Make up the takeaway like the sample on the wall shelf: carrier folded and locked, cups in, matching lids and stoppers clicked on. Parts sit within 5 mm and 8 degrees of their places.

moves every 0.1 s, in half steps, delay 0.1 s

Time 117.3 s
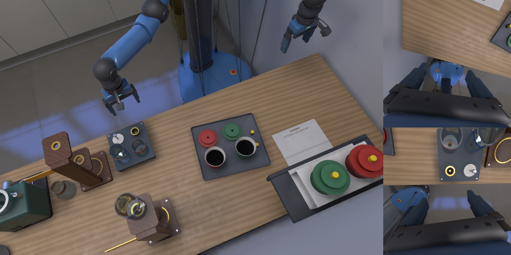C566 R422724373500600498416498446094e456675446 L589711430500600500412500453094e574675505

hold
B501499496
B505497486
B510493472
B515489459
B519486448
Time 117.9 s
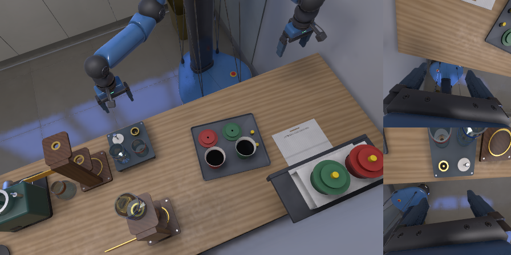C566 R410723377499600497412498453094e449675446 L581711420500600499408499460094e571675495

B522484439
B524482433
B525481429
B525482429
B524482430
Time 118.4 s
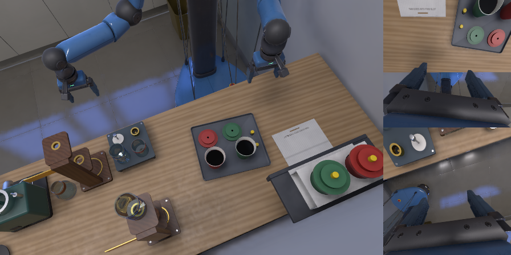C566 R370724390499600498403498478094e426675448 L547711388500600500401500485094e557675464

L500498503 B523483435
B520485442
B517488452
B513491464
B508494477
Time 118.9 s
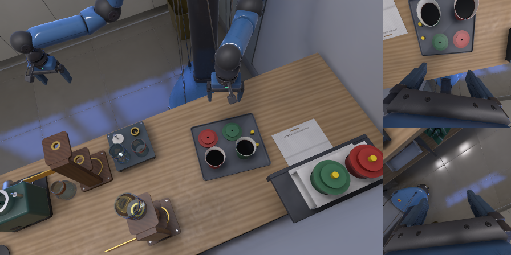C566 R341725408499600498400499498094e409675454 L514711370500600500400500506094e540675443

B503498490
hold
hold
hold
hold
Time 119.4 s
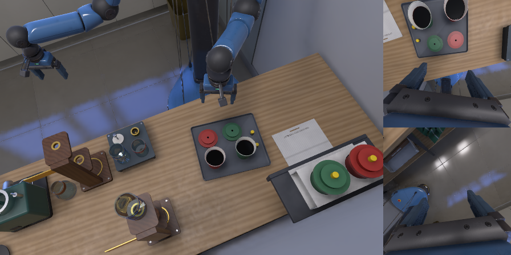C566 R340724411498600498400498500094e408675455 L512711370500600500400500508094e539675441

hold
hold
hold
hold
hold
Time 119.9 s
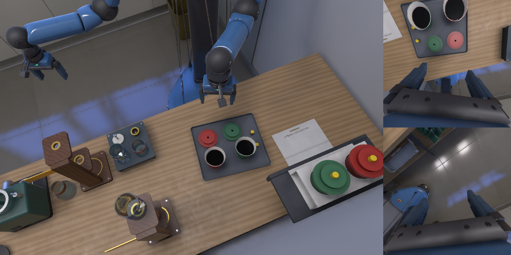C566 R339724411499600498400499500094e408675454 L512711370500600500400500508094e539675441

R508498497500498500460 L504500499500496500500
R514498492497496500460 L505500496498492501500
R525500483494492499460 L509500493498488501500
R537500476494488499460 L515500490496480501500
R552496466493484498460 L523500487494472502500
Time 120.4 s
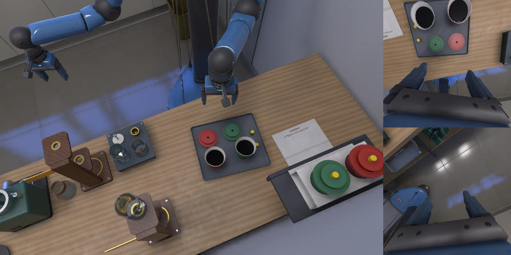C566 R345724407499600495400499494061e411677455 L514711368499600498400499497094e540676441

R567494459490480497460 L530500484494466502500
R582492452488476497460 L535500480494458502500
R597494448486474496468 L540502476492452503500
R610494446485472494500 L544502475492448506500
R617492445485470494500 L546500474491444507500
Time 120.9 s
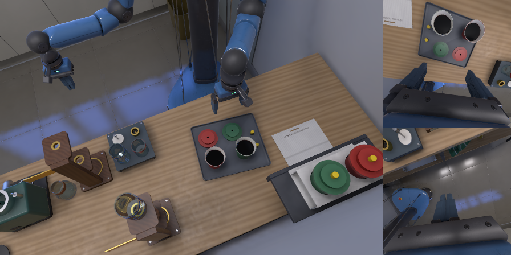C566 R369722394505599484404500471000e423682457 L524711362498600491410494457094e544676441

R618490449484470492500 L548500474491444507500
R620490455485470491500 L550500473491444507500
R623490459485470491500 L548498474491444507500
R624490460485470491500 L550498476491444507500
R626490466487472490500 L551498475489444509500
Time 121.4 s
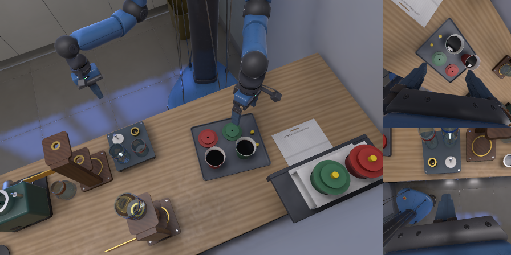C566 R403720381517595474417500445000e435685461 L537711355498598481446483417094e549677442

R627488470487472487500 L553500476489444512500
R628486475487472487500 L554500478490444513500
R629488479488472489500 L554498478492444512500
R630488484487472487500 L553498476489444512500
R631486488489472486500 L554498478489444512500
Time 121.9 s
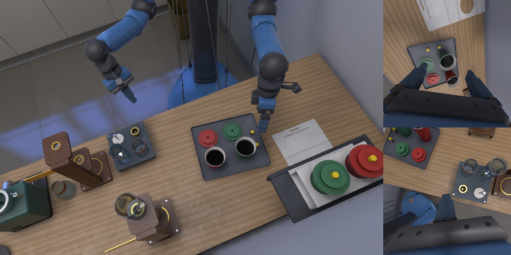C566 R439717374534589470434500424000e443687465 L552711348500596471499471404094e554677442

R631484491490472485500 L553496480488446514500
R630486496492472486500 L553496480488446514500
R631486501492474486500 L556498481488444514500
R631484504492474483500 L556496481487446516500
R630482509492472483500 L556496481487446518500
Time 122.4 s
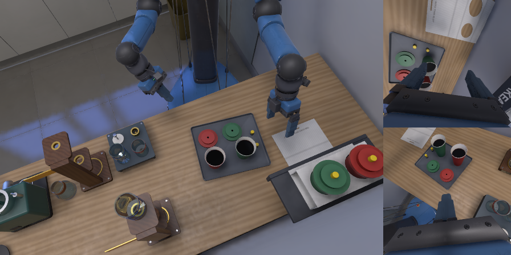C566 R475713374553581475456500410000e447687465 L568710342504592461552465422094e559677442

R630482512493472485500 L558496482487446518500
R629482518495474484500 L559496484487446518500
R628482523496474482500 L559496484487448518500
R628480526496472482500 L559496484484448518500
R628480529496472482500 L558496487484448518500
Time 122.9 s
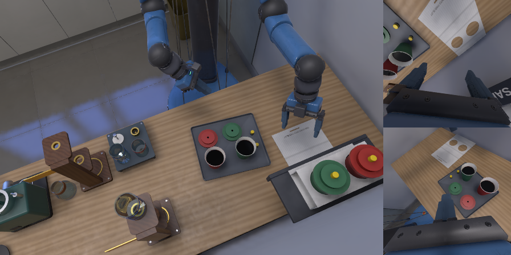C566 R511708379569571487482500402000e452686462 L584710337510587453588470464094e563677441

R624480534498472481500 L560494488483448521500
R622478538499474483500 L560494488483450521500
R616480540499474483500 L557496491482452519500
R606480541500476484500 L554494490484454518500
R591482537502480486500 L546496494485462517500
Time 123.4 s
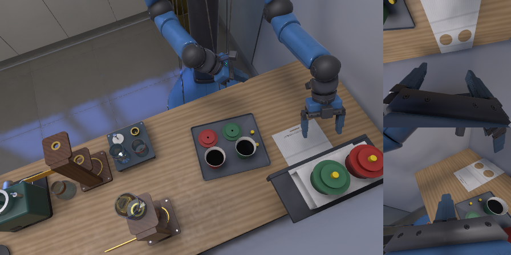C566 R544702390580560505507500400000e460684456 L600708334518582446598487513094e568676441

R577484533502482486500 L539496495487468516500
R560486527501484489500 L530496496489474512500
R545490521502488493500 L522494495492480509500
R530494515502492496500 L516498498494488505500
R517494509500496497500 L510498500497492502500
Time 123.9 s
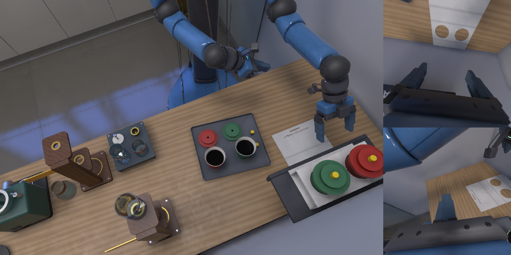C566 R560699397583552517520500402000e466682452 L608708332522579443593500536094e570675441

R508496504 L504500502
hold
hold
hold
R498504501 L500502500
R498512501e498512501 L500510500e500512500
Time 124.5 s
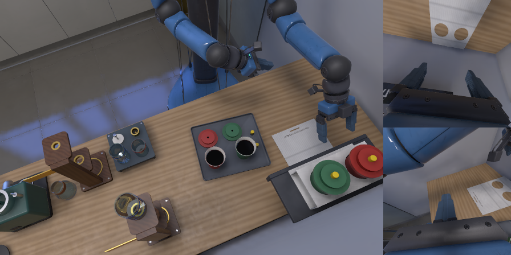C566 R560699398584552518521500402000e467682452 L609708333523579443593500537094e570675441

R500522500e500524500 L500522500e500524500
R500532500e502534499 L500532500e500536500
R500542500e500540500 L500542500e500540500
R500552500e498542501 L500552500e500542503
R500546500e500540500 L500546500e498542501
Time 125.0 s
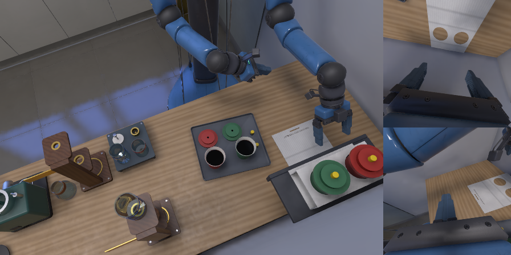C566 R560710398584552518521500402000e466691452 L609719333523579443593500537094e570685441

R500542500e500540500 L498542501e500542500
R500540500e500540500 L498540501e500540500
R500538500e500540500 L500538500e500540500
R500538500e500540500 L500536500e500540500
R500538500e500540500 L500538500e500540500
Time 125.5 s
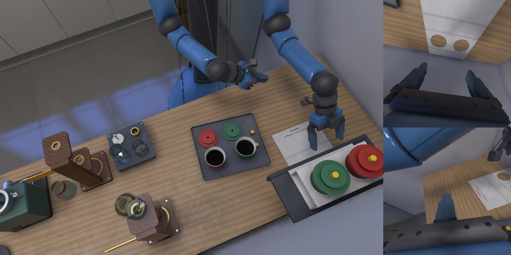C566 R560722398584552518520500402000e466702452 L609730333523579443593500537094e570696441

R500540500e500540500 L500540500e500540500
R500540500e500540500 L500540500e500540500
R500538500e500540500 L500538500e500540500
R498538501e500540500 L500538500e500540500
R498538501e500540500 L498538501e500540500
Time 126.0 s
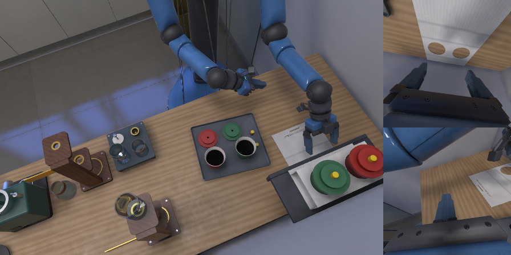C566 R560733398584552518521500402000e466714452 L609741332523579443593500537094e570707441

R500538500e500540500 L498538501e500540500
R500538500e500540500 L500538500e500540500
R500534500e500540500 L501532502e500540500
R500524500e502536499 L501524502e502536499
R500510500e502520499 L500512500e502520499
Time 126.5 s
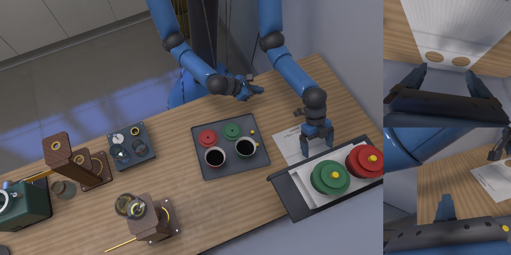C566 R560742398584552518520500402000e466725452 L609751333523579443593500537094e570718441

hold
hold
R500502503
hold
hold
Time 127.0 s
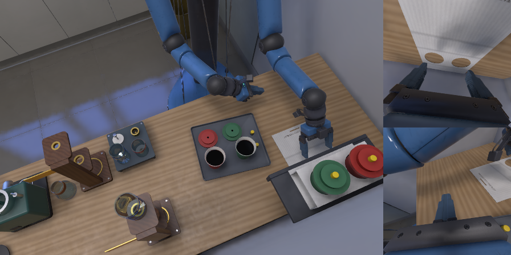C566 R560743398584552518520500402000e467725452 L609751333523579443593500537094e570719440

L505508491
L511522476
L520536458
L528546445
L525546452
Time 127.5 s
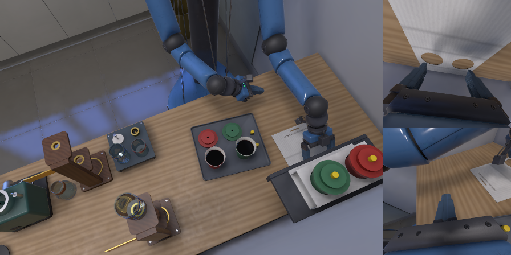C566 R560743398584552517520500402000e467725452 L614760322523579443593500537094e573713433

L516538469
L506534485
L502532496
L494522512
L488510530
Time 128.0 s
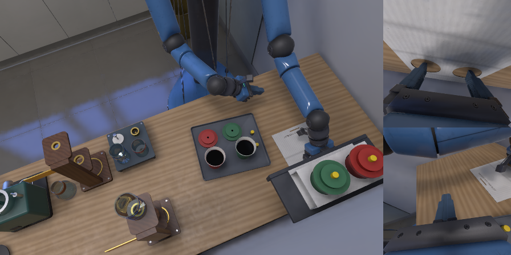C566 R560743398584552518520500402000e467725452 L615767320523579443593500537094e575709428

L479510550504500502500
L469510570511500504500
L465512584515500506500
L463512588516500508500
L463512591518500506500
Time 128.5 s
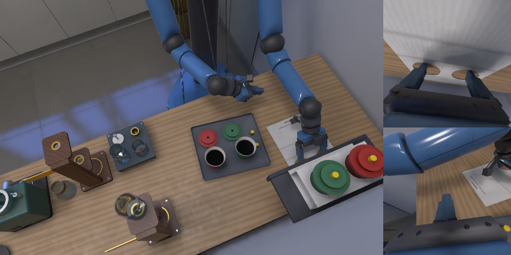C566 R560743398584552518521500402000e467725452 L607767340521583449593500537094e569720443

L463512591519500508500
L463512591520500509500
L462512594519500508500
L462512594519500508500
L462512594519500508500
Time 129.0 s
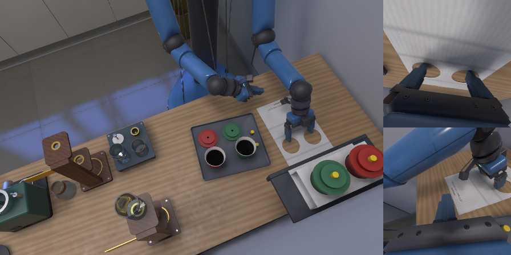C566 R560743398584552518521500402000e467725452 L598768361516590459593500537094e564728459

L465512581516500508500
L473512565516500508500
L482506542
L494496518508498504500
L502478499
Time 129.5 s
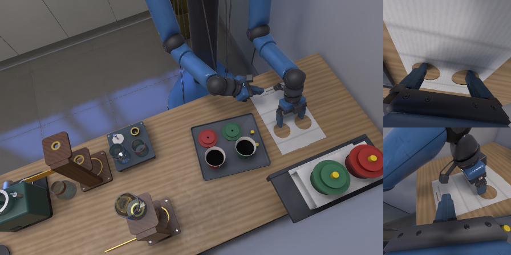C566 R560743398584552518521500402000e467725452 L593768374513594467593500538094e561730467

L506460488
L504468486503508500500
L500490484508518497500
L498504478512534493500
L496508470517552489500
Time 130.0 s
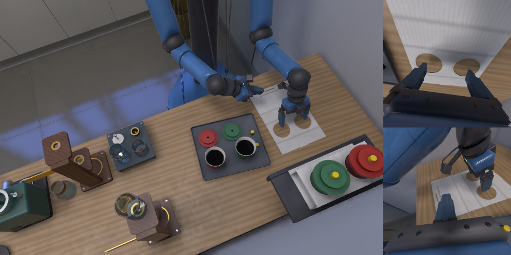C566 R560743398584552518520500402000e467725452 L594763369511595471597496524094e563728460

L496506463518564488500
L495504461520568489500
L493500462521570491500
L491496463519572492500
L491492466519572495500
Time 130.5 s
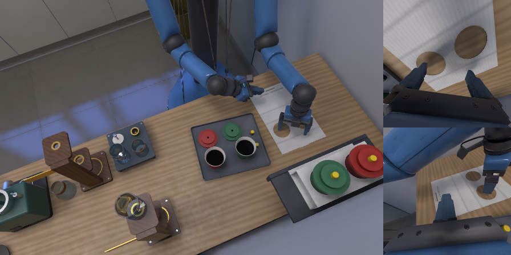C566 R560743398584552518520500402000e467725452 L592764359505599484590488458094e567721443

L491490469518570496500
L489488470517570499500
L489486473516570500500
L491484479511558501500
L494488487507538502500
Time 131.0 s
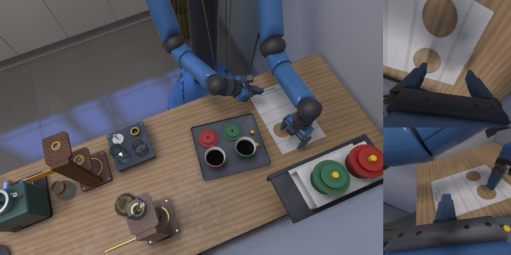C566 R560743398584552518520500402000e467725452 L589760351501600498546498411094e569711429

L497494492504520502500
hold
L498498501500502500500
hold
L500500500
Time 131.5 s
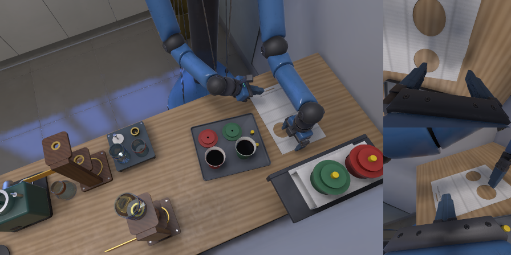C566 R560743398584552518520500402000e467725452 L589760350500600500537500407094e570710427

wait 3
R500500500 L500500500
Re498492501 Le498492501
R500500500e498482501 Le498482501
Re497474502 Le500476503
Re497470502 L498502501e500472503
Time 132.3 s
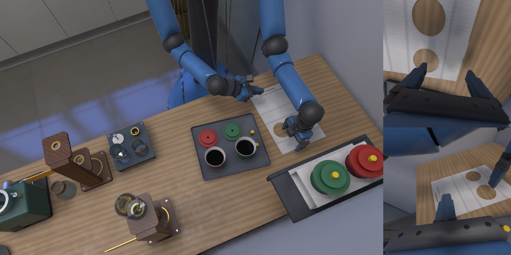C566 R561743398584552518521500402000e466722453 L589760350500600500538500407094e570706427

Re497466502 Le500466503
Re497464502 Le498464501
Re498464501 Le500464500
Re498468501 Le500468500
Re500474500 L501498502e500474500
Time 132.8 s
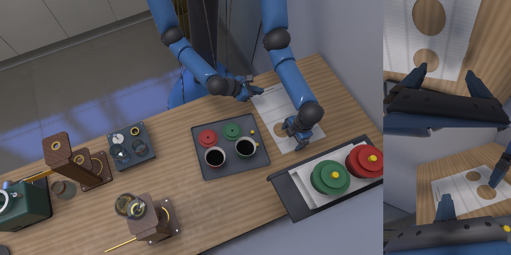C566 R561743398584552518521500402000e466712453 L589760350500600500538500407094e569697427

Re500480500 Le500480500
R500498500 L500498500
hold
hold
hold
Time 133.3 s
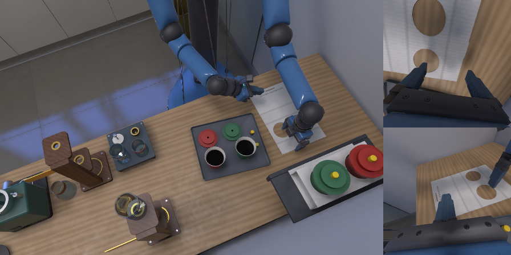C566 R561743398584552518520500402000e466710453 L589760350500600500538500407094e570694427

hold
R500514500 L500516500
R500530500 L499532498
R502540499 L500534497
R502546499 L502530499
R503550500 L500526503
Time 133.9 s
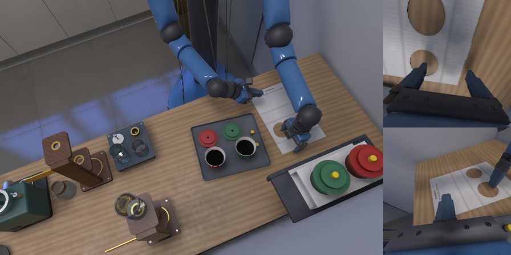C566 R561750397584552518521500402000e467709452 L589766350500600500538500407094e570693426

R501548502499498498500 L497522505
R501542502 L496512511
R500532500500500500500 L492504516
R502518499 L494506515
hold
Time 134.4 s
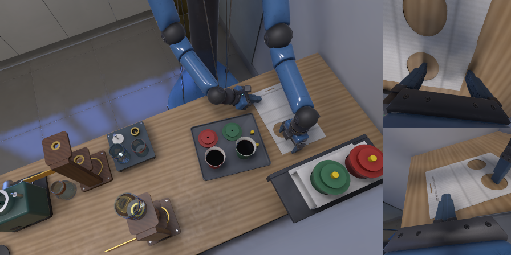C566 R561761397584551518521500402000e468708450 L588769351500600500538500407094e569694428

hold
hold
hold
R499510498 L498504504
R499524496 L500502503
R500528497501500502500 L500502500
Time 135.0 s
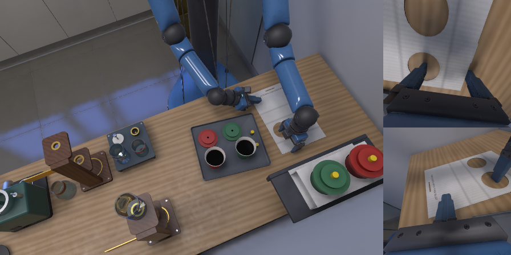C566 R561764397584552518521500402000e469707448 L588769352500600500537500407094e569694428

R498526501501500504500
R497526505499500506500 L499500506
R493534511501500507500 L497500510
R493536511 L496496511
L496488511
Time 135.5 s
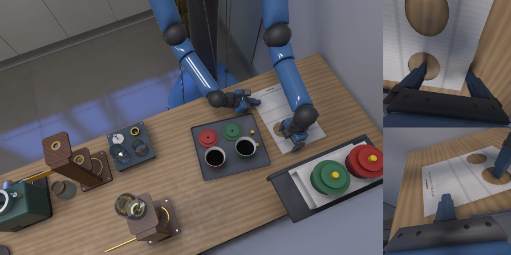C566 R561766396584552518521500402000e470706447 L588768352500600498538498407094e569695429

L494478512503500500500
L494470512500500500500
L492466516500500500500
L492464519499500498500
L492466522499500498500
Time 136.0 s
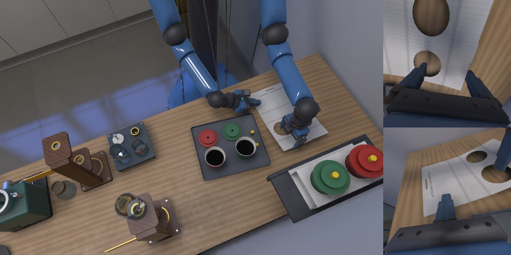C566 R561766396584551518521500402000e470706447 L587759353502600495538494408094e567700434

L490468523497500500500
L490470523497500500500
L490474523500500500500
L493476521499500498500
L496476514496502498500
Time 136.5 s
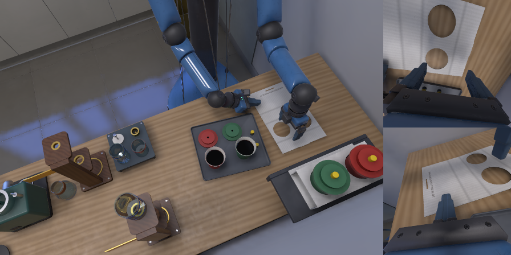C566 R561766397584551518521499402000e470707447 L585749360505599489538488408094e565705442

L496482511497502500500
L499490506
L508514481504500502500
L518536458511498504500
L523548449515498506500
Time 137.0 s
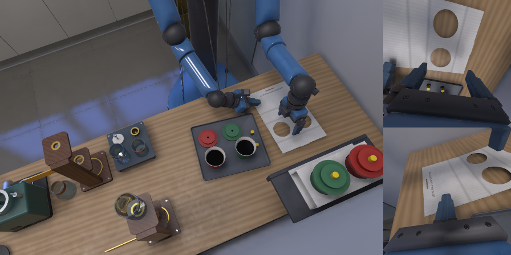C566 R561766397584551518521499402000e470707447 L585749359504599489537488408094e566703439

L521550450512500506500
L516542462509500505500
L510528477508500504500
L506514488
hold
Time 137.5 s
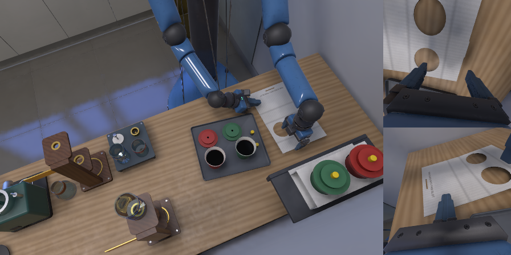C566 R561766397584551518521500402000e470707447 L589758350500600500538500407094e570693427

hold
hold
hold
hold
hold
L503506495
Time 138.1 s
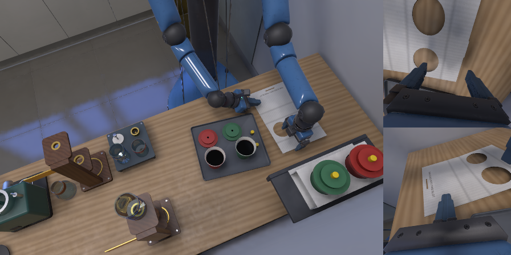C566 R561766397584551518521500402000e470707447 L589758350500600499538499407094e570694427

L504508492
hold
hold
hold
L502524496
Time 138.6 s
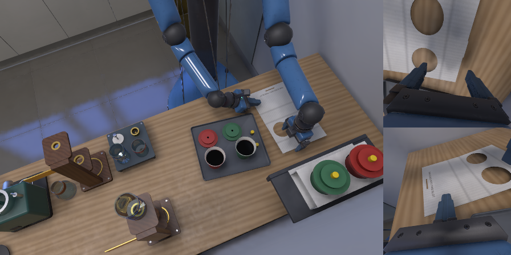C566 R561766397584551518521500402000e470707447 L589759349500600499538499407094e570693426

L502544496
L502548499
L500544503
L496530511
L494510515
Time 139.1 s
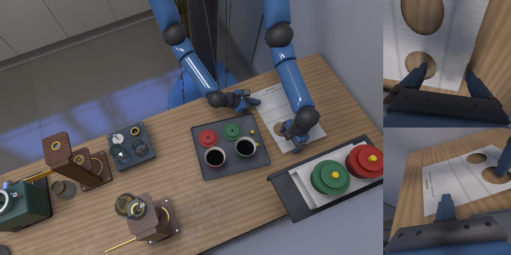C566 R561766397584551518521500402000e470707447 L588769351500600499538499407094e570693426

L496486511
L498470507
L496466508500500500500
L496466511499500498500
L496466514497500500500
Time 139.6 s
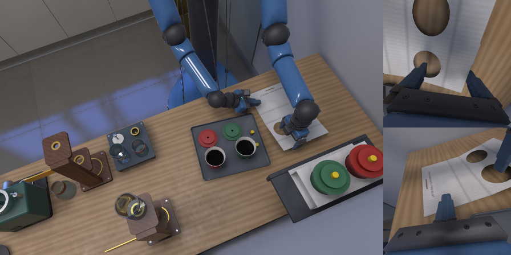C566 R561766397584551518521500402000e470706447 L587761353501600497538497408094e568698432

L494468518496500498500
L493472521496500498500
L490476523496500498500
L490478526496500498500
L490478526496502498500
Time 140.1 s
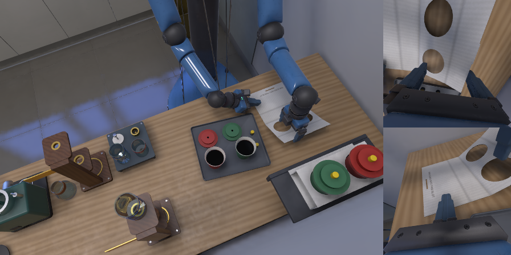C566 R561766397584551518521500402000e470706447 L585751358504599489538488408094e565704441

L488488530497502500500
L488500530500500500500
L490520529501500502500
L492538522501500502500
L496544511500500500500
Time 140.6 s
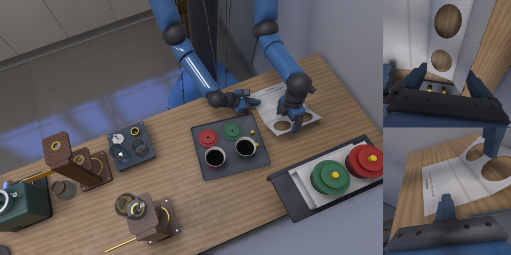C566 R561766397584551518521500402000e470707447 L583751364506599484537483409094e563708450

L500546503499500498500
L502548496497500500500
L502546493496500498500
L503538498495500497500
L498530504493500498500
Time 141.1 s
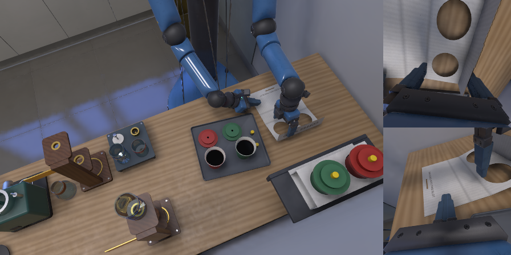C566 R561766397584551518521500402000e470707447 L583761364509597479537478410094e562710454

L497520512493500498500
L494514518
L496510511500500500500
L502506499503500500500
L511500476515500506500
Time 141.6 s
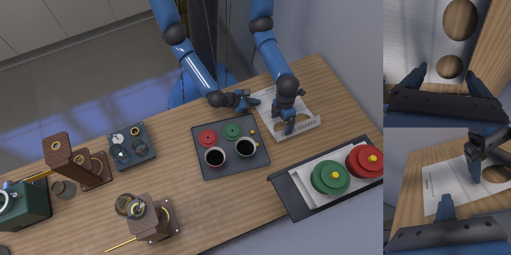C566 R561766397584551518521500402000e470707447 L582763367510596475536473411094e560712459

L520494454526500510500
L525498444530500512500
L521510450527500512500
L514518469520500509500
L507522489516500508500
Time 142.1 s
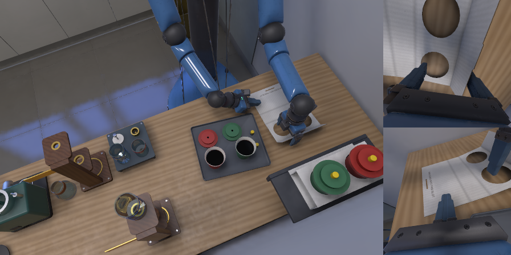C566 R561766396584551518521500402000e470707447 L586764356501600499538498407094e567699434

L502516499511500504500
hold
hold
hold
L496508511
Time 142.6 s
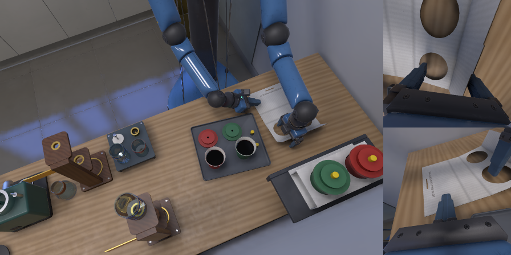C566 R561766397584551518521500402000e470707447 L586766356499600503538503407094e568697431

L490512526
L488512530
L490506526
L493494521
L496482514500500500500
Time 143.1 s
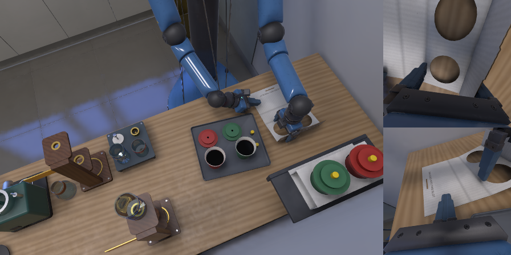C566 R561766397584551518521500402000e470707447 L583766364499600503538503407094e566703439

L494470515497500500500
L492460519497500500500
L488456527497500500500
L486458534
L482470545499500498500
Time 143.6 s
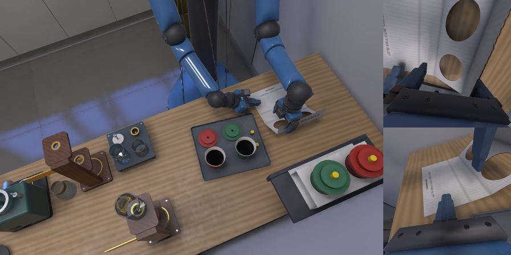C566 R561766397584551518521500402000e470706447 L580753371501600498538498407094e563707447

L480484552496500498500
L476502560493500498500
L476514563489500496500
L476524563489500496500
L476534563492500496500
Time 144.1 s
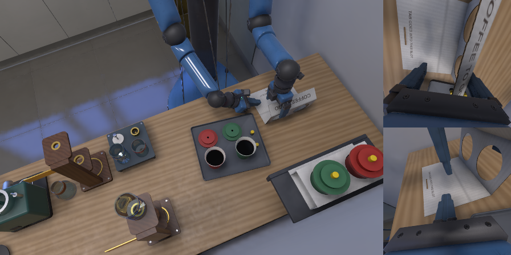C566 R561766397584551518521500402000e470706447 L574752387505599488538487408094e558714469

L474542564
L478536559501500502500
L480522549
L483512539503500500460
L490504526506500501460
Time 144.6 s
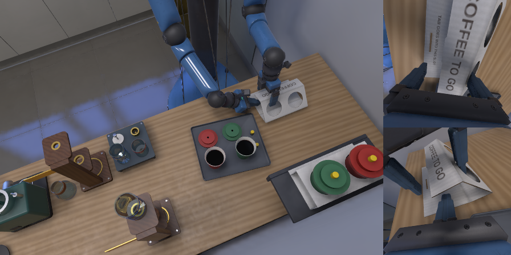C566 R561766397584551518521500402000e470707447 L567759402506599486538485409094e555716488

L494500515508500504460
L496498508509500505500
L496498508509502505460
L496498511511502504460
L496498511510500503460
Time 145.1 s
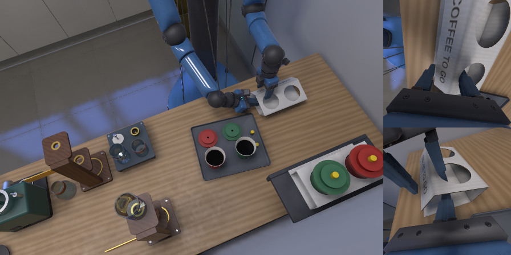C566 R561766397584551518521500402000e470707447 L566758407502600495538494408043e555716487

L496500508508500504472
L498504507508500504500
L498510504
L500516497
L502512496
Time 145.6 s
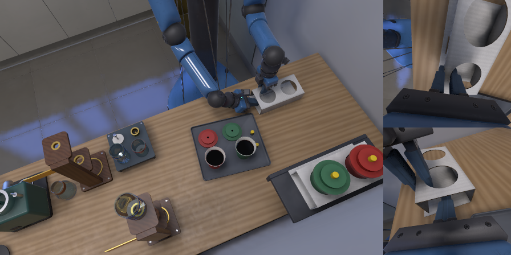C566 R561766397584551518521500402000e470707447 L565759409500600499538499408017e555716486

hold
hold
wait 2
L500504500
L498506501
L500508500
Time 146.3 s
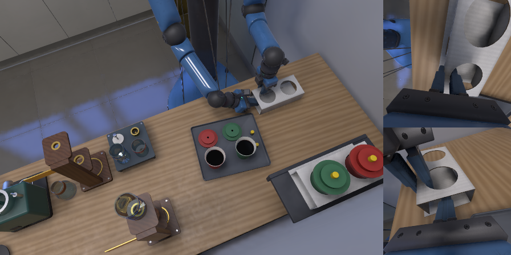C566 R561766397584551518521500402000e470707447 L565760409500600499538499408017e555716487

L500508497
L502512496
L502516496
L502520496500502500497
L502524496
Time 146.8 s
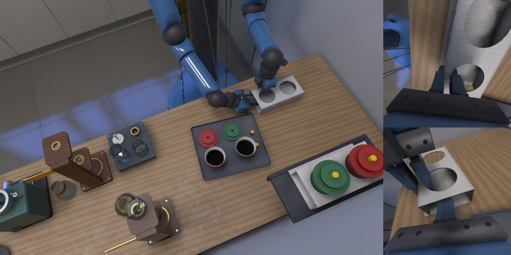C566 R561766397584551518521500402000e470706447 L565762409500600499538499407018e555716488

L502524496
L500518497
L500510497
L500502497503502500523
L500500497
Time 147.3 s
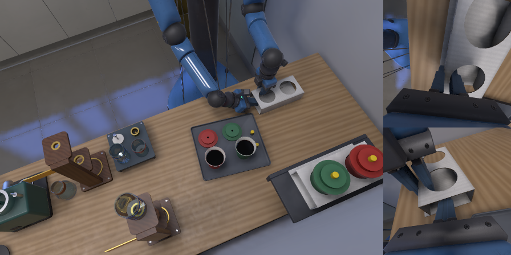C566 R561766397584551518521500402000e470707447 L565762410500600500538499407017e555716488

hold
hold
L502500496
hold
L503502495
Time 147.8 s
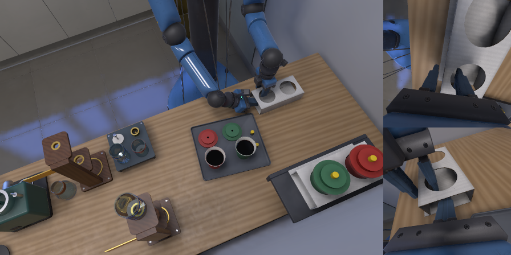C566 R561766397584551518521500402000e470707447 L564762410500600499537499407040e555716488

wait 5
L502502496
hold
hold
R498514504502500506500 L502480496
R496494501501500502500 L505458496497500500500
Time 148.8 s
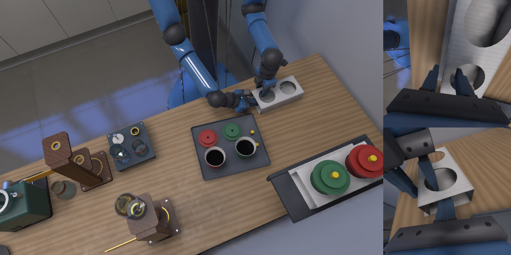C566 R561766397584551518521500402000e470707447 L564760409500600500537500407040e555716487

R478478492 L508440497493500498500
R456466484 L515428503491498495500
R444464475498504501500 L540434514488498494500
R445460462500510500540 L564452523485500494500
R445456444501514502540 L578462525484500492500
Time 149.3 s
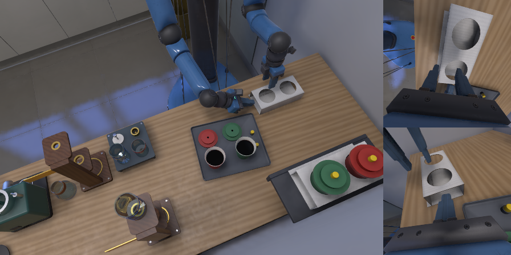C566 R550757391584552515517500402000e463710451 L573743411504599489537488408040e554716490

R446452428500518503540 L584468525484500492500
R444448420500520503540 L586470524484500492500
R442448421501520502540 L584470525484500492500
R439452420500520503540 L582468526484500492500
R438456422500522503540 L582468526484500492500
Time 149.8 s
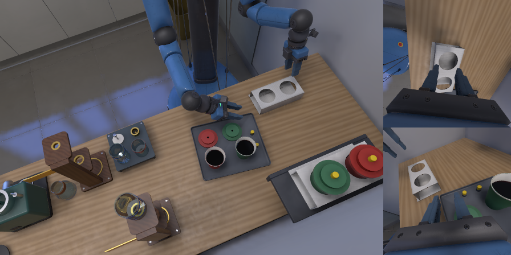C566 R533743370584554499499500400049e459709446 L596734418510596473536472411040e550715492

R437464417500522503540 L582468526484500492500
R436474413500522503530 L578470525485500491500
R436484413500524503500 L563476519488500492500
R433490413501524504500 L546482512491498495500
R432492414501522504500 L525492509
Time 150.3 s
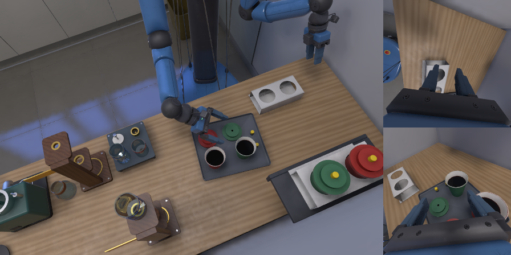C566 R515737346581556481477501403094e455704436 L615726424515591461534458416040e552716487

R435494419500522503500
R449496436498518501500 L498500501
R465496456498512501500
R483498478
R495500494501502502500
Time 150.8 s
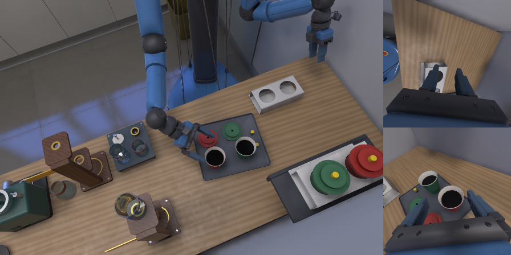C566 R503735331577557471464500407094e451699428 L616726424516591461534458416040e552716487

hold
hold
L500500500
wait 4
L498498504
hold
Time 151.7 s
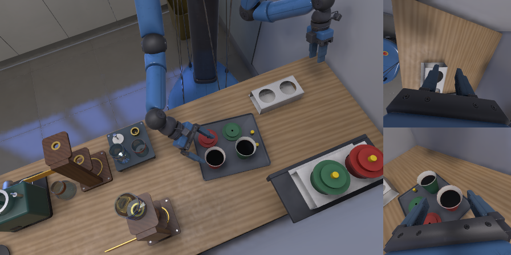C566 R503735331576558471464500407094e452699428 L616726425516591461534458416040e552716487

hold
hold
R511510494
R523520490500500500496
R530528486
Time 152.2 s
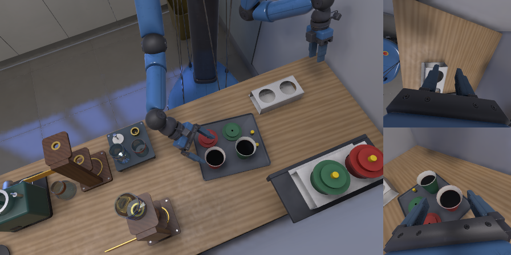C566 R504737330576557471464500407094e453698426 L615726425516591461534458416040e551716487

R530534484
R526530487500500500496
R517524492500502500496
R511518494
R509516498
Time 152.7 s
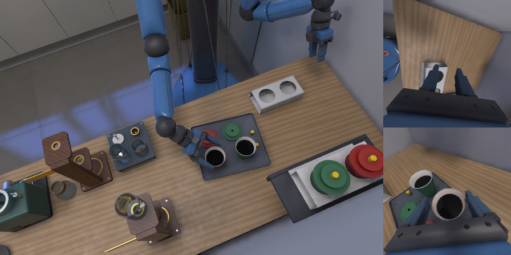C566 R511745327576557471464501407086e456694421 L616726425516591461534458416040e551716487

hold
hold
R500500500500500500496
hold
R500498500500500500496
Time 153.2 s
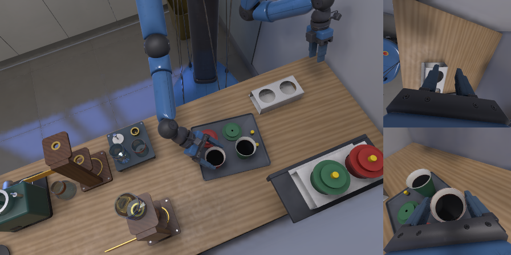C566 R512747326576558471464501407082e456693420 L615726425516591461534458416040e551716487

hold
R500498500499500498496
hold
R500498500498500501496
R500486500
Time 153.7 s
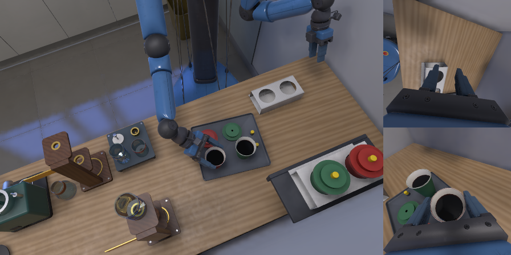C566 R512747326577557470464500407077e456693421 L615726425516591461534458416040e551716487

R500474500500500500500
R498470501
R498474501
R498482501
hold
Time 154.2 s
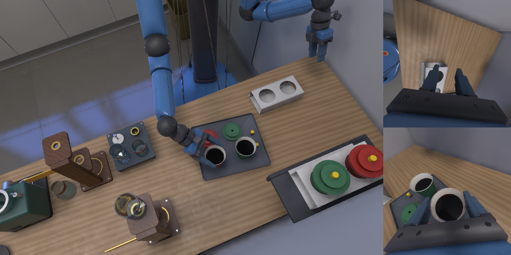C566 R512741326576557470464500407077e456695422 L615726425516591461534458416040e552716487

hold
hold
R504484505500498500500
R509466511500496500500
R512448518500496500500
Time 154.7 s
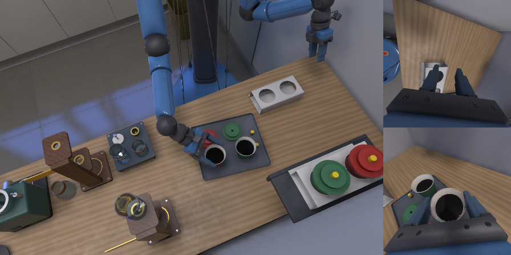C566 R512738327576558471464500407077e456695423 L615726425516591461534458416040e551716487

R517434525499494498500
R525422534499490498500
R533418545500488500500
R544430559500484500500
R554452575500478500500
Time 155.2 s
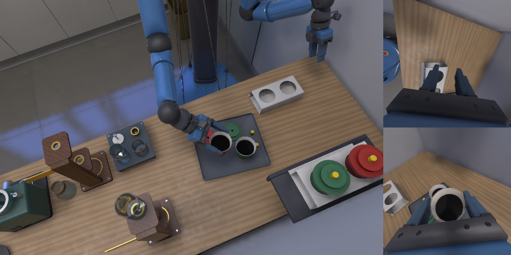C566 R519719336578558477472500404077e458699428 L615726425516591461534458416040e551716487

R560474582500476497500
R563488585500476497500
R563498588500476500500
R563502588500476500500
R561508587500476500500
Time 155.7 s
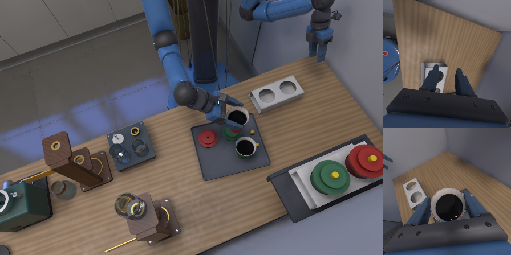C566 R536714359582558495494500400077e463703436 L615726425516591461534458416040e551716487

R558516586500476500500
R559524584502476499500
R558530582502476499500
R556534580500478500500
R554536577500480500500
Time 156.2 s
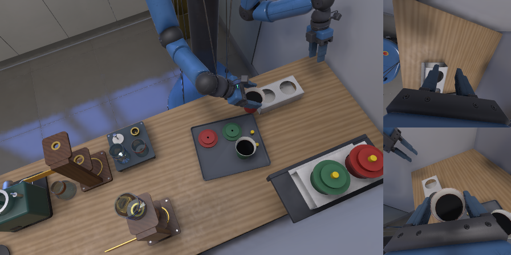C566 R553721383581557514517500401077e468706443 L615726425516591461534458416040e551716487

R545534569500482500500
R538528557500484500500
R528520542499488498500
R518514529499492498500
R508506514500496500500
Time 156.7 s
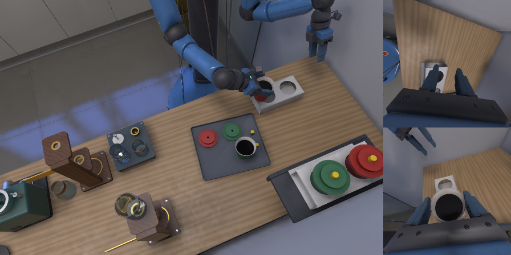C566 R564729399578557525531499405077e471707448 L616726425516591461534458416040e551716487

hold
hold
hold
hold
R512498506
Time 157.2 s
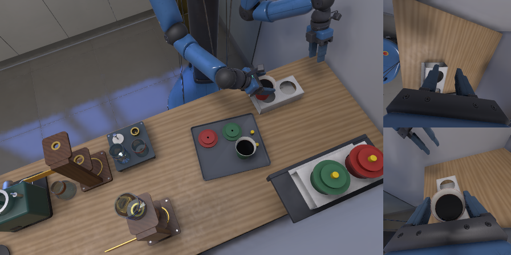C566 R565730400578557526532500405077e472706448 L615726425516591461534458416040e551716487

R530498512
R549498517
R564498523
R574498528
R579498529
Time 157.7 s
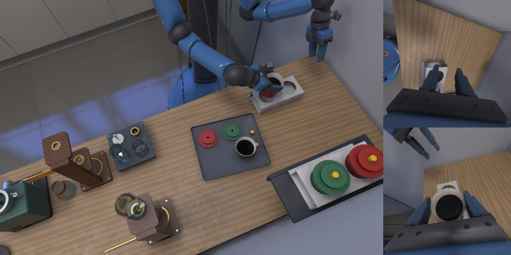C566 R577730404578557526532500405077e479704447 L615726425516591461534458416040e551716487

R579500529
R571506525
R546522517
R522542508
R507550502
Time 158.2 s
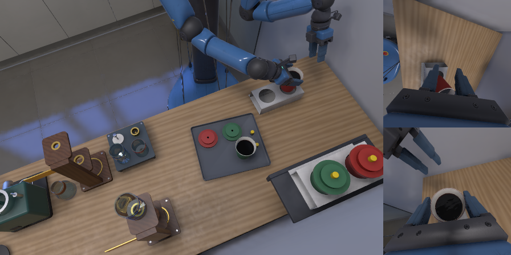C566 R595734410577557526532500405077e488699446 L616726425516591461534458416040e551716487

R500548500
R497540500
R498530501
R500524500
R500520500
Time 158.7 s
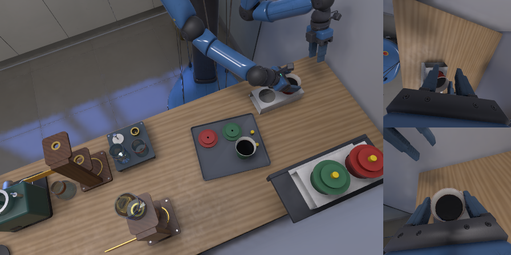C566 R596745411578557526532500405077e489698445 L615726425516591461534458416040e551716487

R497510500
hold
hold
hold
hold
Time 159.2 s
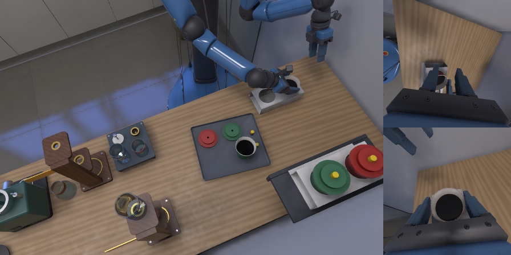C566 R595747410578557526532500405077e489698445 L615726425516591461534458416040e551716487

hold
R500502500500500500517
hold
hold
R500500500
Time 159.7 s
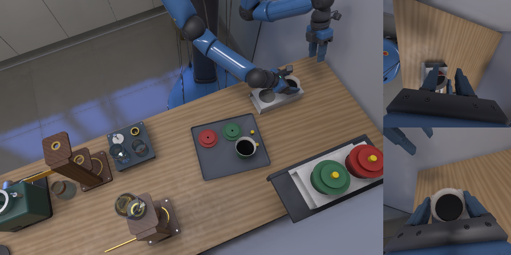C566 R595748410578557526532500405091e489698445 L615726425516591461534458416040e551716487

hold
hold
hold
hold
R488484497
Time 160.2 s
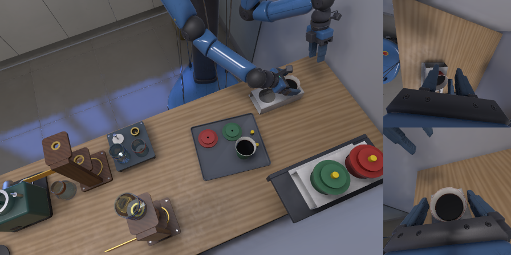C566 R595747410578557526532500405094e489698445 L615726425516591461534458416040e551716487

R474466490
R461454483
R450452473501504502500
R441468452501512502500
R438486432500518500500
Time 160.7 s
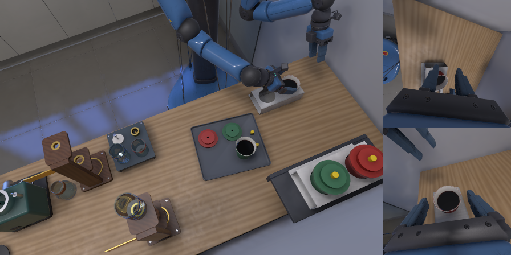C566 R586737405578558524529500404094e481702446 L615726425516591461534458416040e551716487

R438496422502520499500
R437498420502520499500
R435498419500520500500
R435498419498522501500
R437498420498522501500
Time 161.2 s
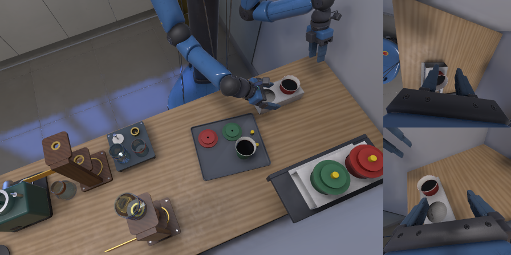C566 R567736383582557509510500401094e473704443 L615726425516591461534458416040e551716487

R437498420500522500500
R435498419500522500500
R435498419500522500500
R435498419500522500500
R434498420500522500500
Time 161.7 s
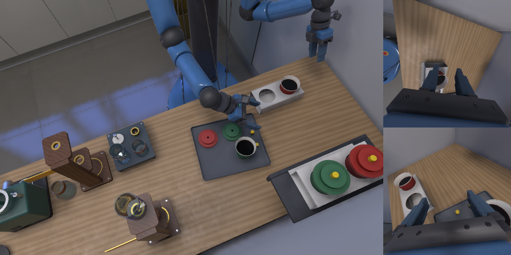C566 R549736361582557491489500401094e467703437 L615726425516591461534458416040e551716487

R435498421498522501500
R439498426498520501500
R454498442500516500500
R469500461500512500500
R484498480
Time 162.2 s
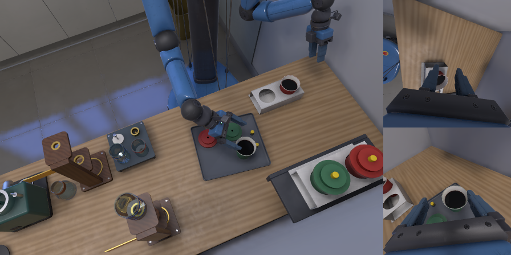C566 R534736342579557477472501404094e463700431 L615726425516591461534458416040e551716487

hold
hold
hold
hold
hold
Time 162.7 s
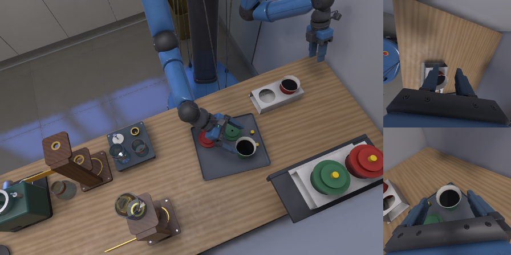C566 R532735340578557476470500404094e463700431 L615726425516591461534458416040e551716487

R512510498
R523522494500500500496
R533530489
R537532489
R531530491
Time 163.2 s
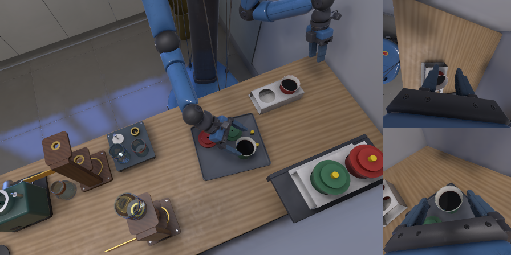C566 R539742338578557476471500404090e466696427 L615726425516591461534458416040e551716487

R519524492500500500496
R512518496
R509516498
hold
R503502500
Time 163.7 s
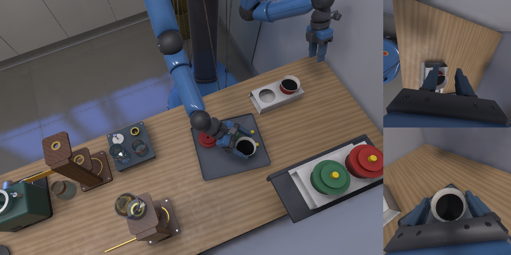C566 R543747337579557476471500404086e469693423 L615726425516591461534458416040e551716487

hold
R498500501500500500496
hold
hold
hold
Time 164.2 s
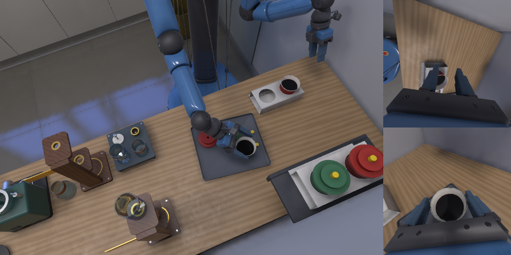C566 R542747337578557476471500404084e469693423 L615726425516591461534458416040e551716487

R500498500500500500496
hold
R500500500500500500496
hold
R500498500
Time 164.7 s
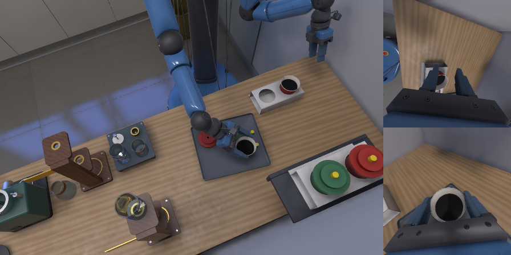C566 R542747337578557476471500404078e469693423 L615726425516591461534458416040e551716487

R500486500
R500474500500500500506
R501468502
R501470502
R500482500
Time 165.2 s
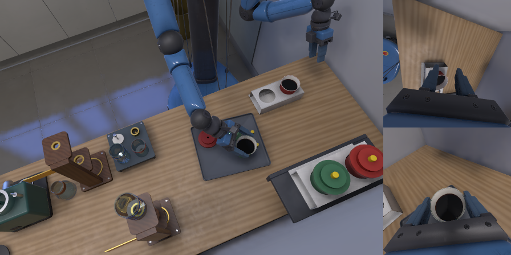C566 R543742337578557476471500404077e468694425 L615726425516591461534458416040e551716487

hold
hold
R500498500
R500496503
R500494516498496501500
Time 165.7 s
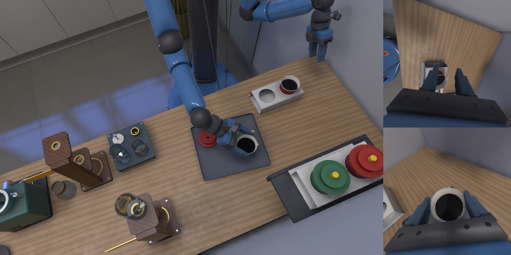C566 R543740337578557476471501404077e468694425 L615726425516591461534458416040e551716487

R499492531500490500500
R499490550500484500500
R498486565499478498500
R498482581499472498500
R497480589500468500500
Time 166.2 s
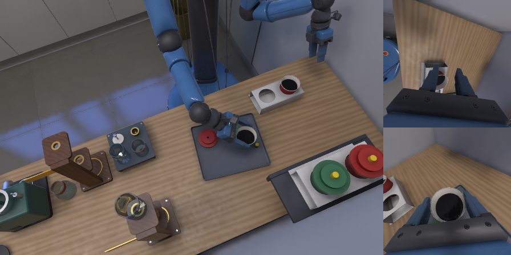C566 R542738349581557487484500401077e466700433 L615726425516591461534458416040e551716487

R496480595502468499500
R498480597502466499500
R498480597500466500500
R497480592500468500500
R496482582502472499500
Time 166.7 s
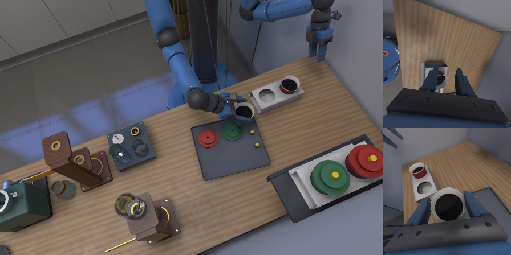C566 R541732378580558514518500402077e463706443 L615726425516591461534458416040e552716487

R496484569502476499500
R497488551500482500500
R499490534499488498500
R499494518500492497500
hold
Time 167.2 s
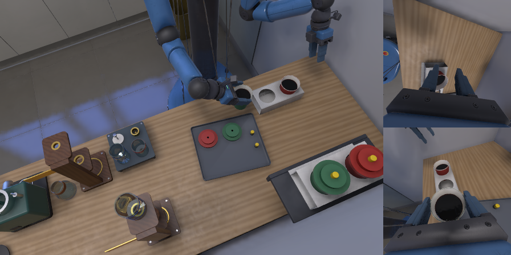C566 R541730390578557526532500405077e462708447 L615726425516591461534458416040e551716487

hold
hold
hold
hold
hold
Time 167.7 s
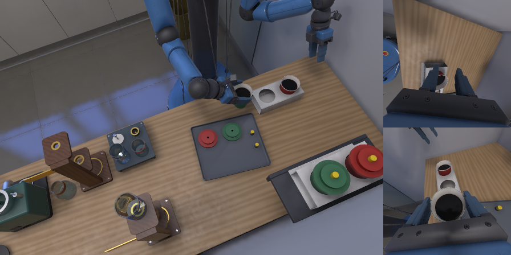C566 R541730390578557527532500405077e462708447 L615726425516591461534458416040e551716487

hold
hold
R514500504
R530500512
R548498518
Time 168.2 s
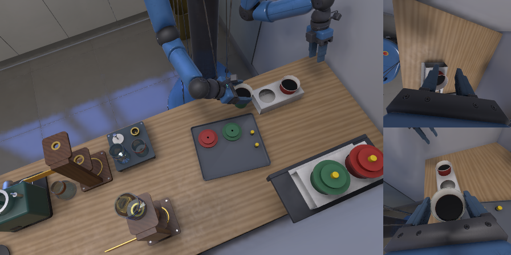C566 R544730391578557527532500405077e464708447 L615726425516591461534458416040e551716487

R564498523
R574498526
R581498528
R578498527
R571504525
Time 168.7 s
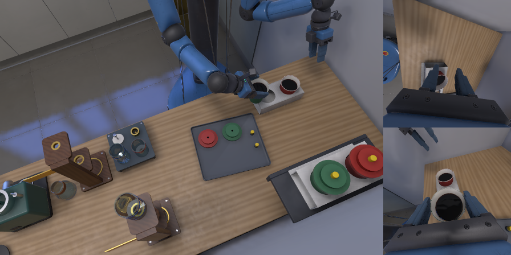C566 R562730398578557527533500405077e472706447 L616726425516591461534458416040e551716487

R546522517
R522542508
R507550502
R500548500
R497540500
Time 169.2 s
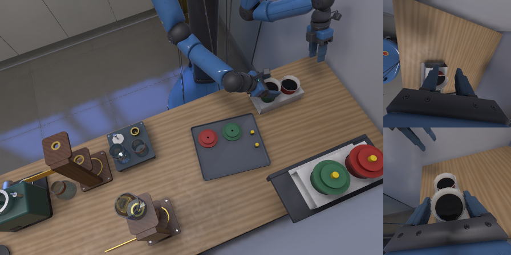C566 R572740401578557527533500405077e475705447 L615726425516591461534458416040e551716487

R498530501
R500524500
R500518500
R499510498
hold
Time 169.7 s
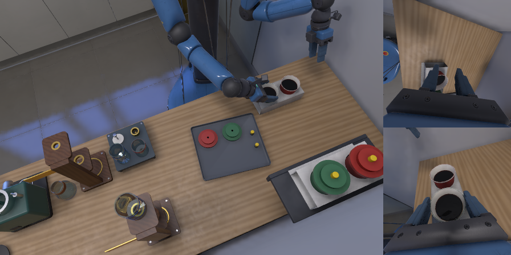C566 R572747401578557527532500405077e475705446 L616726425516591461534458416040e551716487

R498500501
hold
R500500500500500503516
R500500500
R498500501500500500500
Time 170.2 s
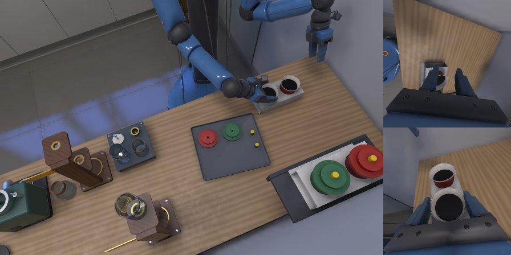C566 R572747401577558527532500405077e475705446 L615726425516591461534458416040e551716487

hold
R500500500
hold
hold
R488484497
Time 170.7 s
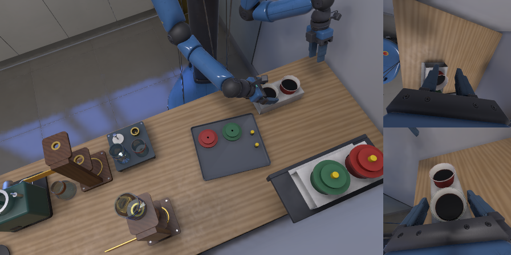C566 R571748401578557527532500405093e475705446 L615726425516591461534458416040e551716487

R473466491
R455456482500504500500
R443456476500508500480
R429480462499516498500
R419508449500526497500
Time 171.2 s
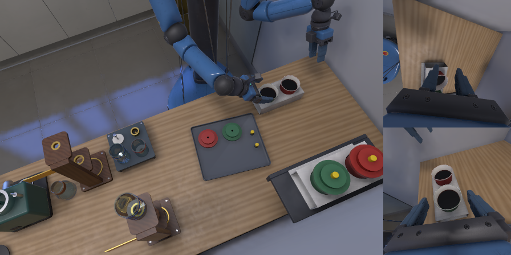C566 R560738396579557522528499404093e468708449 L615726425516591461534458416040e551716487

R414520446502532499500
R414522446502534499500
R414524446499534498500
R412522444499532498500
R411522446499532498500
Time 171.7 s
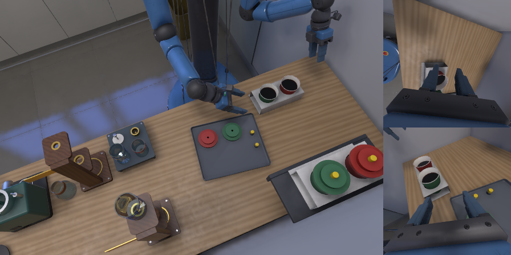C566 R536744381583556498497500400073e456712457 L615726425516591461534458416040e551716487

R411524446499534498500
R411524446500534500500
R410522444500534500500
R412522447499532498500
R419520449499530498500
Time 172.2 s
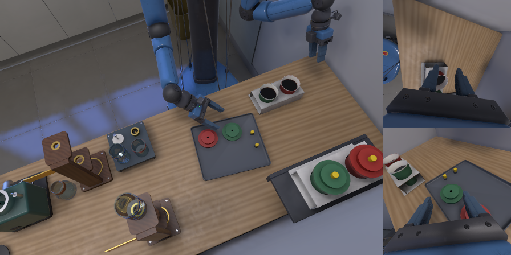C566 R511750366579555472466500406073e450714461 L615726425516591461534458416040e551716487

R435516460500524500500
R455510472500516500500
R479506486500510500500
R495502497
hold
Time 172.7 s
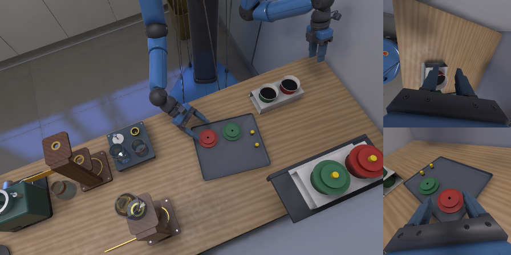C566 R498754358573554459451500413073e449714461 L615726425516591461534458416040e551716487

hold
hold
hold
R512514493
R522528485
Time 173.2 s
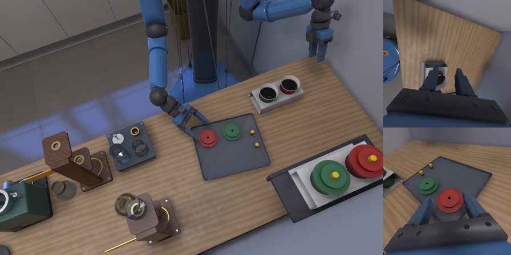C566 R498754358573554459451500413073e449714461 L615726425516591461534458416040e551716487

R525532483
R523532484
R517528489
R509520495
R503510498
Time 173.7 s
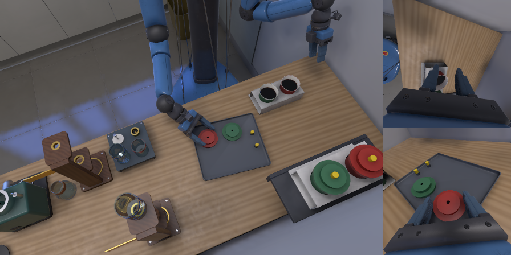C566 R504763354573554459451500413073e451712455 L616726425516591461534458416040e551716487

hold
hold
R501500502500500500482
hold
hold
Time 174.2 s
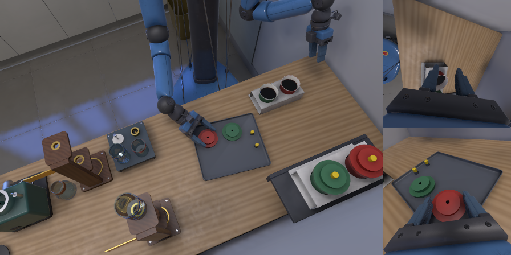C566 R504763354573554459451500413073e451712455 L615726425516591461534458416040e551716487

hold
hold
hold
R500498500
R499486498
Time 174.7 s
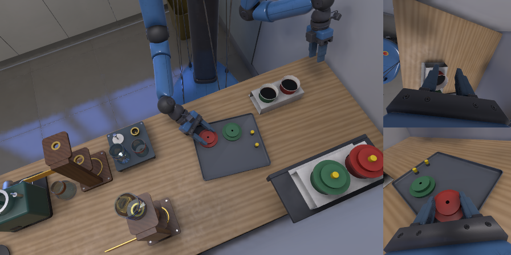C566 R504763354573554459451500413057e451712455 L615726425516591461534458416040e551716487

R499474498
R500472500
R501474502
R501484502
hold
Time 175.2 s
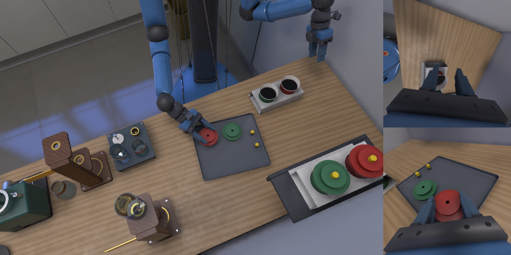C566 R504757354573554459451500413057e451713456 L615726425516591461534458416040e551716487

hold
R516490510500494500500
R534478524500488500500
R557466539500482500500
R571456548500478500500
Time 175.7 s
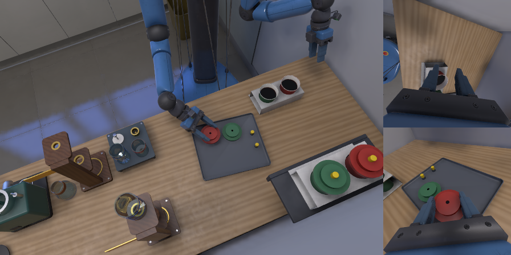C566 R509754357576554463456500410057e452713457 L615726425516591461534458416040e551716487

R578452553500474500500
R579452555502474499500
R579452555502474499500
R580454556500472500500
R583462559499472498500
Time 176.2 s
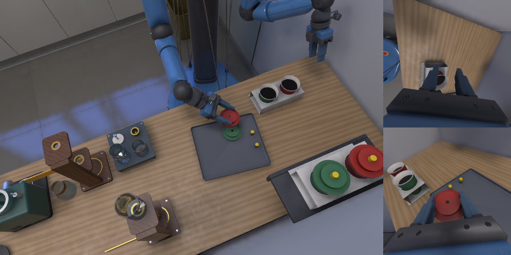C566 R532741372582554483479500402057e456712457 L615726425516591461534458416040e551716487

R586470560499472498500
R586480560500470500500
R587490561500470500500
R588498563502470499500
R585502562502472499500
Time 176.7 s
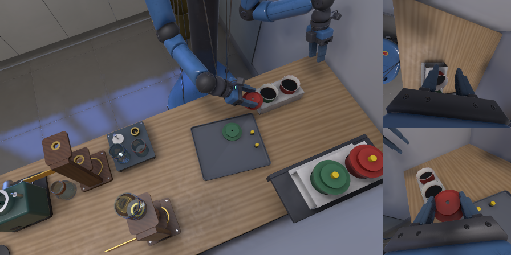C566 R556735389584554506507500400057e465710452 L615726425516591461534458416040e551716487

R583504559500472500500
R579502557500474500500
R562500545500480500500
R542502530500486500500
R520500515500492500500
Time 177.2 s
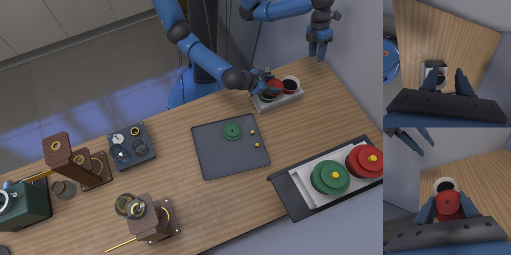C566 R576736403580554525530500405057e476705448 L616726425516591461534458416040e551716487

hold
hold
hold
hold
hold
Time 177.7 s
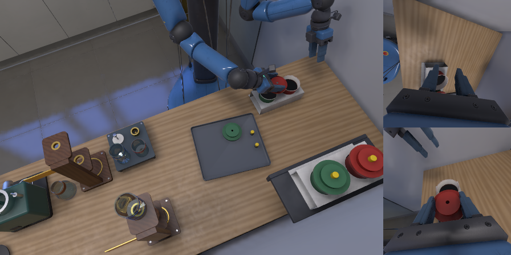C566 R578736405580554527532500405057e477705448 L615726425516591461534458416040e551716487

hold
R521502507
R542502515
R558502518
R562504520
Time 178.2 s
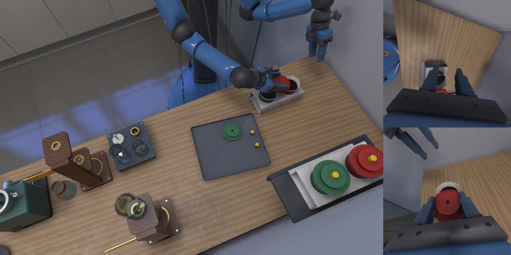C566 R584737407580554527532500405057e482702447 L615726425516591461534458416040e551716487

R552506517
R537510511
R518514506
R504518502
R500518500
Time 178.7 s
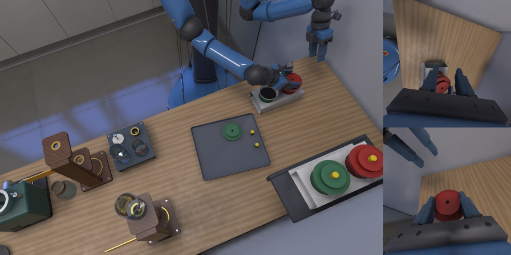C566 R595740410579554527532500405057e488699445 L616726425516591461534458416040e551716487

R500516500
R500510500
hold
R498504501500500500500
hold
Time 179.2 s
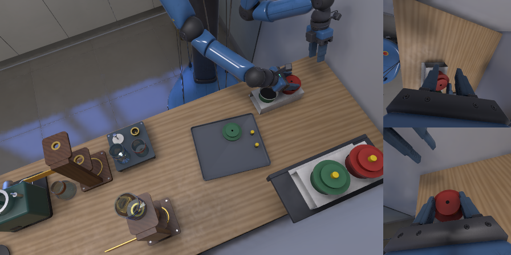C566 R595742410580554527532500405057e488699445 L615726425516591461534458416040e551716487

hold
R497512502500500503500
R495520504501500504500
R494528505501500507500
R494534505
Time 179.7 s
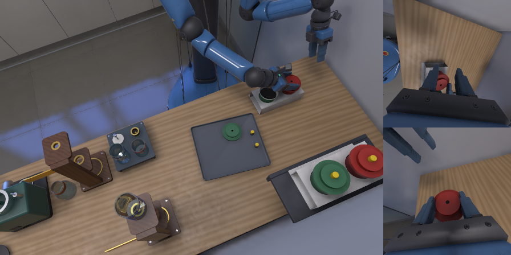C566 R595742410580554527532500405057e488698445 L615726425516591461534458416040e551715487

R493536508501498507500
hold
R495534507
hold
hold
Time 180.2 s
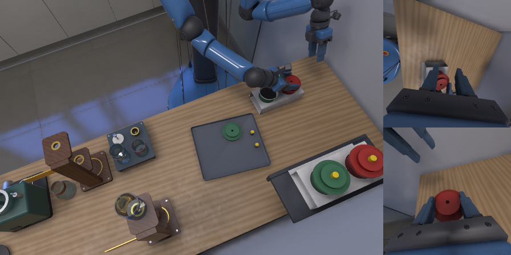C566 R595742410580554527532500405058e488698445 L615726425516591461534458416040e551716487

R495526504501500507500
R497516502501500504500
R498508501500500503500
R500500500
R501494502500500500500
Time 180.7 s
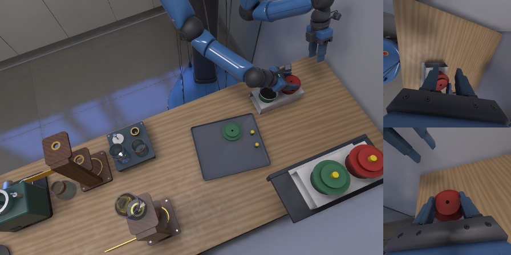C566 R595742410580554527532500405057e488699445 L615726425516591461534458416040e552716487

R501490502500500500500
hold
hold
hold
R500502500
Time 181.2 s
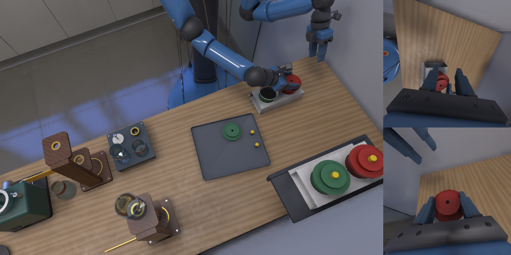C566 R595741410580554527532500405057e488699446 L615726425516591461534458416040e552716487

R500508500500500500516
hold
hold
hold
hold
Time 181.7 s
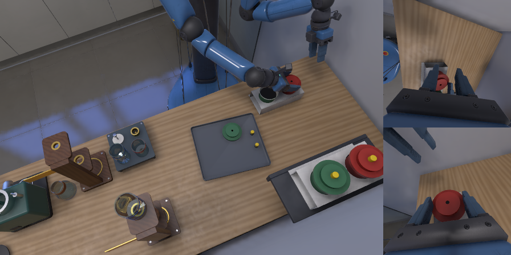C566 R595742410580554527532500405073e488699445 L615726425516591461534458416040e551716487

hold
R489484496
R474468490
R456462476500504500500
R437462463500508500500
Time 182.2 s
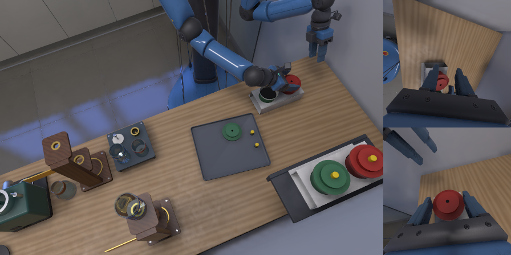C566 R589737407580554526531500405073e484701446 L616726425516591461534458416040e552716487

R427464453500512500500
R422468447500514500500
R421470445500514500500
R421474445500514500500
R421484445500514500500
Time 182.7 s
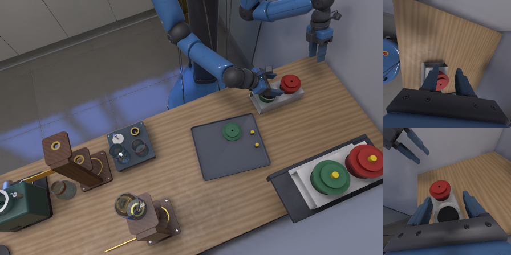C566 R570728394583554516519500402073e472706448 L615726425516591461534458416040e551716487

R421496445500514500500
R421516445500514500500
R425532447500514500500
R429548449501512502500
R433556454501512502500
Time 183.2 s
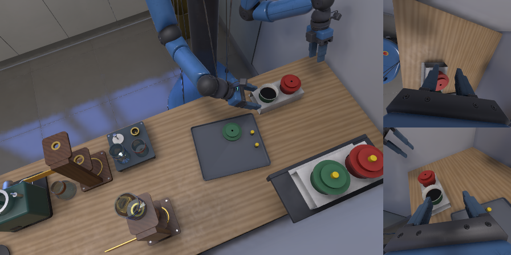C566 R548732379584554505506500400073e463708447 L615726425516591461534458416040e552716487

R434558455500512500500
R434558455500512500500
R435558454498512501500
R441554458498512501500
R452542469500508500500
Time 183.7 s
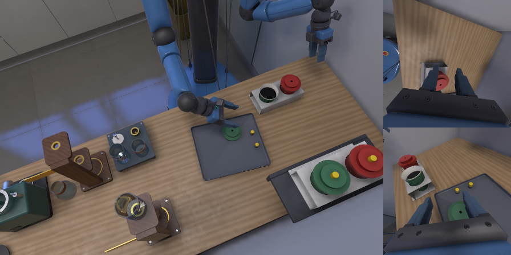C566 R530748367584554496495500400073e457708445 L615726425516591461534458416040e551716487

R467528478500506500500
R484514490
R496504498
hold
hold
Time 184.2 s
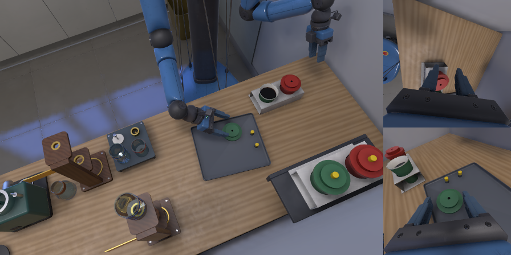C566 R523754363584554493491500400073e456708444 L615726425516591461534458416040e551716487

hold
R512514498
R526528497
R529532495
R525532496
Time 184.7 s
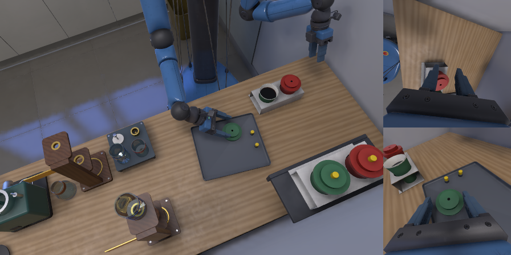C566 R528759362584554493491500400073e458706441 L615726425516591461534458416040e551716487

R519528498
R512520498
R506510501
hold
hold
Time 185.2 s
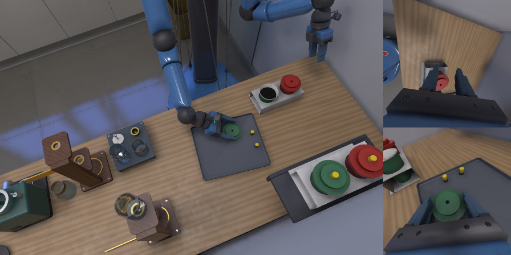C566 R531763362584554493491500400073e460705438 L615726425516591461534458416040e551716487

R500500500500500500482
hold
hold
hold
hold
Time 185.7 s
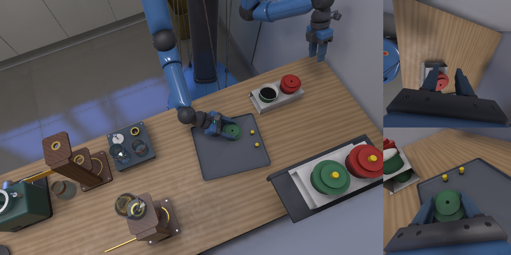C566 R531763362584554493491500400057e460705438 L615726425516591461534458416040e551716487

hold
R498498501
R500486500
R500474500
R500472500
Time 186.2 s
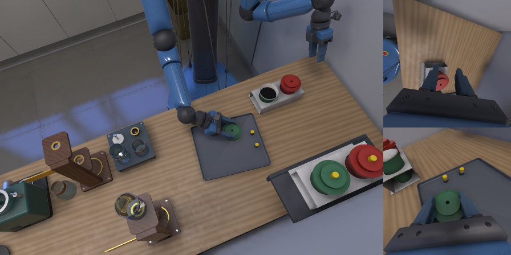C566 R531761362584554493491500400057e460705439 L615726425516591461534458416040e551716487

R500476503
R500484500
R500494500
hold
hold
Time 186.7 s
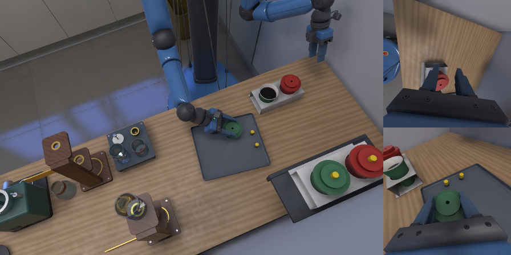C566 R531757362584554493491500400057e459706440 L615726425516591461534458416040e551716487

R510486515500496500500
R522470531500488500500
R536456548500482500500
R545446564500478500500
R551444574500474500500
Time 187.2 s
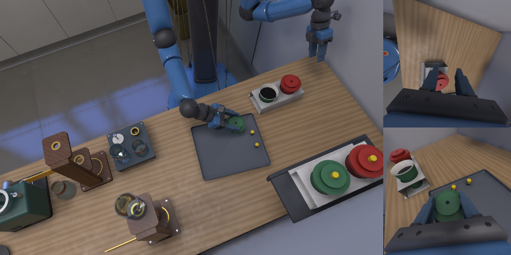C566 R537750370584554501501500400057e461708445 L615726425516591461534458416040e551716487

R553448576500472500500
R552458579500470500500
R551466577500470500500
R541476562502478499500
R528484542502484499500
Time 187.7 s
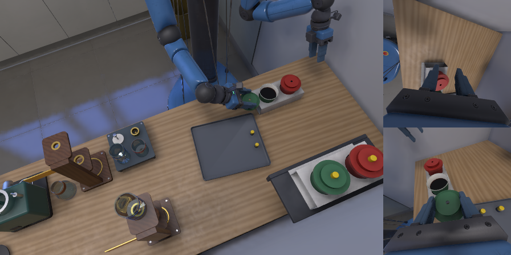C566 R551738391580555523527500404057e466708448 L615726425516591461534458416040e551716487

R515492522
hold
hold
hold
hold
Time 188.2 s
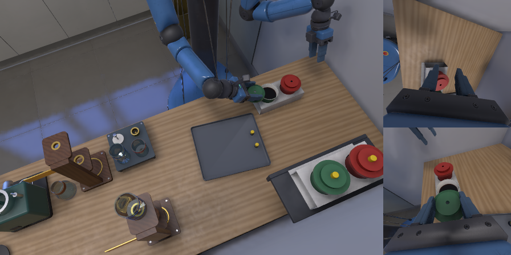C566 R554736395579554527532500405057e467708448 L615726425516591461534458416040e551716487

hold
hold
R521500507
R542502515
R556504519
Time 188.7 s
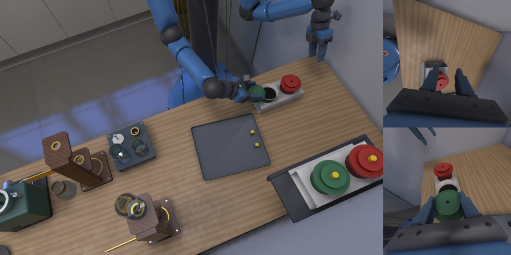C566 R557736396580554527532500405057e469707447 L615726425516591461534458416040e551716487

R560504521
R552506517
R538508513
R521514507
R505518503
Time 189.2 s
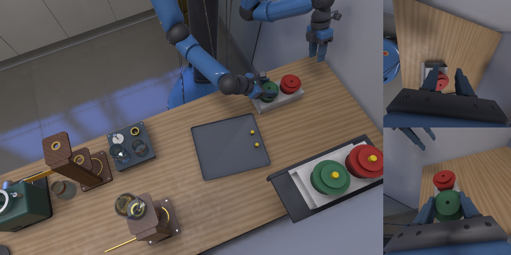C566 R571739400579555527532500405057e474705446 L616726425516591461534458416040e551716487

R500518500
R500518500
R500510500
hold
hold
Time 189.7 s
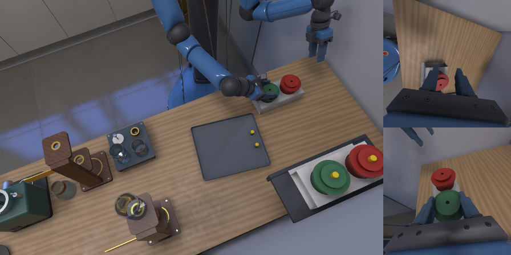C566 R571742400580554527532500405057e474705446 L615726425516591461534458416040e551716487

R498512501500500503500
R497520502501500504500
R497526505501500507500
R497530505
R497532505
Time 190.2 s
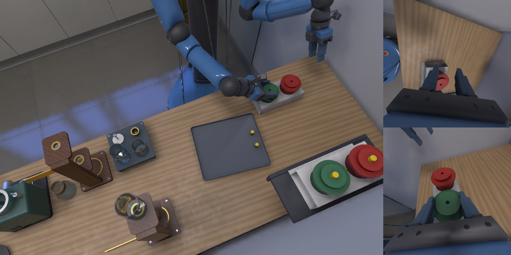C566 R571742400579555527532500405057e474705446 L615726425516591461534458416040e551715487

hold
hold
R497524505
R498516504501498504500
R500506503500498503500
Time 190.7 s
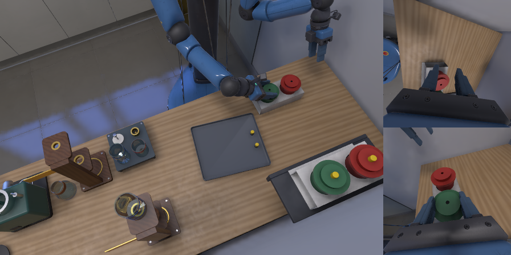C566 R571742400580554527532500405057e474705446 L615726425516591461534458416040e551716487

R500498500500500503500
R501494502
R501490502500500500500
hold
R498496501
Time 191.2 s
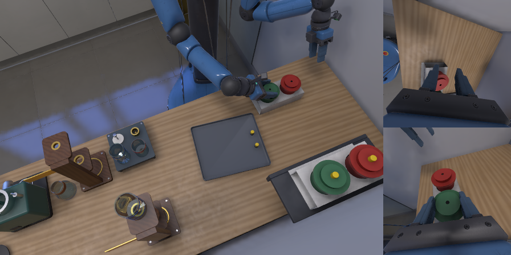C566 R571741400579554527532500405057e474705447 L616726425516591461534458416040e552716487

hold
hold
hold
R500502500
R500506500500500500517
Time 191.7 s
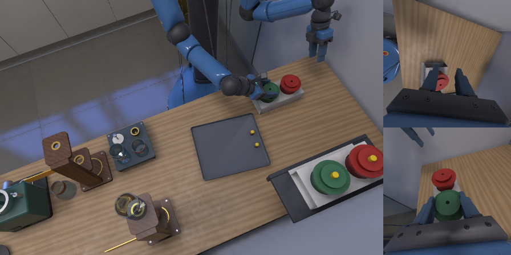C566 R571742400579555527532500405057e474705447 L616726425516591461534458416040e552716487

R500506500
hold
hold
hold
R498500501
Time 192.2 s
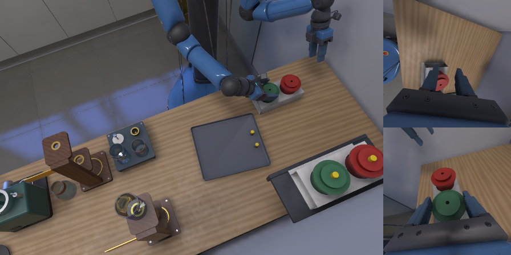C566 R571742400579554527532500405074e474705446 L615726425516591461534458416040e551716487

hold
hold
R490484497
R480468491
R472454474498506501500
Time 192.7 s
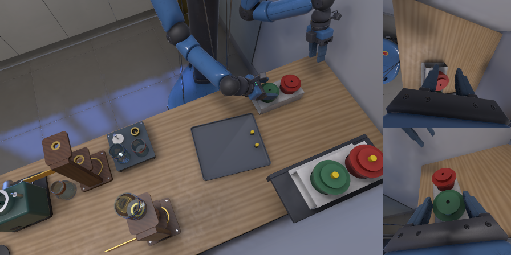C566 R569739399579555527532500405074e473706447 L616726425516591461534458416040e551716487

R466448458500514503460
R463462437501522504500
R458484421499528506500
R457508417499530506500
R459528420499530506500
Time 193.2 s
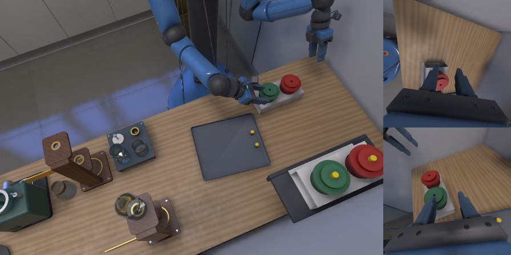C566 R558732382581558509511501401039e469706444 L615726425516591461534458416040e551716487

R460548427499528506500
R465562436499524506500
R469570445499522506500
R474568452498518504500
R481552464498514504500
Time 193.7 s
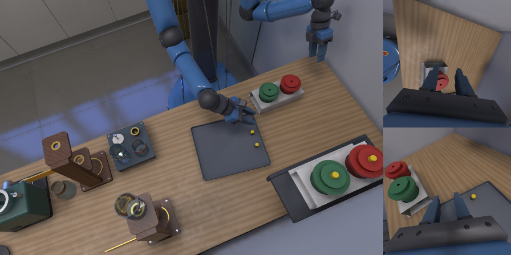C566 R548749364578562492489501401034e467705441 L615726425516591461534458416040e551716487

R487536477500510503500
R493518491
hold
hold
R501500502
hold
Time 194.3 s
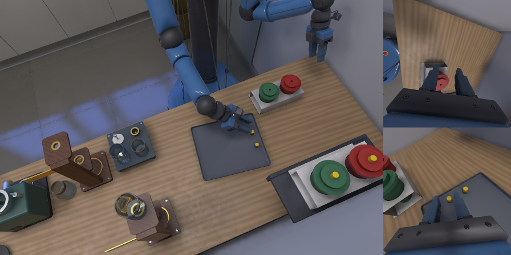C566 R547754361577563488484500401034e467704439 L615726425516591461534458416040e551716487

R500500500
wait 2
R510512497
R521526494
R523528494
R519528495
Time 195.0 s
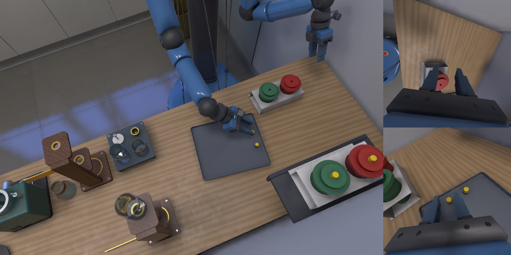C566 R550757360577563488485500401034e470701436 L615726425516591461534458416040e551716487

R515522496
R510518500
hold
R500502500
hold
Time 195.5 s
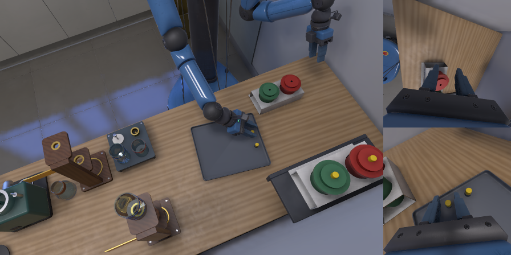C566 R553762360577563488484500401034e472699434 L615726425516591461534458416040e551716487

R500500500500502500466
hold
hold
hold
hold
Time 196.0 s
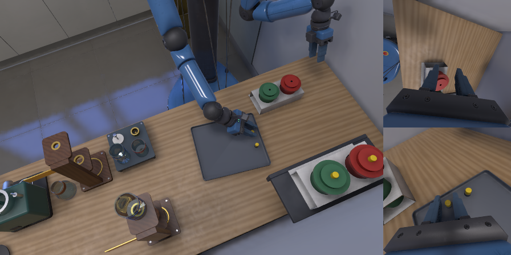C566 R553762360577563487484500401015e472699434 L615726425516591461534458416040e551716487

hold
R500498500
R500486500
R500476500
R500472500
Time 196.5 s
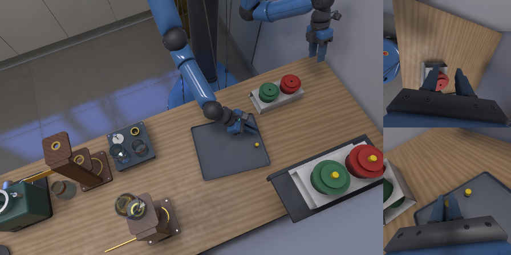C566 R553759360577563487484500401013e471700435 L615726425516591461534458416040e551716487

R500474500
R500484500
hold
hold
R510482513500496500500
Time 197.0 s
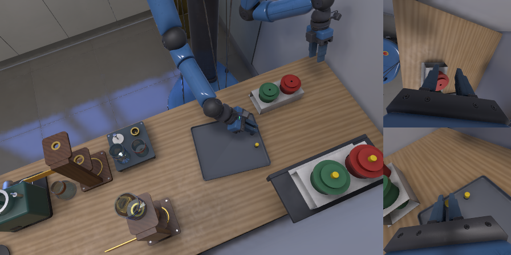C566 R553756360577563488484500401013e471701436 L615726425516591461534458416040e551716487

R520462528500492500500
R531444542500488500500
R540430553500484500500
R546426561500482500500
R549430565500480500500
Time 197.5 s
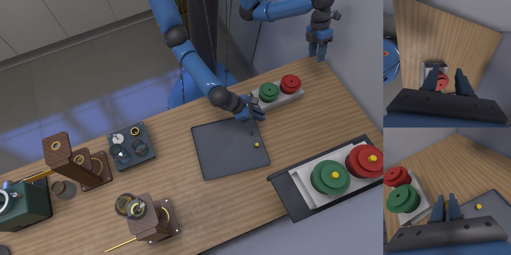C566 R562740372578563497496500400013e473703441 L615726425516591461534458416040e551716487

R554440572500478500500
R559454578502478499500
R562474584502476499500
R564490587500474500500
R564502587500474500500
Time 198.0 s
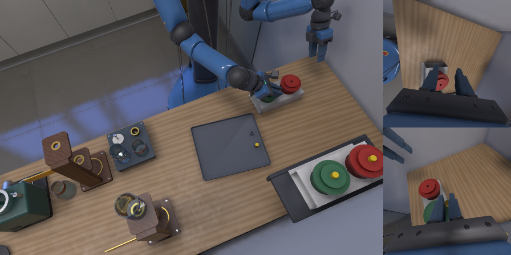C566 R578730394576563514518500402013e480702444 L615726425516591461534458416040e551716487

R559508581500476500500
R544516562500482500500
R528518542502488499500
R513512520
hold
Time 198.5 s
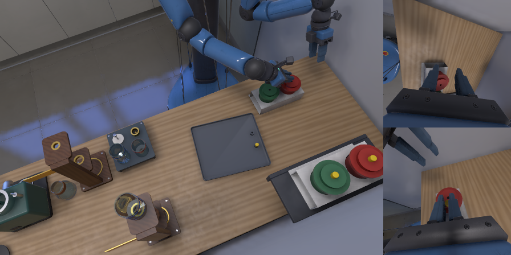C566 R589734408574563525532500405013e486700446 L616726425516591461534458416040e551716487

hold
hold
hold
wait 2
R511500504
R521502507
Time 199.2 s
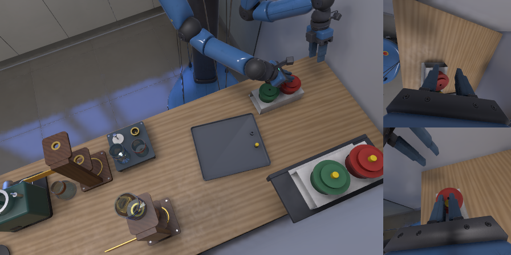C566 R589734408574563525532500405013e486700446 L615726425516591461534458416040e551716487

R525504509
R523506507
R515508503
R506510501
R501512502
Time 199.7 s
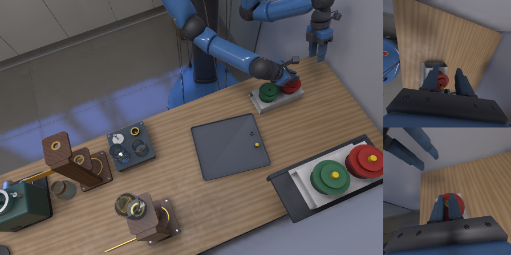C566 R595736410574563525532500405013e490698445 L616726425516591461534458416040e551716487

R500514500
R500514500
R500512500
hold
R498504501
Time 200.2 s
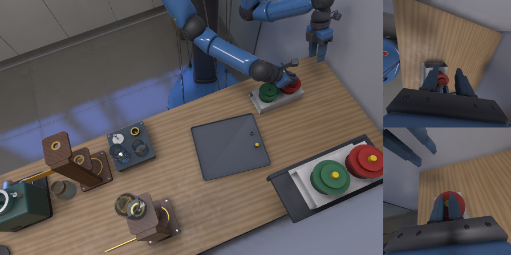C566 R595739410574562525532500405013e490698445 L615726425516591461534458416040e551716487

hold
hold
R498512501500500503500
R497520502499500506500
R495526504
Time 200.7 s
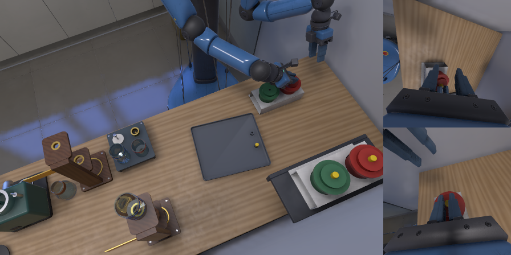C566 R595739410574563525532500405013e490697445 L615726425516591461534458416040e551716487

R494532505501498507500
R494534505
hold
hold
R495524504499500506500
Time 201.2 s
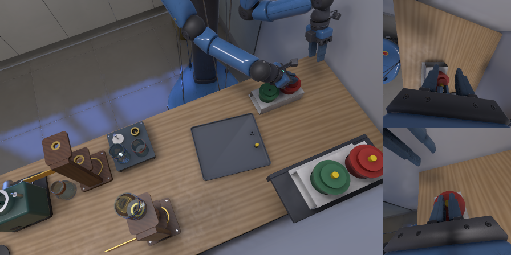C566 R595739410574563525532500405013e490697445 L615726425516591461534458416040e551716487

R497516502501500504500
R498506501502500503500
R500498500501500502500
R500494500
R501490502
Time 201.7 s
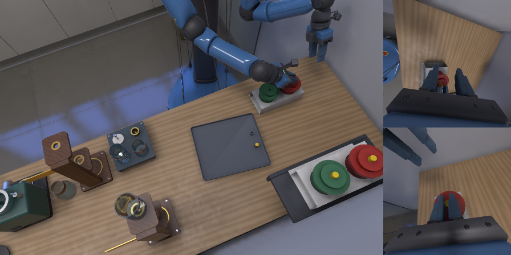C566 R595739410573563525532501405013e490698445 L616726425516591461534458416040e552716487

R501490502499500498500
hold
hold
hold
hold
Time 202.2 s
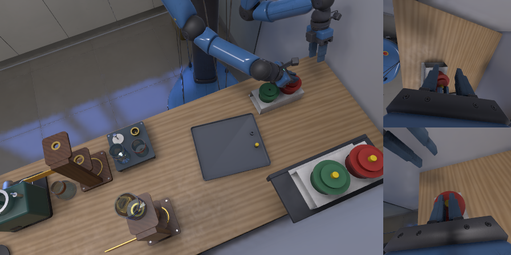C566 R595738410574563525532500405013e490698446 L616726425516591461534458416040e552716487

R498504501
R498508501500500500521
hold
hold
hold
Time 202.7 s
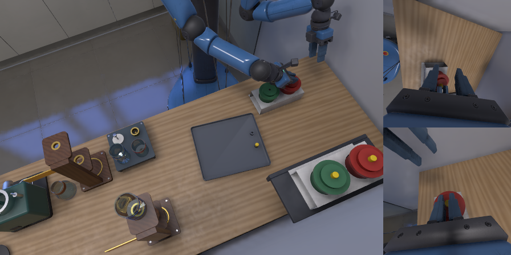C566 R595739410574563525532500405013e490698446 L615726425516591461534458416040e551716487

hold
hold
hold
hold
R489484496
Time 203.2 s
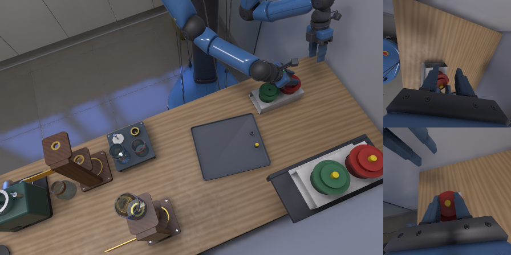C566 R595739410574563525532500405034e490698446 L615726425516591461534458416040e551716487

R477468487500504500500
R466470463500516500500
R457480440500526500500
R451488429500530500500
R450492425500534500500
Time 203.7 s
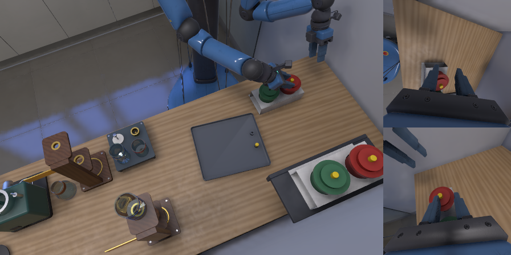C566 R585732398577563512516500401034e482702446 L615726425516591461534458416040e551716487

R453496425500536500500
R453500425500534500500
R452508426500534500500
R452518426500534500500
R450530427500534500500
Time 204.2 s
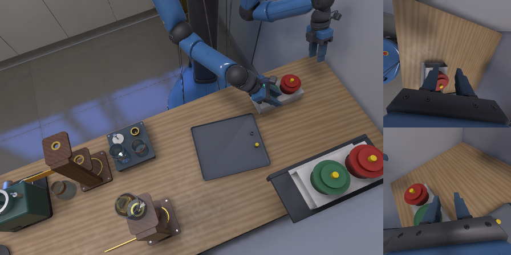C566 R571734377577563487482500402034e475705446 L615726425516591461534458416040e552716487

R449538426500534500500
R449546426498536501500
R450552427498536501500
R451554429500534500500
R452550433500532500500
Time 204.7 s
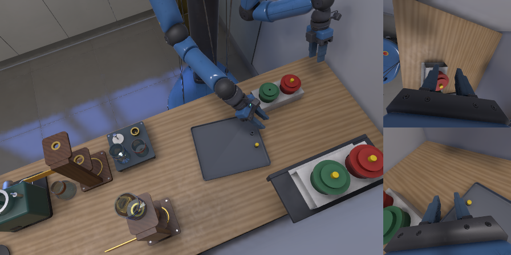C566 R557747357568563462451501413034e472705445 L615726425516591461534458416040e551716487

R460538447498524501500
R473526463498516501500
R488512482500510500500
R498504497
hold
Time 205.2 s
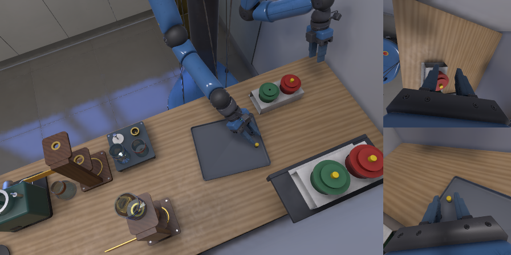C566 R551753348562563453439500420034e472704442 L615726425516591461534458416040e551716487

hold
hold
R508514494
R517526486
R520528484
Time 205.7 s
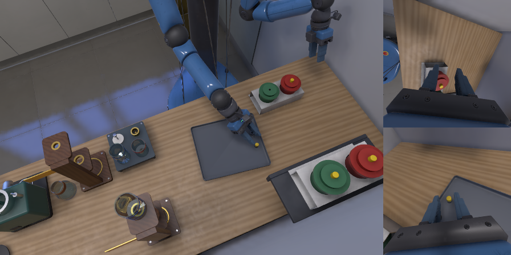C566 R553757347562563453440500420034e474702440 L615726425516591461534458416040e551716487

R517528486
R511524491
R508518494
hold
hold
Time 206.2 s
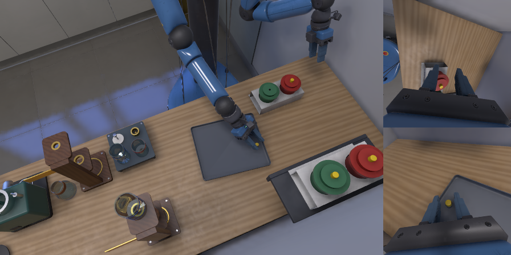C566 R556762344562563453440500420034e478697434 L615726425516591461534458416040e551716487

hold
R500500500500500500466
hold
hold
hold
hold
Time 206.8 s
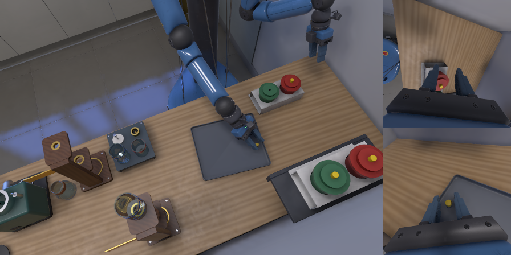C566 R556762344562563453440500420034e478697434 L615726425516591461534458416040e551716487

hold
hold
hold
R500498500
R500486500
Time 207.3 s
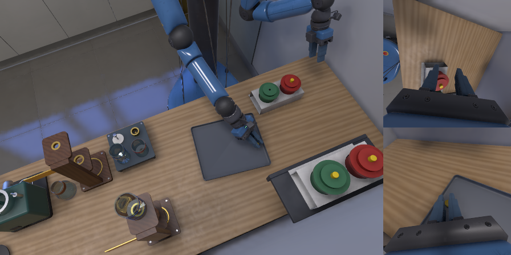C566 R556762344562563453440500420013e478697434 L615726425516591461534458416040e551716487

R498476501
R498472501
R500474500
R500484500
R500496500
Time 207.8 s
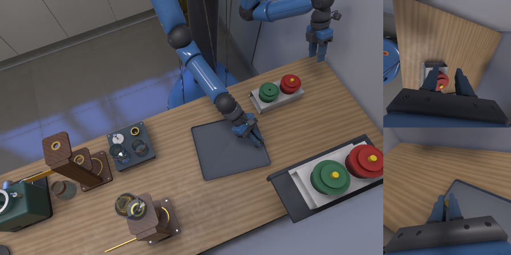C566 R556756344562563453440500420013e476699436 L615726425516591461534458416040e551716487

hold
hold
R502486516500492500500
R505472532500484500500
R509460549500476500500
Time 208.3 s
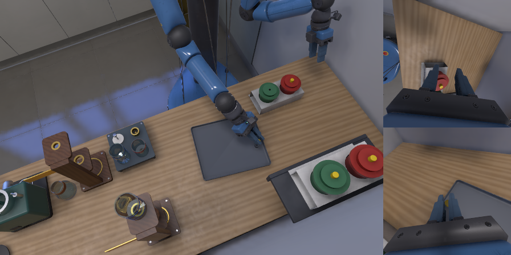C566 R556753348564563457444500417013e475701438 L616726425516591461534458416040e551716487

R514448563499470498500
R515442570500466500500
R513442571500466500500
R513450571502464499500
R514458573502464499500
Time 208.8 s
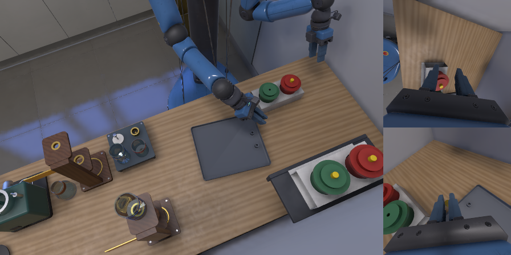C566 R560739366575563478472500404013e471705445 L615726425516591461534458416040e551716487

R514470573500464500500
R513480571500464500500
R513488571502466499500
R512496573502466499500
R510500571500466500500
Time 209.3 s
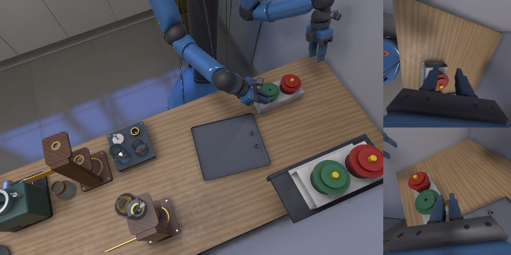C566 R564734386578563504505500400013e471707448 L615726425516591461534458416040e551716487

R509500567500468500500
R508500552500474500500
R505500535500482500500
R501500517500490500500
R499500506
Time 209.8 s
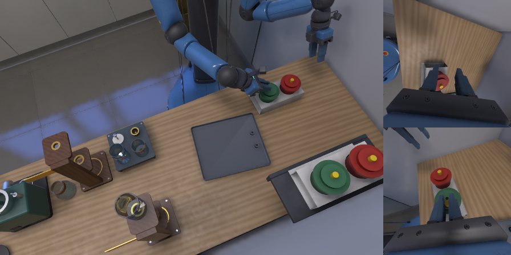C566 R565734399575563520526499403013e472707449 L615726425516591461534458416040e551716487

hold
hold
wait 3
R510502503
R521504507
R526504507
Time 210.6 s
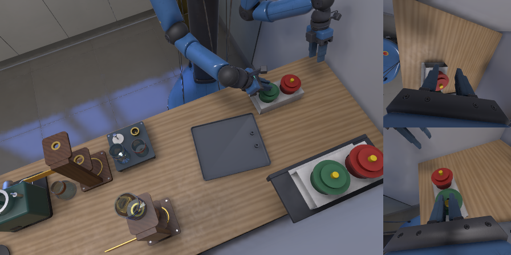C566 R568734399575563520526500403013e473707449 L615726425516591461534458416040e551716487

R523504507
R515506503
R506510501
R500512500
R498514501
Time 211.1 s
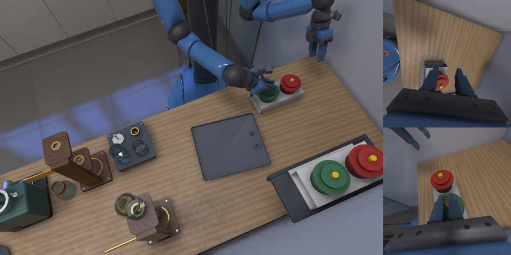C566 R571737400575563520526500403013e475706449 L615726425516591461534458416040e551716487

R500514500
R500512500
R500506500
hold
hold
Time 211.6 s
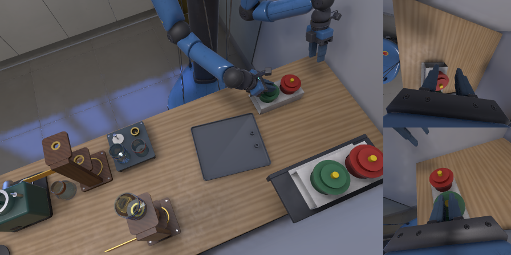C566 R571739400575563520526499403013e474706449 L615726425516591461534458416040e551716487

R498510501501500502500
R497518502501500504500
R497524505502500506500
R497530505
R497532505501500507500
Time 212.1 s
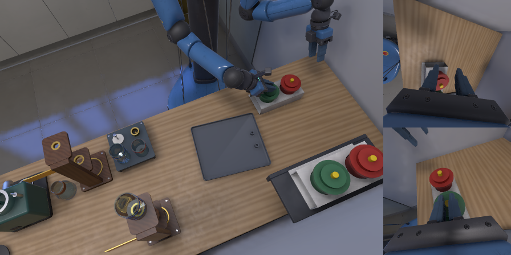C566 R571739400576562520526500403013e475706448 L615726425516591461534458416040e551715487

hold
hold
R497520502502500506500
R498512501502500503500
R500506500501500502500
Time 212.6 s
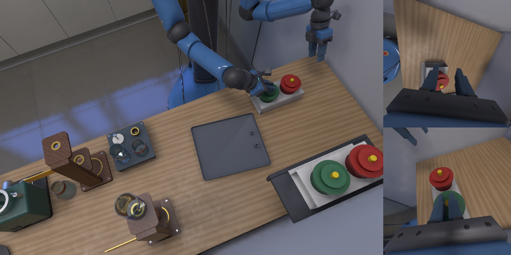C566 R571739400575563520525500403013e474706449 L615726425516591461534458416040e551716487

R500498500
R500494500500500500500
R500490500
hold
hold
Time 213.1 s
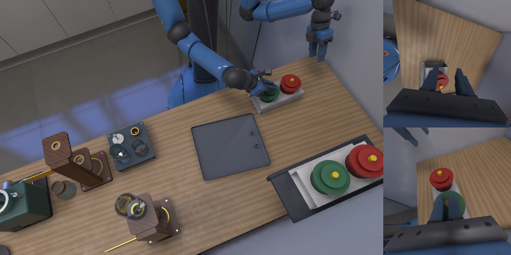C566 R571738400575563520525500403013e474706449 L616726425516591461534458416040e552716487

hold
hold
R499498498
hold
hold
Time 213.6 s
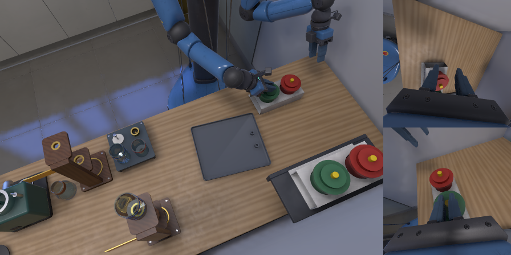C566 R571738400575563520525500403013e474706449 L616726425516591461534458416040e552716487

hold
R498502501
R500508500500500500521
hold
hold
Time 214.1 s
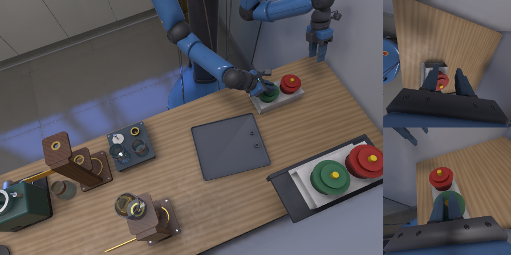C566 R571739400575563520525500403013e474706449 L615726425516591461534458416040e552716487

hold
hold
hold
hold
hold
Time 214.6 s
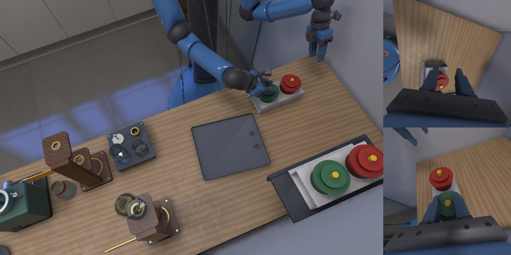C566 R571739400575563520525500403034e474706449 L615726425516591461534458416040e551716487

R490484500
R476466496500500500540
R457456488500500500540
R438452483500500500540
R425450480500500500540
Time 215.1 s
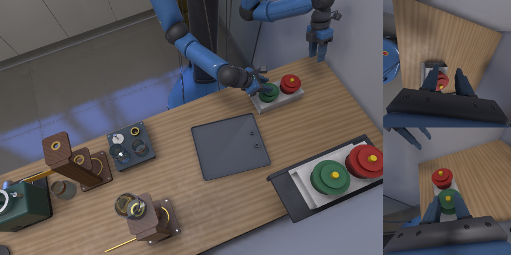C566 R562730398575563520525500403045e470707449 L616726425516591461534458416040e551716487

R420452479500498500540
R423454480500498500534
R428458480
R445466485
R461476490
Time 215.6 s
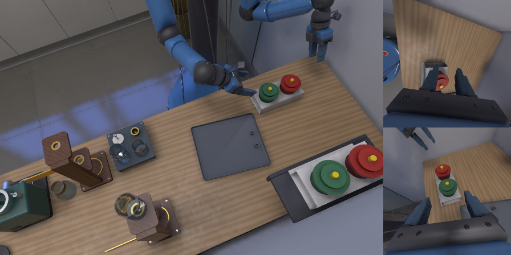C566 R541718392575563520526500403094e464708448 L615726425516591461534458416040e551716487

R481488495
hold
hold
hold
hold
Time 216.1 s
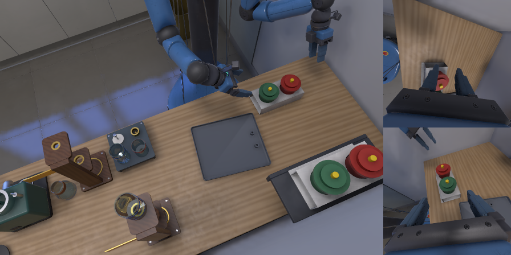C566 R539717392575563520526500403094e463708447 L616726425516591461534458416040e551716487

hold
hold
hold
hold
hold
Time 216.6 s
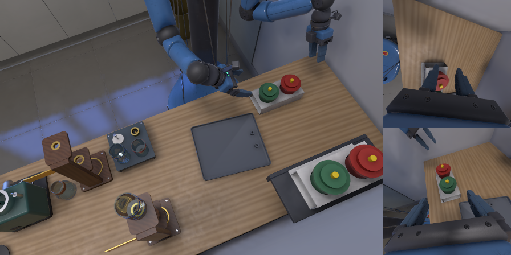C566 R539717392575563520526500403094e463708447 L615726425516591461534458416040e551716487

done
